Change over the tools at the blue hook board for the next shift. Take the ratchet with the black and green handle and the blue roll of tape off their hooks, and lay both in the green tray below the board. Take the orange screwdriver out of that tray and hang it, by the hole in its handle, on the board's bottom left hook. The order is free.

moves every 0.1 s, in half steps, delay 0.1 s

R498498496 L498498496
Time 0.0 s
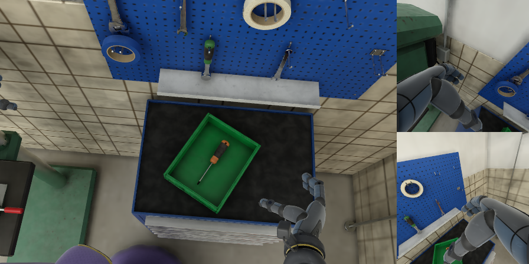C569 R552672286462568564589508544083t517489604i526592607m507592607e583657182 L398682342569563534562471427083t517511604i526408607m507408607e344703275

Le512510503
Le534524506
L499496498e548532508
Le553532508
Le554530507
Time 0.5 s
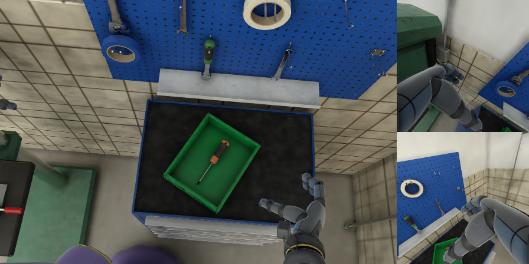C569 R552672286462568563589508544083t517489604i526592607m507592607e583657182 L398682342569563534562471427083t517511604i526408607m507408607e353709276

Le556528506
R498496496 Le544520503
hold
hold
hold
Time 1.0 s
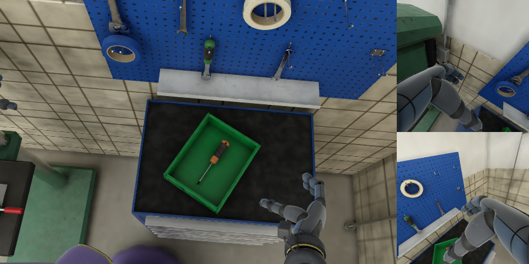C569 R553672285462568563589508544083t517489604i526592607m507592607e583657182 L399682342569564534562471427083t517511604i526408607m507408607e361713277

hold
R498502496 L498502496
R499508498e497502499 L498508496e507514501
R498516496e492494493 L498516496e511524504
R498522496e489496492 L499524498e511530504
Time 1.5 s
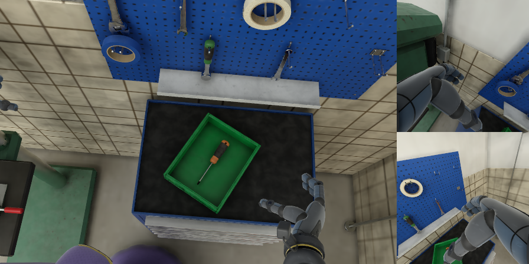C569 R553674285462568563589508544083t517489604i526592607m507592607e582656180 L399685342569564534562471427083t517511604i526408607m507408607e363716277

R496528497e489504492 L496528497e508534503
R496536497e491514495 L496536497e507542501
R498542496e494522496 L498544496e508548498
R499548498e495528498 L498550496e506552495
R498546496e497532499 L498546496e505550497
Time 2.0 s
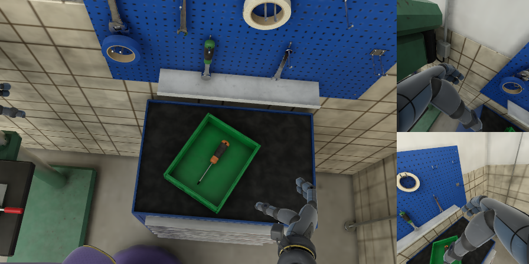C569 R553685286462567564589508544083t517489604i526592607m507592607e579660178 L399696342569564534562471427083t517511604i526408607m507408607e365728277

R498544496e498536501 L497542499e506546499
R498538496e499538503 L497538499e504542500
R498534496e499538503 L498536496e505540502
R498536496e499538503 L498536496e505542502
R499538498e499538503 L498538496e504542500
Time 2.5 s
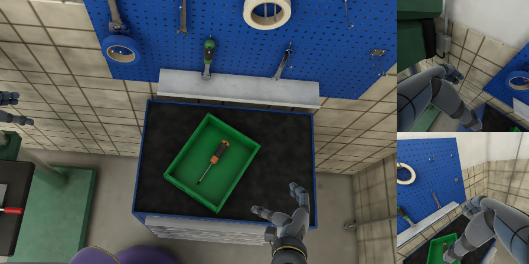C569 R553697286462568563589508544083t517489604i526592607m507592607e579670178 L399707342569564534562471427083t517511604i526408607m507408607e366740277

R499538498e499538503 L498538496e503542501
R499538498e502540504 L498540496e504544500
R496538497e502540504 L497538499e504542500
R496538497e502540504 L497536499e504540503
R497538499e500540504 L496536497e504540503
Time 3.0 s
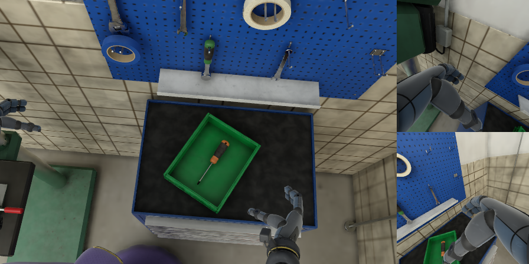C569 R553708286462568563589508544083t517489604i526592607m507592607e578681178 L399719342569564534562471427083t517511604i526408607m507408607e367751277

R497538499e501540506 L498536496e504542503
R500542500498500501500e503542505 L499540498e504544500
R500540500e503542505 L499540498e504542500
R497536499e501540506 L498534496e504540505
R497538499e501540506 L498536496e504542505
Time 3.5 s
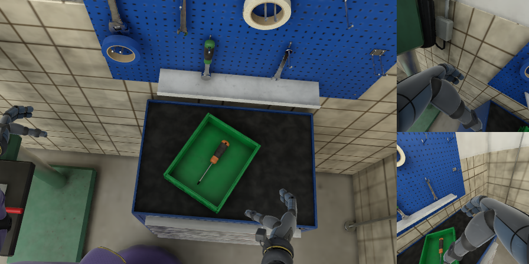C569 R553720286462568563589509544083t517489604i526592607m507592607e579692179 L399730342569564534562471427083t517511604i526408607m507408607e368762277

R498544501499500498500e501542506 L498542496e505546502
R498546501e502544508 L497544499e505546502
R498542501e502544508 L497540499e504544505
R498540501498500501500e502542508 L496538497e504542505
R498542501e502540508 L498538496e504542503
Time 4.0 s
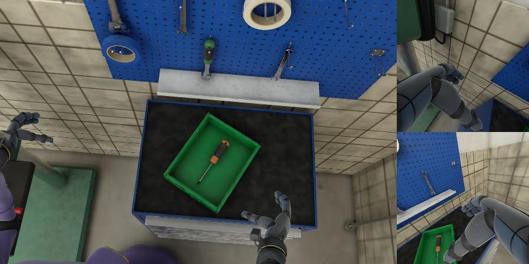C569 R553732287462569562589509544083t517489604i526592607m507592607e579703180 L398741342569564534562471427083t517511604i526408607m507408607e369775278

R498544501e502540508 L499540498e504542503
R499542503e503540510 L499538498e504542503
R499536503498500501500e503538510 L496534497e503538505
R499538503e503538510 L498534496e498538505
R499542503497500499500e503538510 L498536496e494540505
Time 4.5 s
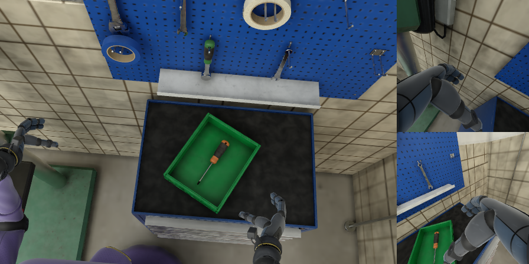C569 R553744289462569561589510544083t517489604i526592607m507592607e579714182 L399752342569564534562471427083t517511604i526408607m507408607e370786279

R497542504e501540511 L499536498e489540505
R497544504e501542511 L497538499e487540506
R499544503498500501500e503542510 L496540497e487540504
R499542503e503540512 L498536496e487538506
R499536503497500499500e501538511 L498530496e489534510
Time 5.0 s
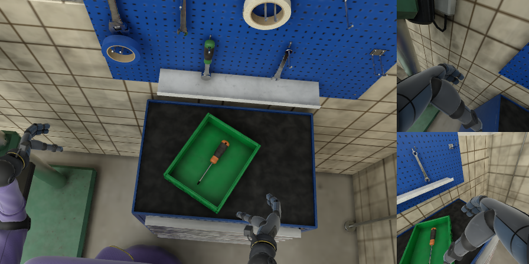C569 R553758290462570560589511544083t517489604i526592607m507592607e579725184 L399764342569564534562471427083t517511604i526408607m507408607e367796281

R499526503e500534509 L498522496e493528512
R498516501e501524506 L498514496e495518507
R497508499e503512505 L498506496e496508502
hold
hold
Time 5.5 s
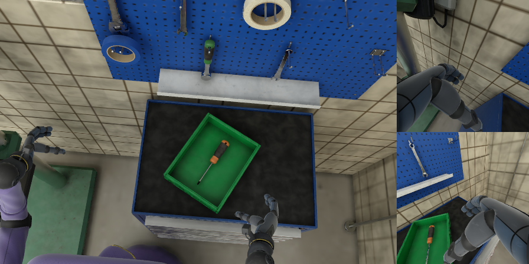C569 R553761291462571559589511544083t517489604i526592607m507592607e579730185 L398766342569564534562471427083t517511604i526408607m507408607e365801282

hold
R489494510498502510500t500504501i500495500m500495500
R476490525495506522500t500511501i500488500m500488500
R465486537494508534500i500488500m500488500
R458482542492510539500t500513500i500488500m500488500
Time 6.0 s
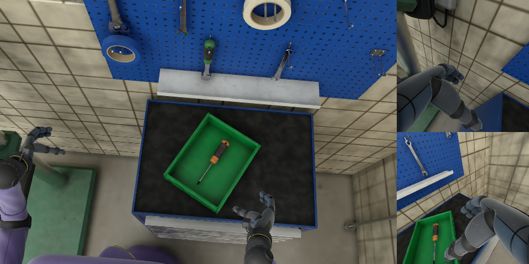C569 R548759296454566559588525540069t517498606i526582607m507582607e583734195 L398767342569564534562471427083t517511604i526408607m507408607e365801282

R464484535493508532500t500512500i500488500m500488500
R478490524497508526500t500505501i500497500m500498500e521590585
R484490517499506521500t501516500i500489499m500494500e511606592
R479490517497504517500t500504500i500497500m500499500e501592590
R476492518497504517500t501516498i500488498m500493499
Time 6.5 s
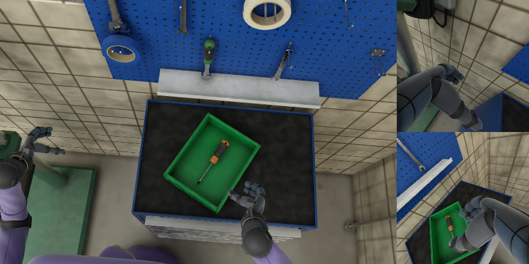C569 R541756304443557560582548532042t517514606i526571607m507571607e588757219 L399767342569564534562471427083t517511604i526408607m507408607e365801282

R475490521496504520500t500498500i500499500m500499500
R464484535494508534500t500496500
R449480551491512546500t499492500
R440476560489512552500
R438476561490514554500
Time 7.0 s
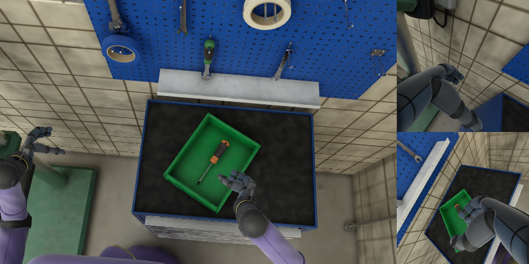C569 R528751317430536562559578520043t517511605i526570607m507570607e581768243 L398767342569564534562471427083t517511604i526408607m507408607e365801282

R441476557491514555500
R440476555491514555500
R441476557490514554500
R440476560490514554500
R439476558491514555500
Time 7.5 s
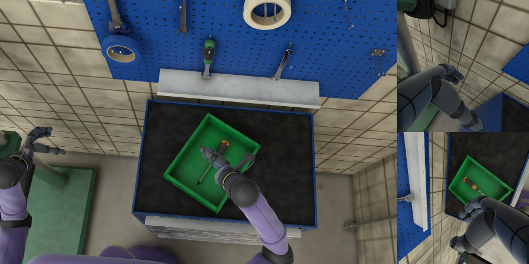C569 R512744334429506570514599506044t517510605i526570607m507570607e568773261 L398767342569564534562471427083t517511604i526408607m507408607e365801282

R438476556491514555500
R439476558490514554500
R439476558492516553500
R438476556491516555500
R438476556491514555500e429524541
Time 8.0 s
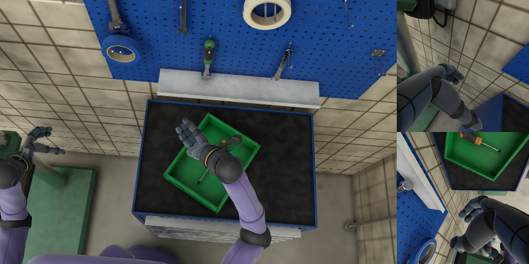C569 R496738351443479580464593498044t517510605i526570607m507570607e553778273 L398767342569564534562471427083t517511604i526408607m507408607e365801282

R437476559490514554500
R437476559490514554500
R438474556492514553500
R437474555491514555500
R436474555490514554500e435494522
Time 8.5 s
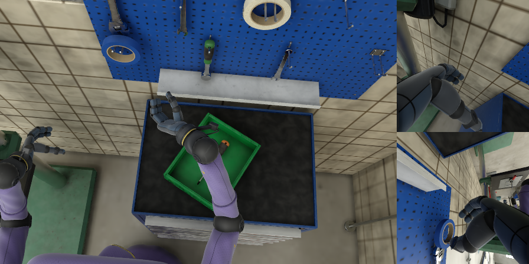C569 R480731368469465588422563498044t517510605i526570607m507570607e533781283 L398767342569564534562471427083t517511604i526408607m507408607e365801282

R438474556492514553500e454478520
R445474551492514548500e462470518
R452478543492512544500e461472516
R463480533494508534500e466476512
R475486521498506523500e478480509
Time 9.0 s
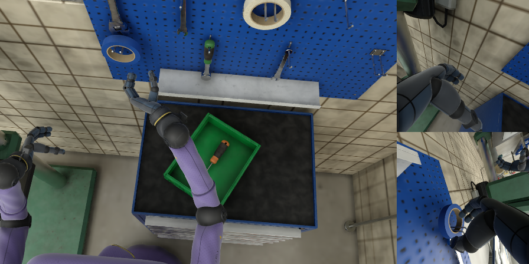C569 R468726380492464593405531503044t517510605i526570607m507570607e521775287 L398767342569564534562471427083t517511604i526408607m507408607e365801282

R487492511499504512500e489486505
hold
hold
R502498495500500500500
hold
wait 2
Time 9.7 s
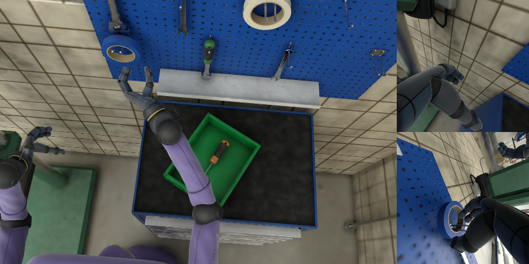C569 R466725382495464593403526505044t517510605i526570607m507570607e520774288 L398767342569564534562471427083t517511604i526408607m507408607e365801282

hold
R500496496
R502494495
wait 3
R500496513502500508500t500503500i500499500m500499500
R500494531501502515500t501510499i500494499m500497499
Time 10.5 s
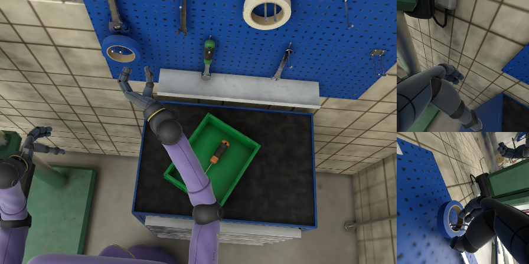C569 R466725384497464593403522505043t517511605i526569607m507569607e519773288 L398767342569564534562471427083t517511604i526408607m507408607e365801282

R497492539501502520500t500505500i500497500m500498500
R495490540502500519500t501512499i500492499m500495500
R499492538502500519500t500497500i500500501m500500501
R500494533502502517500i500501500m500501500
R500496518501502511500t499494501
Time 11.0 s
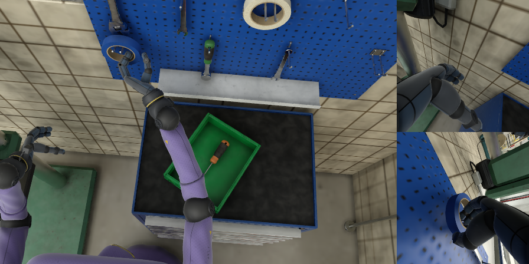C569 R465723396504463593400505506035t517515605i526566607m507566607e512766290 L398767342569564534562471427083t517511604i526408607m507408607e365801282

hold
hold
hold
hold
R501498493
R500498491
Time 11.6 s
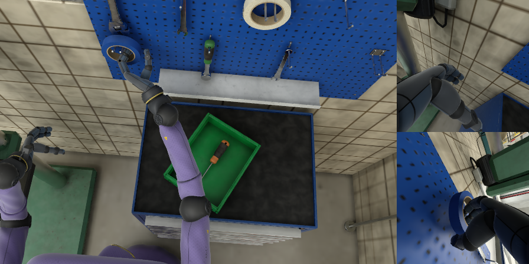C569 R465723396504463593400505506038t517514606i526567606m507567606e511765290 L398767342569564534562471427083t517511604i526408607m507408607e365801282

hold
hold
R501496493
hold
Rt500507500i500495500m500495500
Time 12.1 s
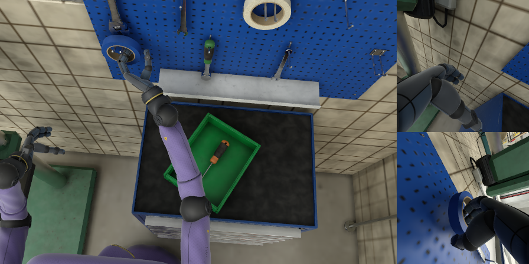C569 R465723395504463593400505506038t517514606i526567606m507567606e511765290 L398767342569564534562471427083t517511604i526408607m507408607e365801282

hold
hold
Rt500505500i500495500m500495500
Rt500505500i500496500m500496500
Ri500495500m500495500
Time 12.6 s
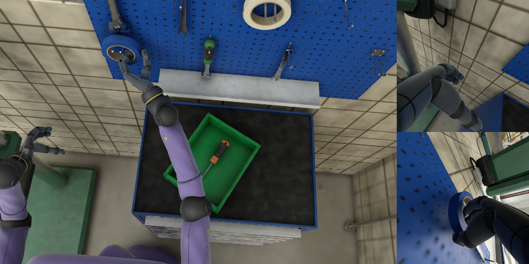C569 R465723395504463593400505506022t517522606i526560606m507560606e511765290 L398767342569564534562471427083t517511604i526408607m507408607e365801282

Rt500504499i500496500m500496500
Rt500505499i500496500m500496500
Rt500504500i500496500m500496500
Rt500498500i500495500m500501500
Ri500495500m500501500
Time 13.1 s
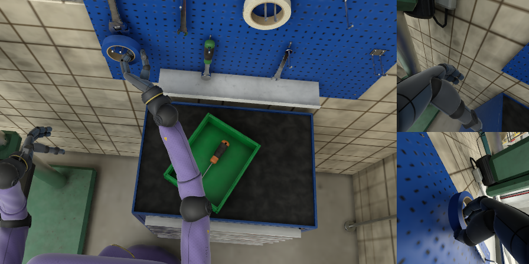C569 R465723395504463593400505506015t517525606i526556607m507556607e511765290 L398767342569564534562471427083t517511604i526408607m507408607e365801282

Rt500507498i500496498m500498499
Rt502520494i500488495m500493498
Rt503530488i500481491m500489496
Rt504531486i500479489m500488495
Ri500479489m500488495
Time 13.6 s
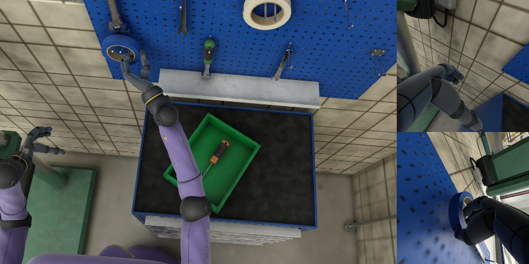C569 R465723396504463593400505506010t517528605i526554606m507554606e511765290 L398767342569564534562471427083t517511604i526408607m507408607e365801282

Ri500479489m500488495
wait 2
R501488484
R502478477
R503472474
R502468472
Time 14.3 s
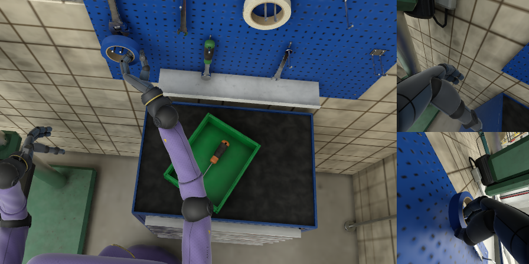C569 R466720393504463593400505506010t517528605i526554606m507554606e512766290 L398767342569564534562471427083t517511604i526408607m507408607e365801282

R499472461
R498480445500498500500
R502494430497496499500e526542490
R509508422495494498500e551538486
R525534423484488494500e588526480
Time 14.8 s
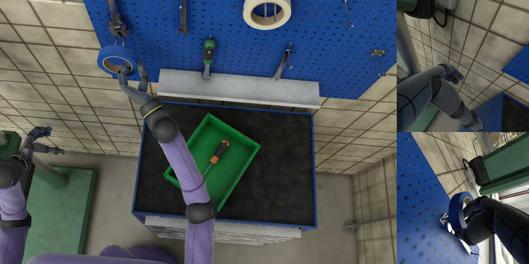C569 R466717378502465594400506504010t517528605i526554606m507554606e519774287 L398767342569564534562471427083t517511604i526408607m507408607e365801282

R541562429476480492500e606522471
R550578434471474490500
R549578436470472488500
R549578436467472487500
R550580438467474487500
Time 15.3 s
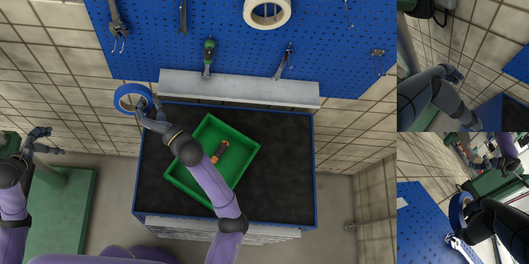C569 R478738360479492597403514480010t517528605i526554606m507554606e544780278 L398767342569564534562471427083t517511604i526408607m507408607e365801282

R553582444468472489500
R554584450467470487500
R555586458465470488500
R557586466465472488500
R559590474464470486500
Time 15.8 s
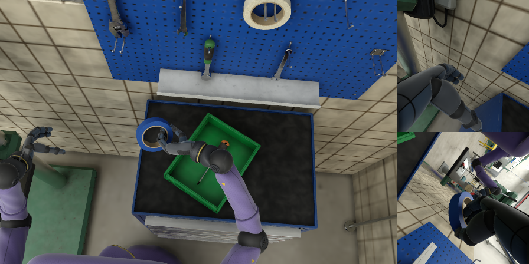C569 R493765347454528584416514448010t517528605i526554606m507554606e557784267 L398767342569564534562471427083t517511604i526408607m507408607e365801282

R558590481464470486500
R558592487463470487500
R558590492463470487500
R553582495467472487500
R544572494472476487500
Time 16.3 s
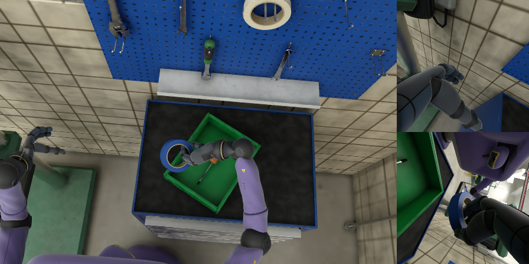C569 R507789344440556558433504426010t517528605i526554606m507554606e556782269 L398767342569564534562471427083t517511604i526408607m507408607e365801282

R535556494478482491500
R524538495483488493500
R512520497491494495500
hold
hold
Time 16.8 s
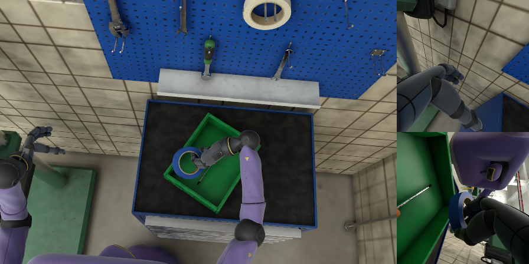C569 R513799343438565544441497419010t517528605i526554606m507554606e552779273 L398767342569564534562471427083t517511604i526408607m507408607e365801282

hold
hold
hold
R497496499
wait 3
R501520497497498499500
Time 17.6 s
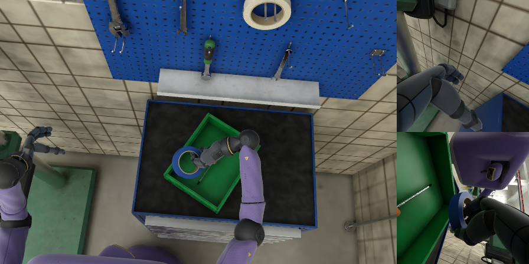C569 R513799343438565544441498420010t517528605i526554606m507554606e552779273 L398767342569564534562471427083t517511604i526408607m507408607e365801282

R502544499
R500556500
R502554499497500499500
R503554496496500497500
R501548497495500494500
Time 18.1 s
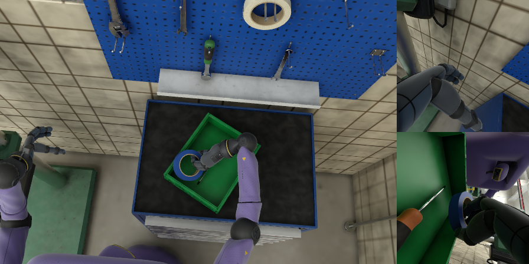C569 R514813344438567541441496419010t517528605i526554606m507554606e549783274 L398767342569564534562471427083t517511604i526408607m507408607e365801282

R501532497492500488500
R502514495490500485500
R501510493489500481500
R502508495486500480500
R501504497489500481500
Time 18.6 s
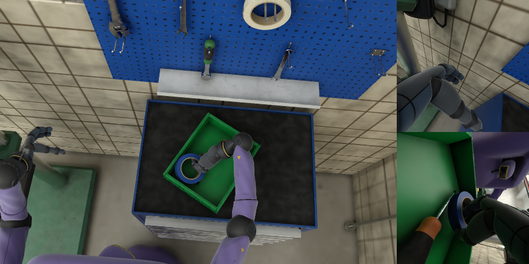C569 R515820343448579534441497419010t516528605i526554606m507554606e545781277 L398767342569564534562471427083t517511604i526408607m507408607e365801282

R500506496489500481500
R497508495490500483500
R498508496488500484500
R498508496488500484500
R498506496490500483500
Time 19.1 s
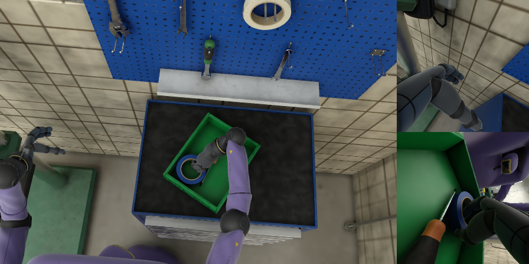C569 R515823343464590524441498419010t516528605i526554606m507554606e540777281 L398767342569564534562471427083t517511604i526408607m507408607e365801282

hold
R499498494498500496500
hold
hold
hold
hold
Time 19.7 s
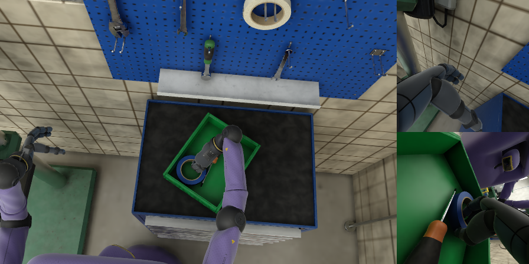C569 R515824343467592523441498419010t516528605i526554606m507554606e538776282 L398767342569564534562471427083t517511604i526408607m507408607e365801282

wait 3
R497498495t502516494i500489495m500494498
Rt500501500i500501500m500501500
Rt500498500i500502500m500502500
Rt500496500i500504500m500504500
Rt500491500i500507500m500507500
Rt501491500i500507500m500507500
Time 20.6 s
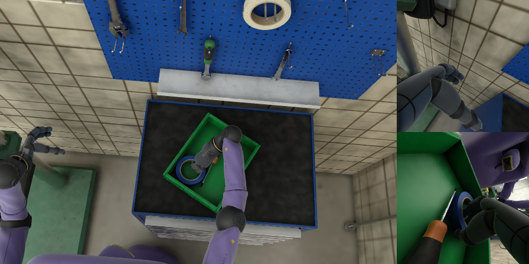C569 R515824343467592523441498419017t516525605i526557606m507557606e538776282 L398767342569564534562471427083t517511604i526408607m507408607e365801282

Rt501495500i500503500m500503500
hold
hold
hold
R499474494t500488500i500512500m500512500
R499452494
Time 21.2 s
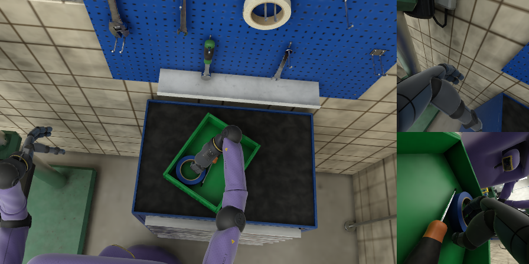C569 R515821343467592523441498419037t517514606i526567607m507567607e539776282 L398767342569564534562471427083t517511604i526408607m507408607e365801282

R502442495500502500500
R502444495500508500500
R505454496503518501500
R511468495505530502500
R514482493507542501500e553532459
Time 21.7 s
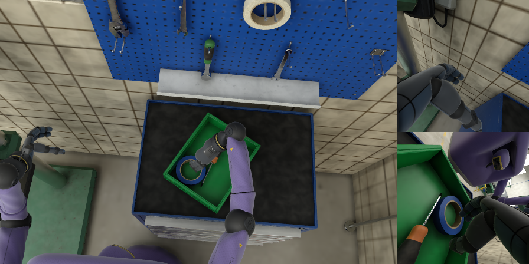C569 R516810343470591529431500428051t517507605i526574606m507574606e548775278 L398767342569564534562471427083t517511604i526408607m507408607e365801282

R516492492508548503500
R516498492508550503500
R516498492508552503500
R514498493508552503500
R515498495508552503500
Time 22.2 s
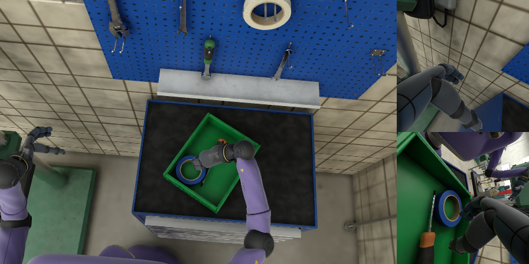C569 R522809342489588547404503472051t517507605i526574606m507574606e562783263 L398767342569564534562471427083t517511604i526408607m507408607e365801282

R515498495507552501500
R515498495509552500500
R515498495510550502500
R515500495508550503500
R512498497508546503500
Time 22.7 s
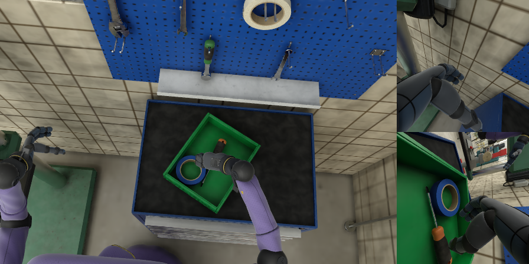C569 R526810341510584553401502516051t517507605i526574606m507574606e571785251 L398767342569564534562471427083t517511604i526408607m507408607e365801282

R509498496507542501500
R509498496504534500500
R505498497503524501500
R503498496503512501500
hold
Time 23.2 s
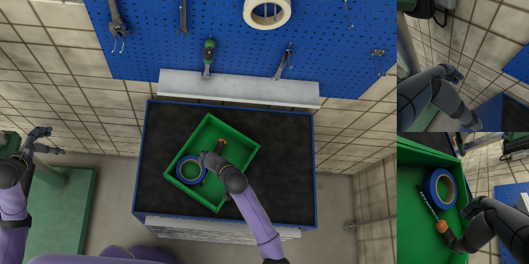C569 R529810341524582552409500542051t517507605i526574606m507574606e573785247 L398767342569564534562471427083t517511604i526408607m507408607e365801282

R499496498
R499496498500500500500
R500500500
R503518507504498498500
R506534517505496497500
R508542521505496497500
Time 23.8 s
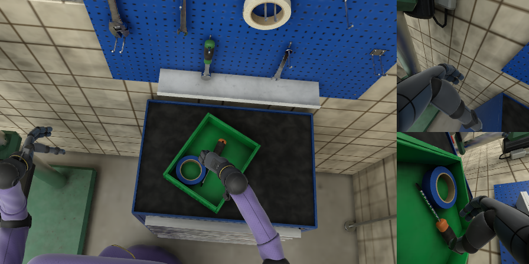C569 R530813343524581553409500541051t517507605i526574606m507574606e572787247 L398767342569564534562471427083t517511604i526408607m507408607e365801282

R508540521505498497500
R510534520504498498500
R506526517
R503514510
hold
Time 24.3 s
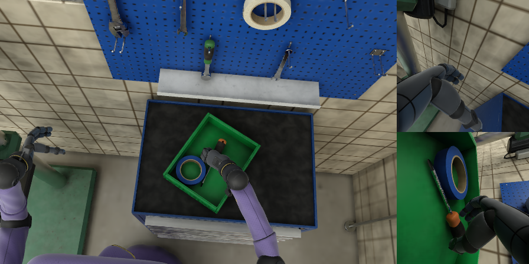C569 R532822349524579556408500539051t517507605i526574606m507574606e569791249 L398767342569564534562471427083t517511604i526408607m507408607e365801282

hold
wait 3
R500496500
hold
hold
hold
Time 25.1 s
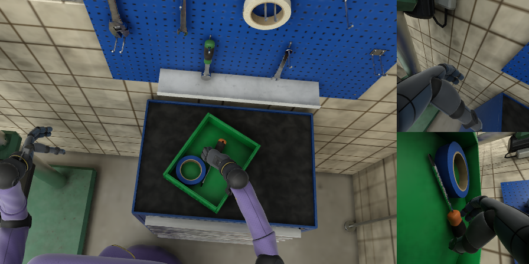C569 R532822349524579556408500539051t517507605i526574606m507574606e569791249 L398767342569564534562471427083t517511604i526408607m507408607e365801282

R499498498
R499502498
R499504498
R498504496
R498504496
R499504498
R499504498
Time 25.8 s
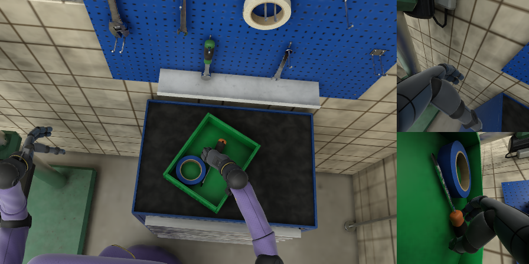C569 R532824349524579556408500539051t517507605i526574606m507574606e569791249 L398767342569564534562471427083t517511604i526408607m507408607e365801282

R499504498
R499496498
hold
hold
hold
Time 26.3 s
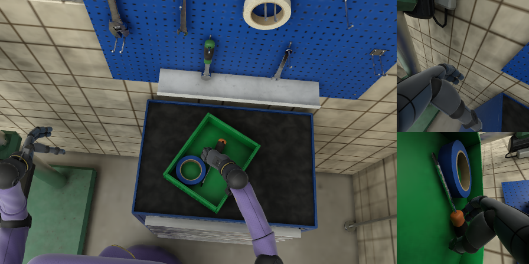C569 R532824349524579556408500539051t517507605i526574606m507574606e569791249 L398767342569564534562471427083t517511604i526408607m507408607e365801282

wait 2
Rt500507500i500495500m500495500
R500498496
Ri500495500m500495500
Rt500505500i500495500m500495500
R499498498i500495500m500495500
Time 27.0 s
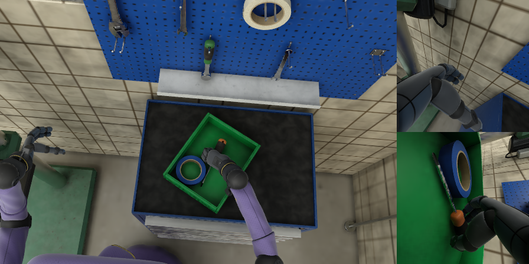C569 R532824349524579556408500540039t517513605i526568606m507568606e569791249 L398767342569564534562471427083t517511604i526408607m507408607e365801282

Rt500503500i500495500m500495500
Rt500503500i500495500m500495500
Rt500503500i500495500m500495500
Rt500503500i500495500m500495500
Rt500504500i500495500m500495500
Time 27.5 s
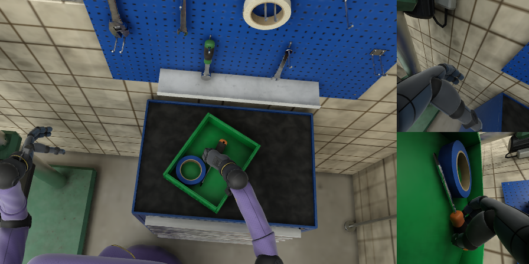C569 R532824349524579556408500539029t517517605i526562607m507562607e569791249 L398767342569564534562471427083t517511604i526408607m507408607e365801282

Ri500499500m500495500
Rt500499500m500497500
Rt500512497i500491497m500495498
Rt502524493i500483494m500491497
Rt503533488i500478490m500488496
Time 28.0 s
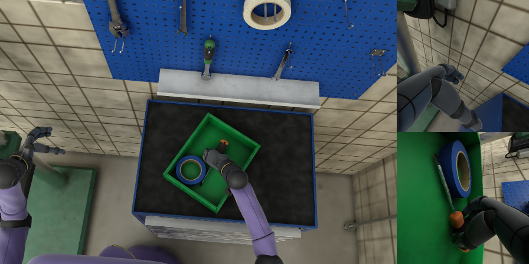C569 R532824349524579556408500540024t517520605i526559606m507559606e569791249 L398767342569564534562471427083t517511604i526408607m507408607e365801282

Rt503528490i500481491m500490496
Rt503530488i500479490m500488496
hold
hold
R499470498
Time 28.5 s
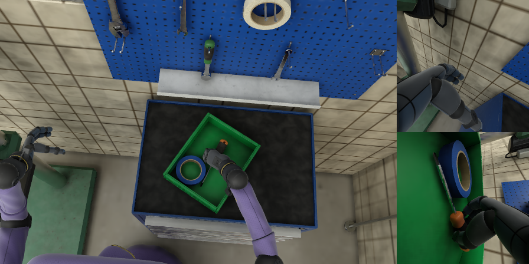C569 R532824349524579556408500540022t517521605i526559606m507559606e569791249 L398767342569564534562471427083t517511604i526408607m507408607e365801282

R499442498
R495420498t502526491i500481492m500490497
R489414496502500499500t502523492i500483493m500491497
R473406495504498498500t502526490i500481492m500490497
R453404494506496495500t503530488i500479490m500488496
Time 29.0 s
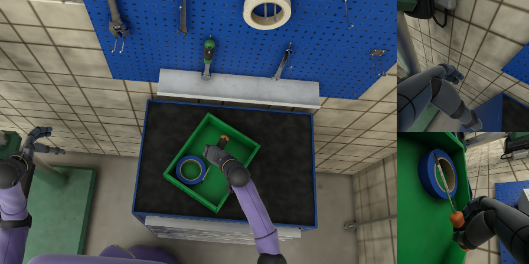C569 R531808349524578557408500539023t517521605i526559606m507559606e570785252 L398767342569564534562471427083t517511604i526408607m507408607e365801282

R432404493510494493500
R421406492512492492500
R418404491512492492500e472472549
R417404489512492492500e468466553
R418406491512492492500e461466557
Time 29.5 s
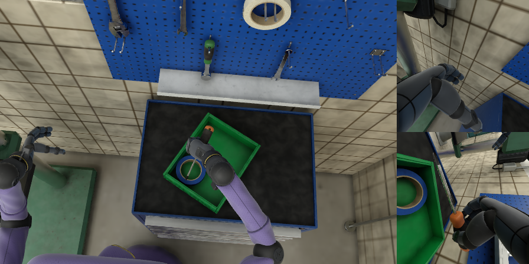C569 R512782348526571566406503534023t517521605i526559606m507559606e564778264 L398767342569564534562471427083t517511604i526408607m507408607e365801282

R418406495512490492500e453462558
R420404499513492494500e446454559
R420406501513492494500
R419406503512492492500
R419404508512492492500
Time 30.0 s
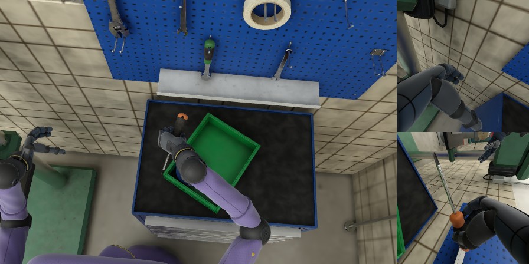C569 R490757348525561575404506527023t517521605i526559606m507559606e550766279 L398767342569564534562471427083t517511604i526408607m507408607e365801282

R421406511512492492500
R422406513512492492500
R424406517512492492500
R423406519513492494500
R424408521513492494500
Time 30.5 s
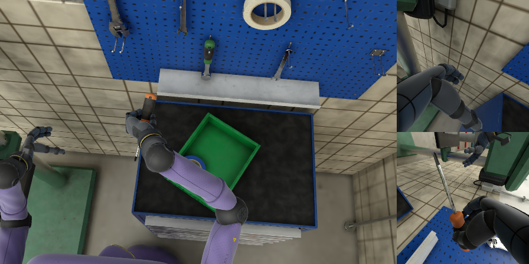C569 R467729354523550583403511520023t517521605i526559606m507559606e529747288 L398767342569564534562471427083t517511604i526408607m507408607e365801282

R425408520512492492500
R429412523512492492500
R435420531513492494500
R459448544509496496500e433440481
R485476556505498497500e451450481
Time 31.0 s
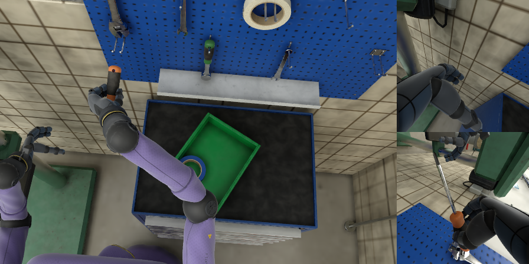C569 R449709361520541589402515515023t517521605i526559606m507559606e507728285 L398767342569564534562471427083t517511604i526408607m507408607e365801282

R504492558e458464482
R507500548e459476484
R507502528501500502500
hold
hold
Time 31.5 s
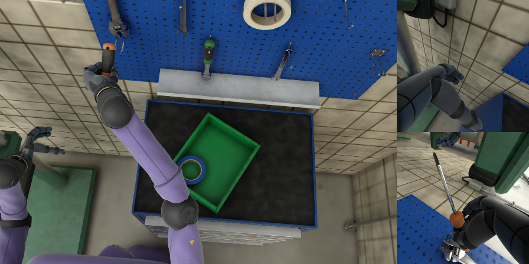C569 R449709374520540589402516515023t517521605i526559606m507559606e499722282 L398767342569564534562471427083t517511604i526408607m507408607e365801282

hold
hold
hold
R504500494
R507500492
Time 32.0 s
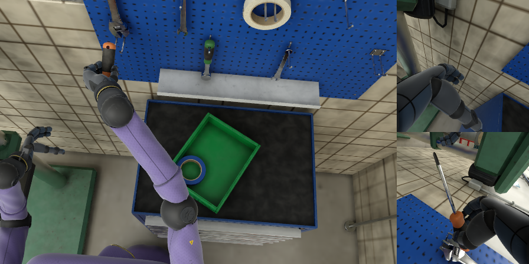C569 R449709373520540590402516515023t517521605i526559606m507559606e500723282 L398767342569564534562471427083t517511604i526408607m507408607e365801282

hold
hold
hold
R498504496498502496500
R498510496497504495500
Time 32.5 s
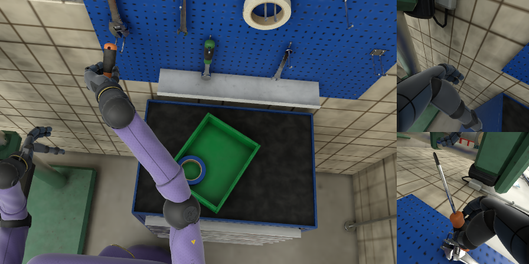C569 R449710373521540589403517515023t517521605i526559606m507559606e500723282 L398767342569564534562471427083t517511604i526408607m507408607e365801282

R497514495497504493500
R500514496497504495500e495496498
R502506495498502496500
hold
hold
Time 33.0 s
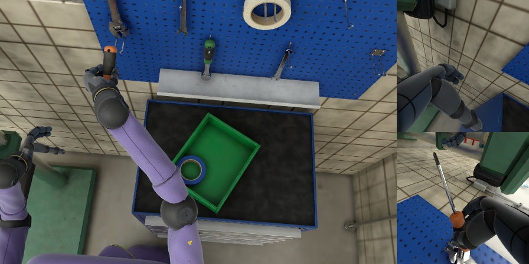C569 R449712373525541588404521517023t517521605i526559606m507559606e499722282 L398767342569564534562471427083t517511604i526408607m507408607e365801282

hold
R501498497
R502500499496500500500
R502502499492500502500
R501504497494500501500
R504506498
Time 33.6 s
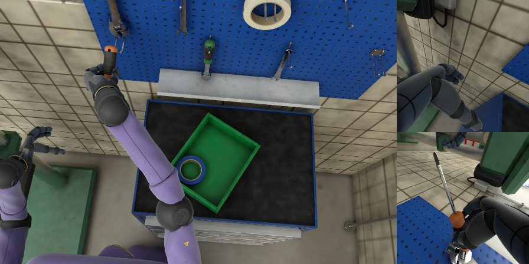C569 R449713374524544586404521516023t517521605i526559606m507559606e495721281 L398767342569564534562471427083t517511604i526408607m507408607e365801282

R504506500e498498496
R505508502e501500497
R504506500t502529488e500502500
R502508499e498506501
R502508499e497504499
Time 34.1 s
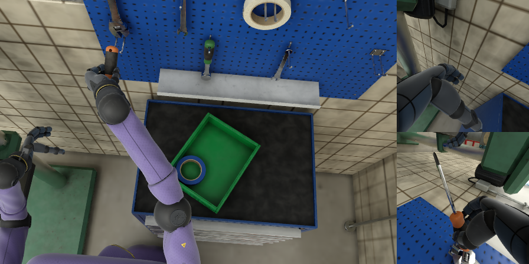C569 R449716376525545586404522516022t517521605i526559606m507559606e495721281 L398767342569564534562471427083t517511604i526408607m507408607e365801282

R503508501e499506498
R504506500503500501500e506504504
R504508498506500499500e517506507
R504506500511500499500e526506508
R503508501513500500500
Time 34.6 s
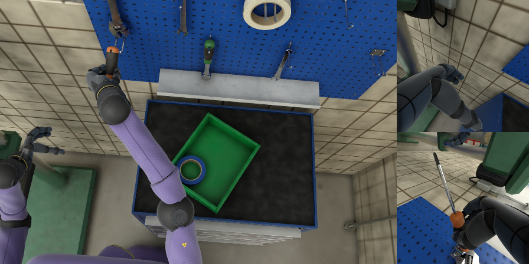C569 R449718377525542587404522517022t517521605i526559606m507559606e500722282 L398767342569564534562471427083t517511604i526408607m507408607e365801282

R503508501515500499500
R502494495496500500500
hold
hold
hold
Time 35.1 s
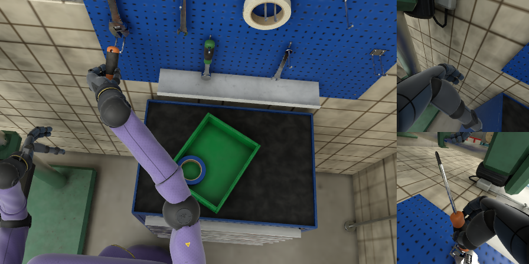C569 R449718377525540588404521518023t517521605i526559606m507559606e500722282 L398767342569564534562471427083t517511604i526408607m507408607e365801282

hold
hold
R503498496503500501500
R504504498511500499500
R504508500517500498500
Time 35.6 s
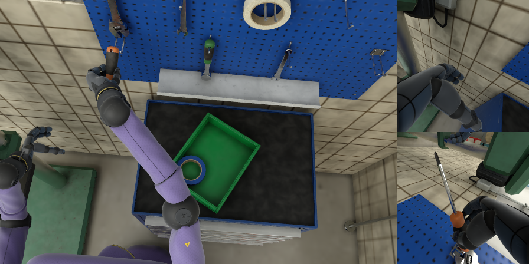C569 R449718377525539589404521518023t517521605i526559606m507559606e503722283 L398767342569564534562471427083t517511604i526408607m507408607e365801282

R505510502520500499500
R505508502515500499500
hold
R503496496498500501500
hold
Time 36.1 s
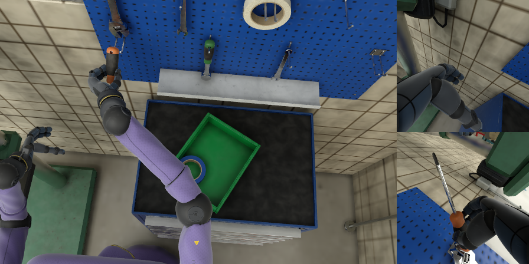C569 R449720378525528593404519520022t517521605i526559606m507559606e508724284 L398767342569564534562471427083t517511604i526408607m507408607e365801282

hold
hold
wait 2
Rt501523493i500484494m500491498
R504498498497500499500t500508498i500494498m500497499
Rt500499500i500501500m500501500
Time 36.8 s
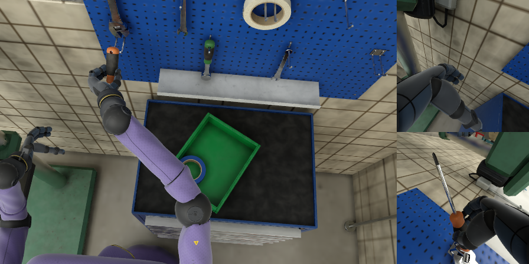C569 R449720378525530592404520520024t517520605i526560606m507560606e508723284 L398767342569564534562471427083t517511604i526408607m507408607e365801282

R504498498500500500500t500497500i500503500m500503500
Rt500496500i500505500m500505500
Rt500492500i500508500m500508500
R500498496t499493500i500506500
Rt499496500i500503500m500503500
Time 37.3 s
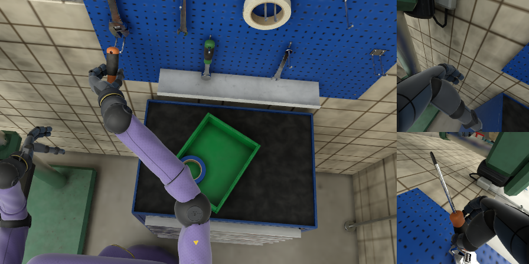C569 R449720378525530592404520520039t517513605i526567606m507567606e508724284 L398767342569564534562471427083t517511604i526408607m507408607e365801282

Rt499500500
hold
hold
R497484479t500497500i500503500m500503500
R493468461
R494460452
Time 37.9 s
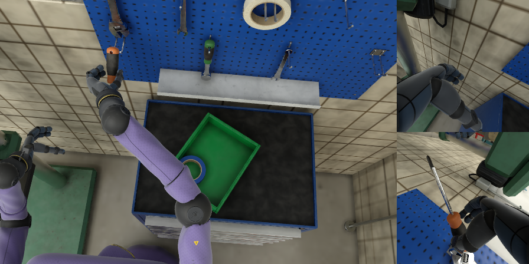C569 R448716373525529592404520520044t516510605i526570606m507570606e509721283 L398767342569564534562471427083t517511604i526408607m507408607e365801282

R503460452503500501500
R540470463507498501500
R582482476512496503500
R611494486517494503500
R621500493520494504500
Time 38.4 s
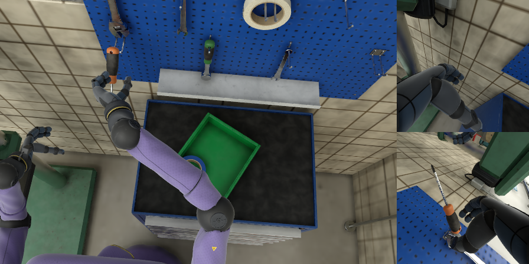C569 R465711367522520596403516519045t516510605i526571606m507571606e529720280 L398767342569564534562471427083t517511604i526408607m507408607e365801282

R619510503522492505500e611542478
R613522514524492504500e599550475
R608536526527492505500
R601548534529492504500
R595556541531490505500
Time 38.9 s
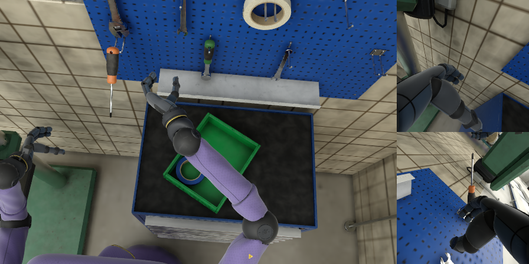C569 R494720373513497599401507514045t516510605i526571606m507571606e555736273 L398767342569564534562471427083t517511604i526408607m507408607e365801282

R591558545531490505500
R586560545531492505500
R580554541529492506500e511510490
R564542531524494504500
R545528520516494501500
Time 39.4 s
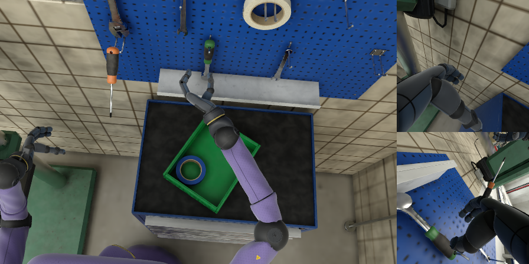C569 R515734385507473596400500507045t516510605i526571606m507571606e561745271 L398767342569564534562471427083t517511604i526408607m507408607e365801282

R521514507509496500500
R504500500
hold
hold
hold
hold
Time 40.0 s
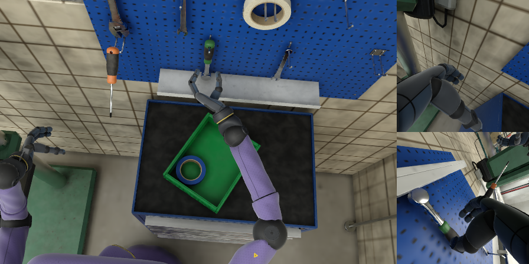C569 R517735386506470595400500506045t516510605i526571606m507571606e560745271 L398767342569564534562471427083t517511604i526408607m507408607e365801282

R496496495
R494496496
R494496496
hold
hold
R500496500t500502500i500499500m500499500
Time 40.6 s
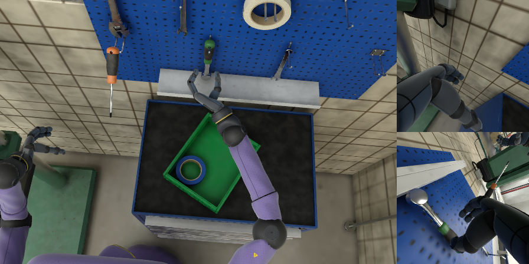C569 R516735386506470595400500506045t516510605i526571606m507571606e560745271 L398767342569564534562471427083t517511604i526408607m507408607e365801282

R500494518t500504500i500498500
R500488538t501510500i500494500m500497500
R500486547t500504500i500498500m500499500
R499484545t501509499i500493499m500496499
R500486533500502500500t500496500i500501500m500501500
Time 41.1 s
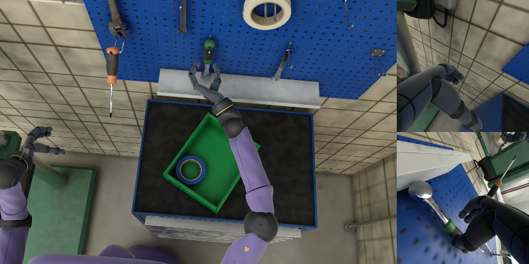C569 R517733396506470595400500506035t517517605i526567606m507567606e548741279 L398767342569564534562471427083t517511604i526408607m507408607e365801282

R501486521i500501500m500501500
R500492509
hold
R500498496
hold
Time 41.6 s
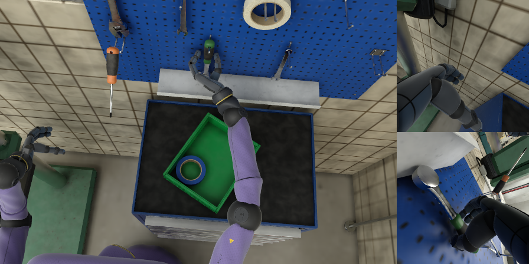C569 R517732400506470595400500507040t517513605i526568606m507568606e543741282 L398767342569564534562471427083t517511604i526408607m507408607e365801282

hold
Rt500505500i500495500m500495500
hold
hold
Rt500504500i500495500m500495500
Ri500495500m500495500
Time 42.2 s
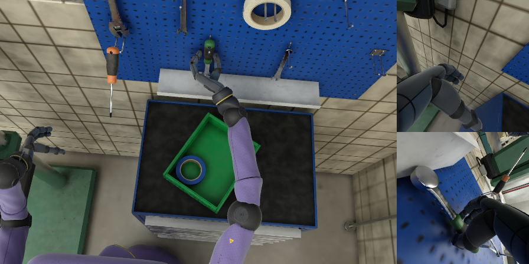C569 R517732400507470595400500507031t517517605i526563606m507563606e543741282 L398767342569564534562471427083t517511604i526408607m507408607e365801282

Rt500503500
Rt500503500i500496500m500496500
Rt500503500i500496500m500496500
Rt500499500i500495500m500501500
Ri500495500m500501500
Ri500495500
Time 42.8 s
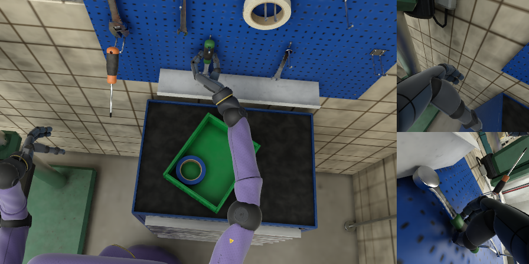C569 R517732400507470595400500507024t517518606i526558607m507558607e543741282 L398767342569564534562471427083t517511604i526408607m507408607e365801282

hold
Ri500495500
Ri500495500
hold
Rt500506499i500496498m500498499
Rt501519495i500488495m500493497
Rt503530490i500480491m500489496
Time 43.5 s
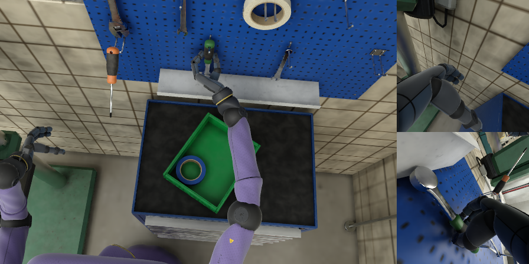C569 R517732400507470595400500507021t517519605i526556606m507556606e543741282 L398767342569564534562471427083t517511604i526408607m507408607e365801282

Rt503532488i500479490m500488496
Rm500487495
Ri500478489
hold
hold
R502498495501500502500
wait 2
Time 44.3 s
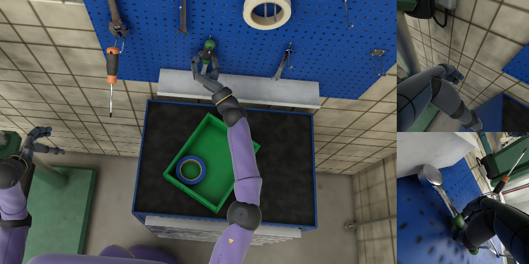C569 R516732400506470595400500507018t519522605i526556606m507556606e543741282 L398767342569564534562471427083t517511604i526408607m507408607e365801282

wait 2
R500496496
R497494495
R497492488
R498492481
R499494476t499529488
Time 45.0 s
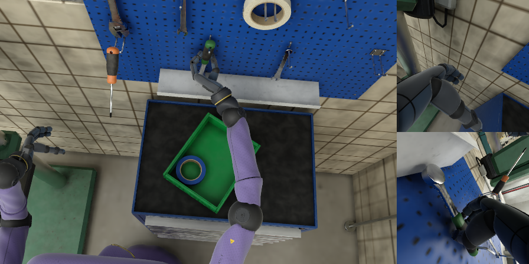C569 R516731399506470595400500507018t520522605i526555606m507555606e545740280 L398767342569564534562471427083t517511604i526408607m507408607e365801282

R498496472
R500496471503500501500
R499496474
R500496482
R500496491t497529489
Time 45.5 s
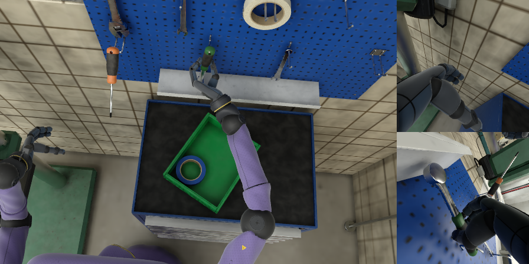C569 R515731393506469595400500507017t520522605i526555606m507555606e552741276 L398767342569564534562471427083t517511604i526408607m507408607e365801282

hold
hold
R495494494496500511500
R489492490494502520500
R486492489492502526500
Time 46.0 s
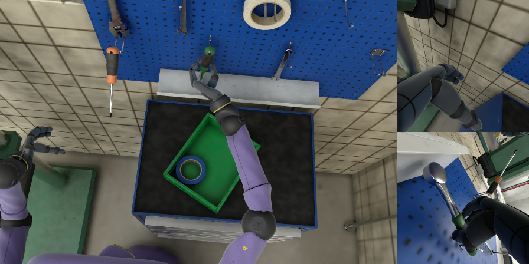C569 R514730393509472596401493508018t519522605i526555606m507555606e553742276 L398767342569564534562471427083t517511604i526408607m507408607e365801282

R486492489491502527500
R486492489491502527500
R486492489490502525500
R488492488487502519500
R489492486485502514500
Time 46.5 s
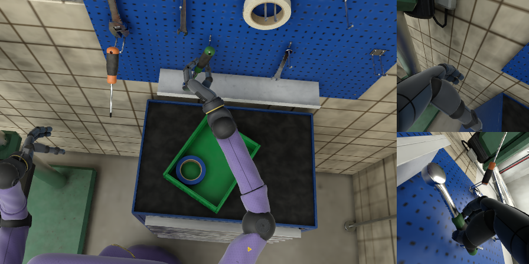C569 R511729391516485598404473511018t519522605i526555606m507555606e554751277 L398767342569564534562471427083t517511604i526408607m507408607e365801282

R492492484483502510500e486554509
R497492484482502509500e489532505
R496488482481500507500e493510503
R496488482480500505500e496496502
R496488482479500503500
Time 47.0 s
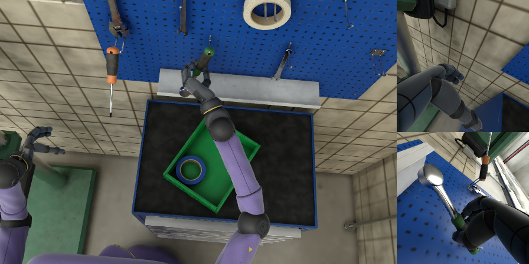C569 R510728388517504598407469517018t518521605i526555606m507555606e552758278 L398767342569564534562471427083t517511604i526408607m507408607e365801282

R497488484481500502500
R498490486483500502500
R496492487t499530488
hold
hold
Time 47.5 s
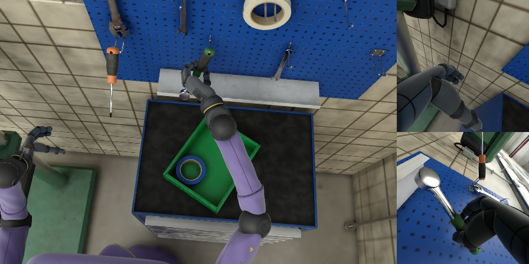C569 R510728387517516597407471521019t517521605i526555606m507555606e552755278 L398767342569564534562471427083t517511604i526408607m507408607e365801282

R506494488498494487500
R515494486496486473500
R506490486497494488500
R488486493500510518500e490506507
R477482493501520535500e480526514
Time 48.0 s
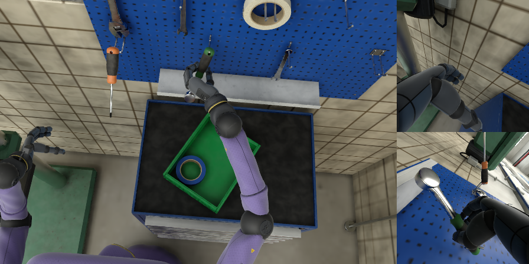C569 R511728387516518597405476520019t517521605i526555606m507555606e553752278 L398767342569564534562471427083t517511604i526408607m507408607e365801282

R473480495504520540500
R487486495502510519500
R504494489500492487500
R515496486499482465500e516468488
R523498487497480461500e505478496
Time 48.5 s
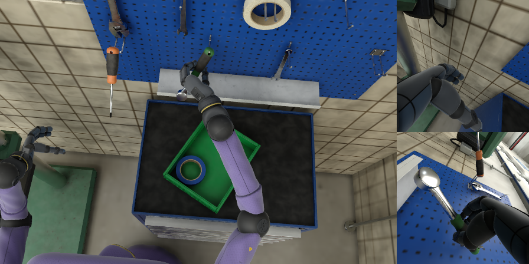C569 R511727386517520597406474522019t517521605i526555606m507555606e552753278 L398767342569564534562471427083t517511604i526408607m507408607e365801282

R508492489499490485500e496494502
R492488493503508516500e496508502
R482486495503520534500e483528510
R477482498504522540500
R487486495502510519500
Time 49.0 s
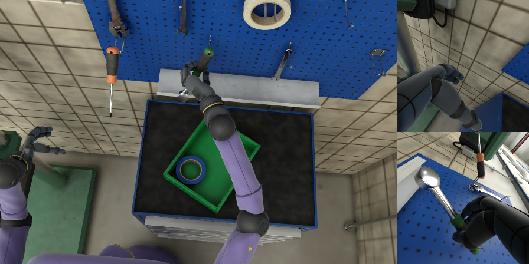C569 R509726387521522595412462529019t516520605i526554606m507555606e549757280 L399767342569564534562471427083t517511604i526408607m507408607e365801282

R502492490500492487500
R515496486499480465500m500489496
R522496485499478461500
R511492490499492485500
R495488494502510517500
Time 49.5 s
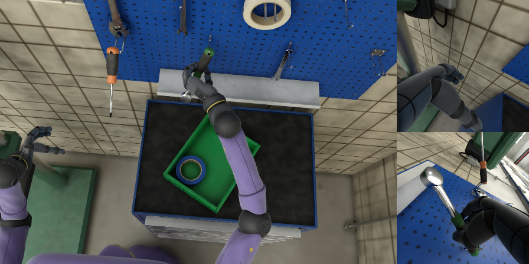C569 R511727386514521597403482517018t518522605i526555607m507556607e552752278 L398767342569564534562471427083t517511604i526408607m507408607e365801282

R482486495503520534500t497529488m500487494
R477482498503522539500
R487486495502508519500
R502490490501490488500t500532487m500489495
R507492488501488479500e516466488
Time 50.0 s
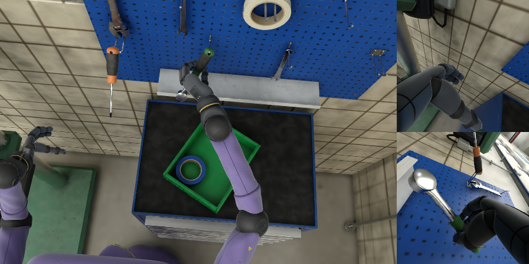C569 R510727386519524595409467526019t515520605i526554606m507554606e551753278 L399767342569564534562471427083t517511604i526408607m507408607e365801282

R504490489e506482495
R500488491503498496500
hold
hold
R510490489497492484500
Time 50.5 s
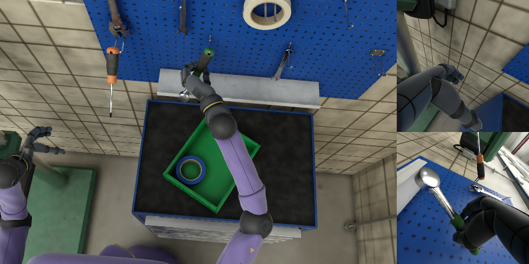C569 R510727386517523596406473522019t516520605i526554606m507554606e552751278 L398767342569564534562471427083t517511604i526408607m507408607e365801282

R517490485494484474500
R505486487496496495500
R490482489495516522500t498529488m500487495
R480480492499524536500
R477478493503522534500
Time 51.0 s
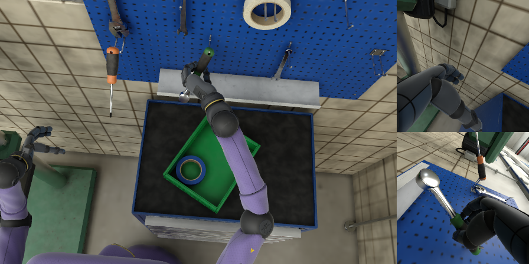C569 R510726386519529594409470528019t517521605i526555606m507555606e552748278 L398767342569564534562471427083t517511604i526408607m507408607e365801282

R490484489502504508500
R506488484499486480500t501532487m500490496
R518490482500476467500
R520490482500478469500
R506486486501496493500
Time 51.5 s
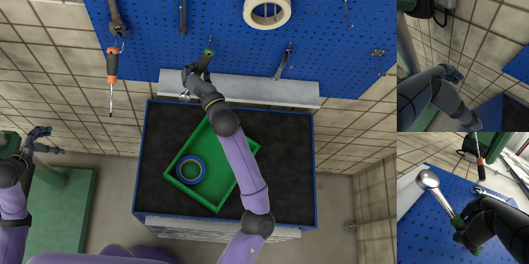C569 R511727385513528595403482518018t518522605i526556607m507556607e553746277 L398767342569564534562471427083t517511604i526408607m507408607e365801282

R491484491501516521500t498529489i500477488m500487495
R481480493504526536500e490514507
R480478494503524534500 L500496496
R491482491502504508500
R504488485503486483500t501533487i500480490m500490496
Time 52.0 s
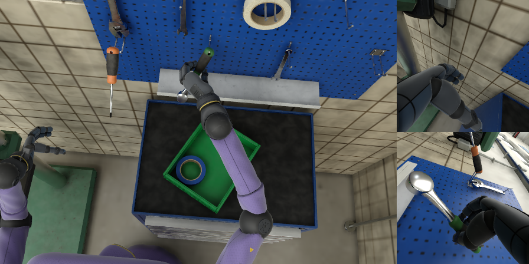C569 R509726385520532592411466531019t515519606i526554606m507554606e552747278 L399767342569564534562471427083t517511604i526408607m507408607e365801282

R506486486503486483500
R503486488
hold
hold
R509488487501490484500
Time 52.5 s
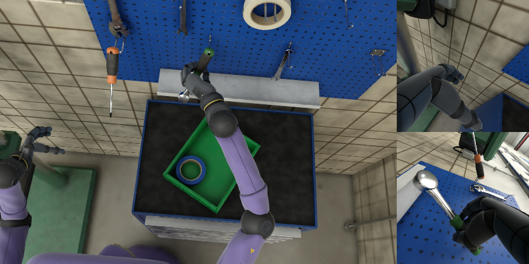C569 R510726385517531594407473525019t516520606i526555607m507555607e552746277 L398767342569564534562471427083t517511604i526408607m507408607e365801282

R517488485499484474500
R506486488499498494500i500478488m500488495
R491482491501516521500t498529488
R481480493503524534500e492506506
R480478494505524533500e486516511
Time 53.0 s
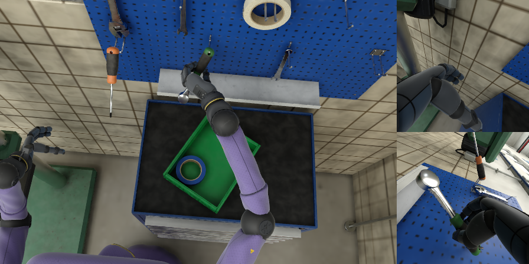C569 R510726385519533593409471529019t517521606i526555607m507555607e552745277 L398767342569564534562471427083t517511604i526408607m507408607e365801282

R491480491503506510500
R506486486500484482500
R516488483500476467500t501533486i500480489m500490496
R521488483500478469500
R506484486501496493500
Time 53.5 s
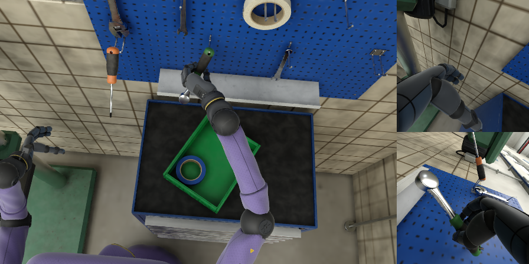C569 R511726385513532594403483520018t518522605i526556607m507556607e552744277 L398767342569564534562471427083t517511604i526408607m507408607e365801282

R491482491503516521500t498529488i500477488m500487495
R481478493505526533500
R480476494505524533500e486512511
R491480491503506510500i500479489m500488495e490508507
R504484485501486484500t501533487m500491496
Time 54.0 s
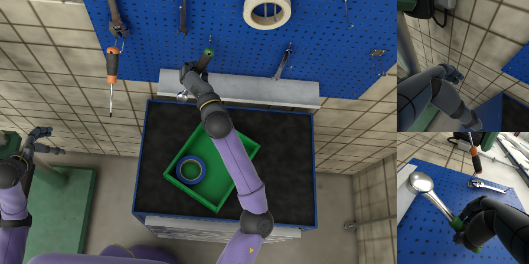C569 R509726385520535591412466533019t515519606i526553606m507554606e551746278 L399767342569564534562471427083t517511604i526408607m507408607e365801282

R506484486502486481500
R503484488
L500496496
hold
R501484488502498499500
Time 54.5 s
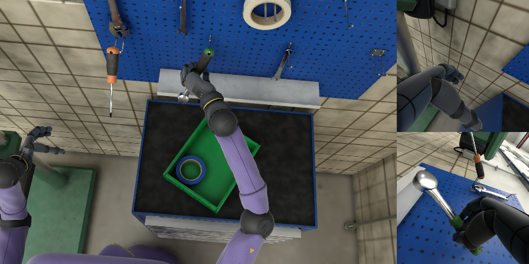C569 R510726385517534592407474527019t517520605i526554606m507554606e552745277 L398767342569564534562471427083t517511604i526408607m507408607e365801282

R511486486500490487500
R516486483499484476500
R505484487502496495500i500478488m500488495
R491480491503516521500t498528488i500476487
R481478493503528534500
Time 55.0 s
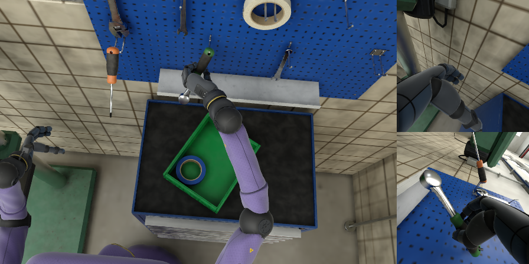C569 R510726385516535592406477525018t518522605i526556607m507556607e552744277 L398767342569564534562471427083t517511604i526408607m507408607e365801282

R480476494505524533500
R491480491504504509500t499531488i500479489m500489496
R506484486502484481500
R516486483500476467500t502534487m500491497
R518486482500476469500
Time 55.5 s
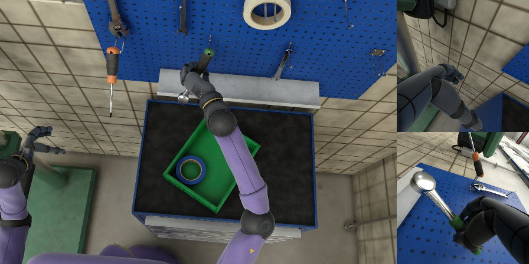C569 R511726384514535592404481522018t518522605i526555607m507555607e552743277 L398767342569564534562471427083t517511604i526408607m507408607e365801282

R506484486502496495500t499531488i500479489m500489496
R491480491503518521500t498529488i500477488m500488495
R481478493503528534500
R480476494504524531500e486504509 Le499500503
R491480491503504507500
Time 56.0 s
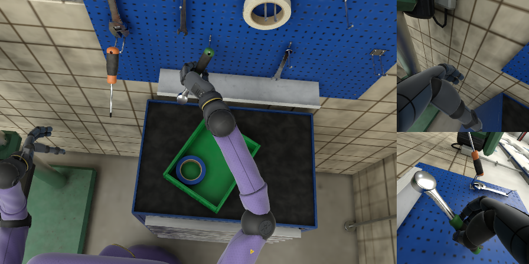C569 R509726385521538590412467535019t516519606i526554606m507554606e551743277 L399767342569564534562471427083t517511604i526408607m507408607e365801282

R505484487502486486500t501533487i500480489m500490496
R506484486501486484500
R503482488
hold
R499482489504500500500
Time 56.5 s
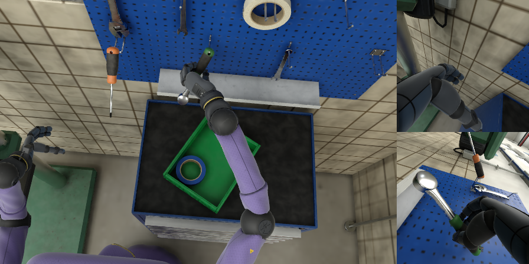C569 R510726384517538591407475528019t517520606i526554606m507554606e552742277 L398767342569564534562471427083t517511604i526408607m507408607e365801282

hold
hold
R509486487500490487500
R516486483499480476500
R505482487502496495500
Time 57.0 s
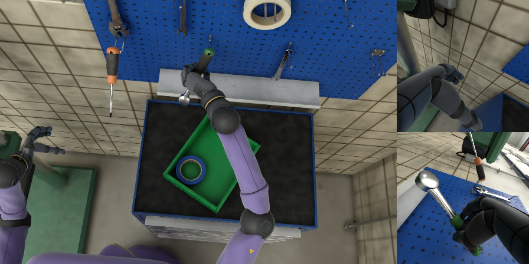C569 R511726384513537592403484520018t518521605i526555607m507555607e551742277 L398767342569564534562471427083t517511604i526408607m507408607e365801282

R490480494503518521500
R480478501503528534500
R479480501504526531500
R496486495502506508500
R513494489500482482500
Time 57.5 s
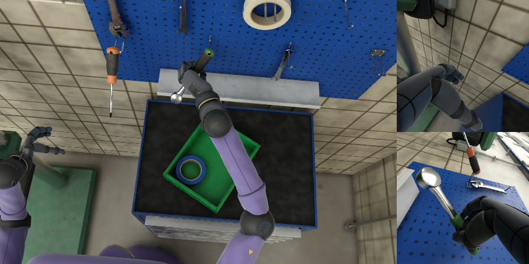C569 R509724384519540590410470533018t518521605i526555607m507555607e551740277 L398767342569564534562471427083t517511604i526408607m507408607e365801282

R523496487498472468500
R523496489499474470500
R508492494502496495500
R491488500503518521500t497530488
R481484502502528532500
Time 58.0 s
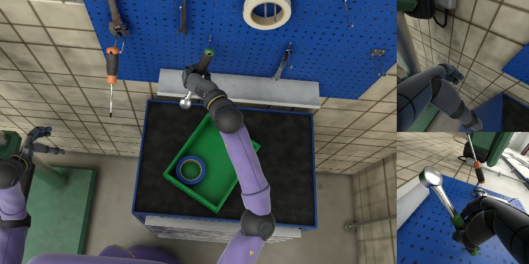C569 R510724383516539591406478526018t518522605i526555606m507555607e552740276 L398767342569564534562471427083t517511604i526408607m507408607e365801282

R482484504504526531500
R496490497502506508500
R513496489498486483500
R514496491500484482500
R508494494
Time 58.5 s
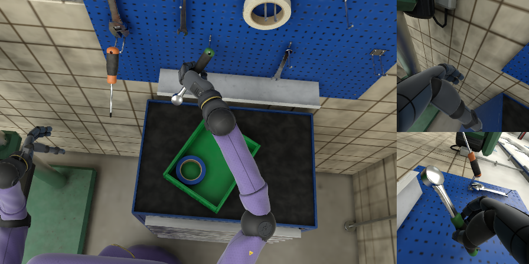C569 R509724383517540590408475529018t519522605i526555606m507555607e551738276 L398767342569564534562471427083t517511604i526408607m507408607e365801282

R505494496
hold
R505494496500500500500
R508492494495494494500
R511490490490488489500t496530488i500478489
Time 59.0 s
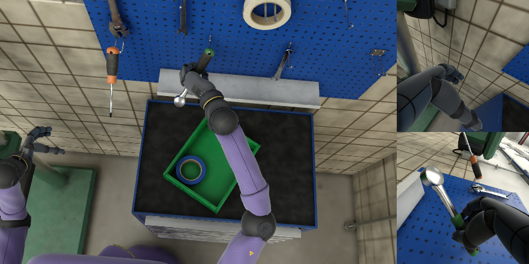C569 R510724383516542590406477527018t519522605i526555606m507555607e551738276 L398767342569564534562471427083t517511604i526408607m507408607e365801282

R514488489489486486500
R515488486488484484500
R515488486486484485500
R514486489487484486500
R513482485489484487500
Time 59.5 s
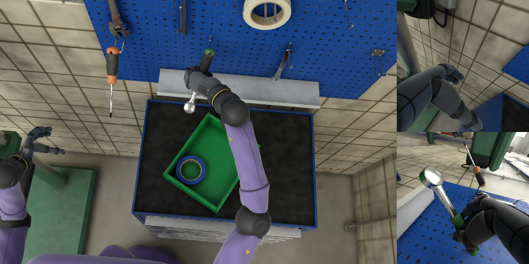C569 R513723380508552585401495513018t518522605i526555607m507555607e546733278 L398767342569564534562471427083t517511604i526408607m507408607e365801282

R511474481494486487500
R509468478497488488500
R509474473496488491500
R510510462488490494500
R513544449484496499500
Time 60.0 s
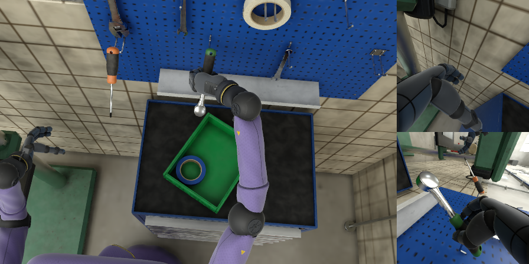C569 R515719374504556583400502503018t517521605i526555607m507555607e544729277 L398767342569564534562471427083t517511604i526408607m507408607e365801282

R520568444482500500500
R519576442481502502500t496530488
R517582443479502503500
R516582446479502503500
R518582449479502503500
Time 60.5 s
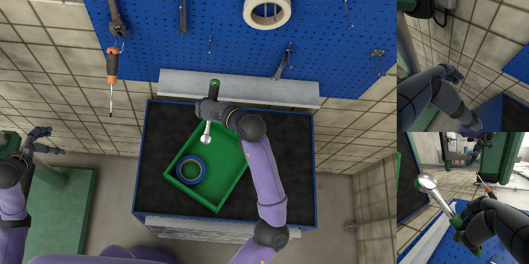C569 R521741360504569572400502504018t516521605i526555607m507555607e562741268 L398767342569564534562471427083t517511604i526408607m507408607e365801282

R519584453479502501500e538530468
R519588462477502502500
R520588468478502504500
R522592476477502502500
R523592484477504502500
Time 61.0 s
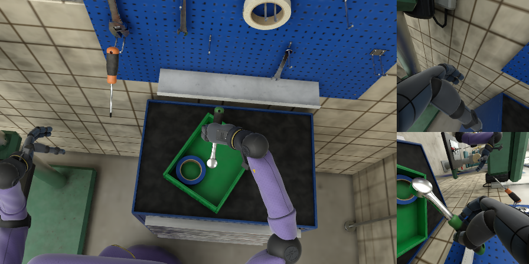C569 R527769350504583555400500507019t515521605i526555607m507555607e571750261 L398767342569564534562471427083t517511604i526408607m507408607e365801282

R525596492477504502500
R525594497477502502500
R524592499477502502500
R522586500479504501500
R518572500481502502500t501531487 L498498496
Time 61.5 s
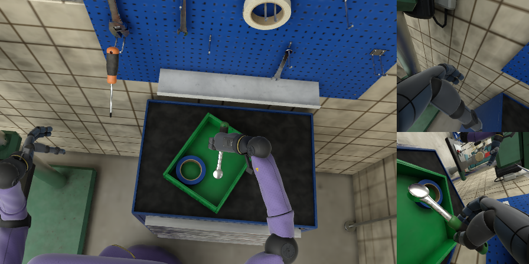C569 R534795349503593537400500510019t514521605i526555607m507555607e570759262 L398767342569564534562471427083t517511604i526408607m507408607e365801282

R513552498487502502500
R505526497494502501500
hold
hold
hold
hold
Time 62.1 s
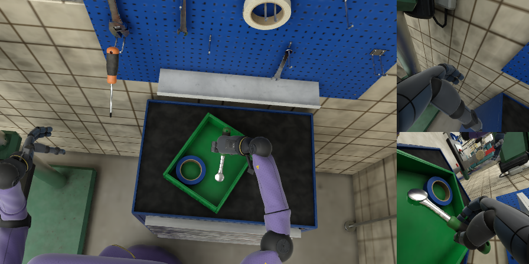C569 R536800349503594533401499511019t514521605i526555607m507555607e568762264 L398767342569564534562471427083t517511604i526408607m507408607e365801282

R499494498
Rt503531488
R499494498
hold
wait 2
R498514496497500499500
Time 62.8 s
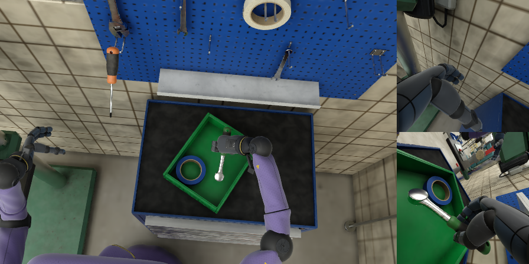C569 R536800350503594533401499511019t515521605i526555607m507555607e568762264 L398767342569564534562471427083t517511604i526408607m507408607e365801282

R500532496
R500538496499498498500
R500532496
R497530495
R498526496
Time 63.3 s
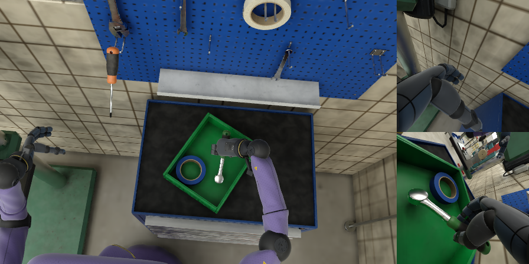C569 R536810349503595532400500510019t515521605i526555607m507555607e568766264 L398767342569564534562471427083t517511604i526408607m507408607e365801282

R498526496t504531487
R498526496
R498528496
R498528496
R498526496
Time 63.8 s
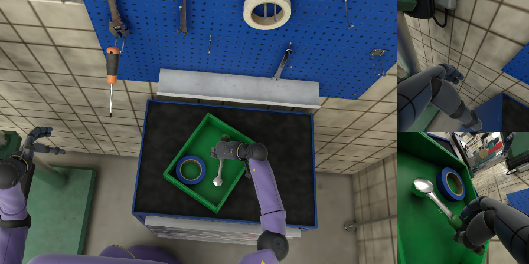C569 R536818349503595532400500510018t516521605i526555607m507555607e567769264 L398767342569564534562471427083t517511604i526408607m507408607e365801282

R498522496
R499518498
R499514498
R498508496
hold
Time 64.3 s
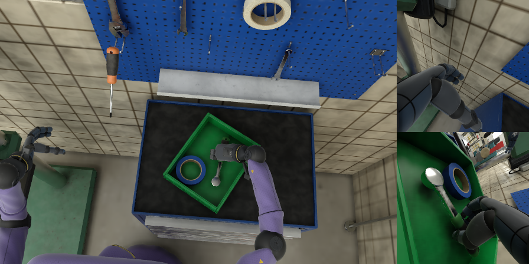C569 R536823349503595532400500509018t518522605i526555607m507555607e566772264 L398767342569564534562471427083t517511604i526408607m507408607e365801282

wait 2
Rt499516496i500488495m500494498
Rt499500500i500499500m500499500
Rt500498500i500502500m500502500
Rt500497500i500504500m500505500
R499496498t499492500i500510500m500511500
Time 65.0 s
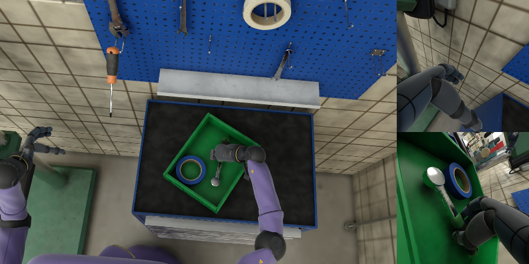C569 R536823349503595532400500510023t518519605i526557607m507558607e566772264 L398767342569564534562471427083t517511604i526408607m507408607e365801282

Rt499490500i500511500m500513500
Rt499493500m500509500
Rt499498500m500504500
hold
hold
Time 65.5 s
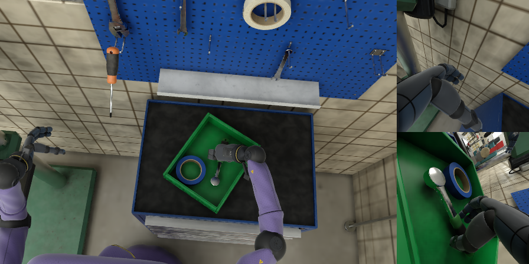C569 R536823349503595532400500510041t517512605i526568607m507568607e566772264 L398767342569564534562471427083t517511604i526408607m507408607e365801282

Rt500501500
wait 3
R498484496
R498462496
R498444496
R498436496
R497432488
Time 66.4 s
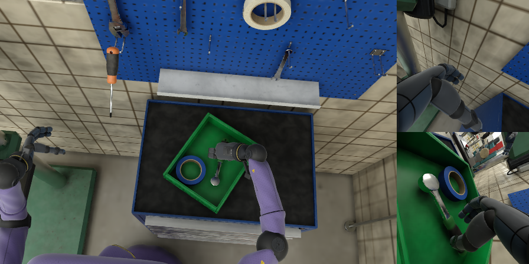C569 R536815349503595532400500510041t517512605i526568607m507568607e568767263 L398767342569564534562471427083t517511604i526408607m507408607e365801282

R494424478
R493418461
R489418445
R487426442
R487440451e521474470
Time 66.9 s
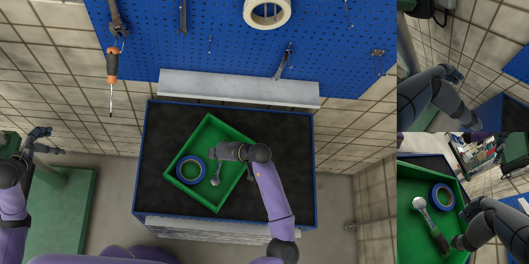C569 R534795340504595532400501510041t517512605i526568607m507568607e575759255 L398767342569564534562471427083t517511604i526408607m507408607e365801282

R491460467e512480483
hold
R497496495
hold
hold
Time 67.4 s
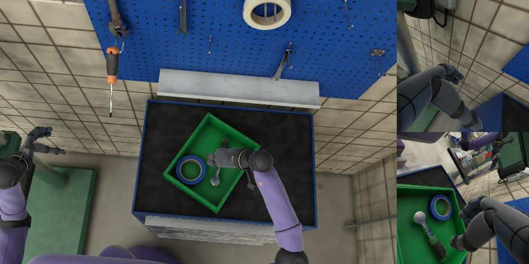C569 R533788334504595532400501510041t517512605i526568607m507568607e577757253 L398767342569564534562471427083t517511604i526408607m507408607e365801282

hold
hold
hold
hold
hold
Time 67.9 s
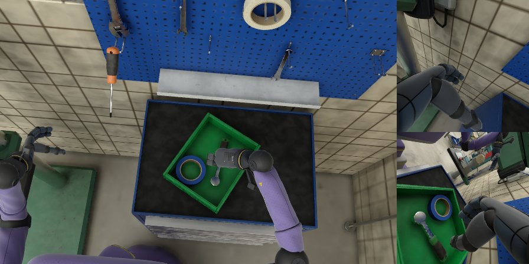C569 R533788334504595532400500510041t517512605i526568607m507568607e577757253 L398767342569564534562471427083t517511604i526408607m507408607e365801282

hold
hold
hold
hold
hold
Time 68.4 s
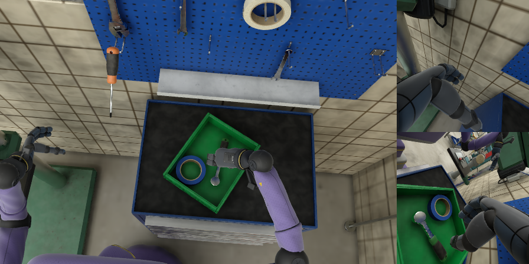C569 R533788334504595532400500510041t517512605i526568607m507568607e577757253 L398767342569564534562471427083t517511604i526408607m507408607e365801282

done
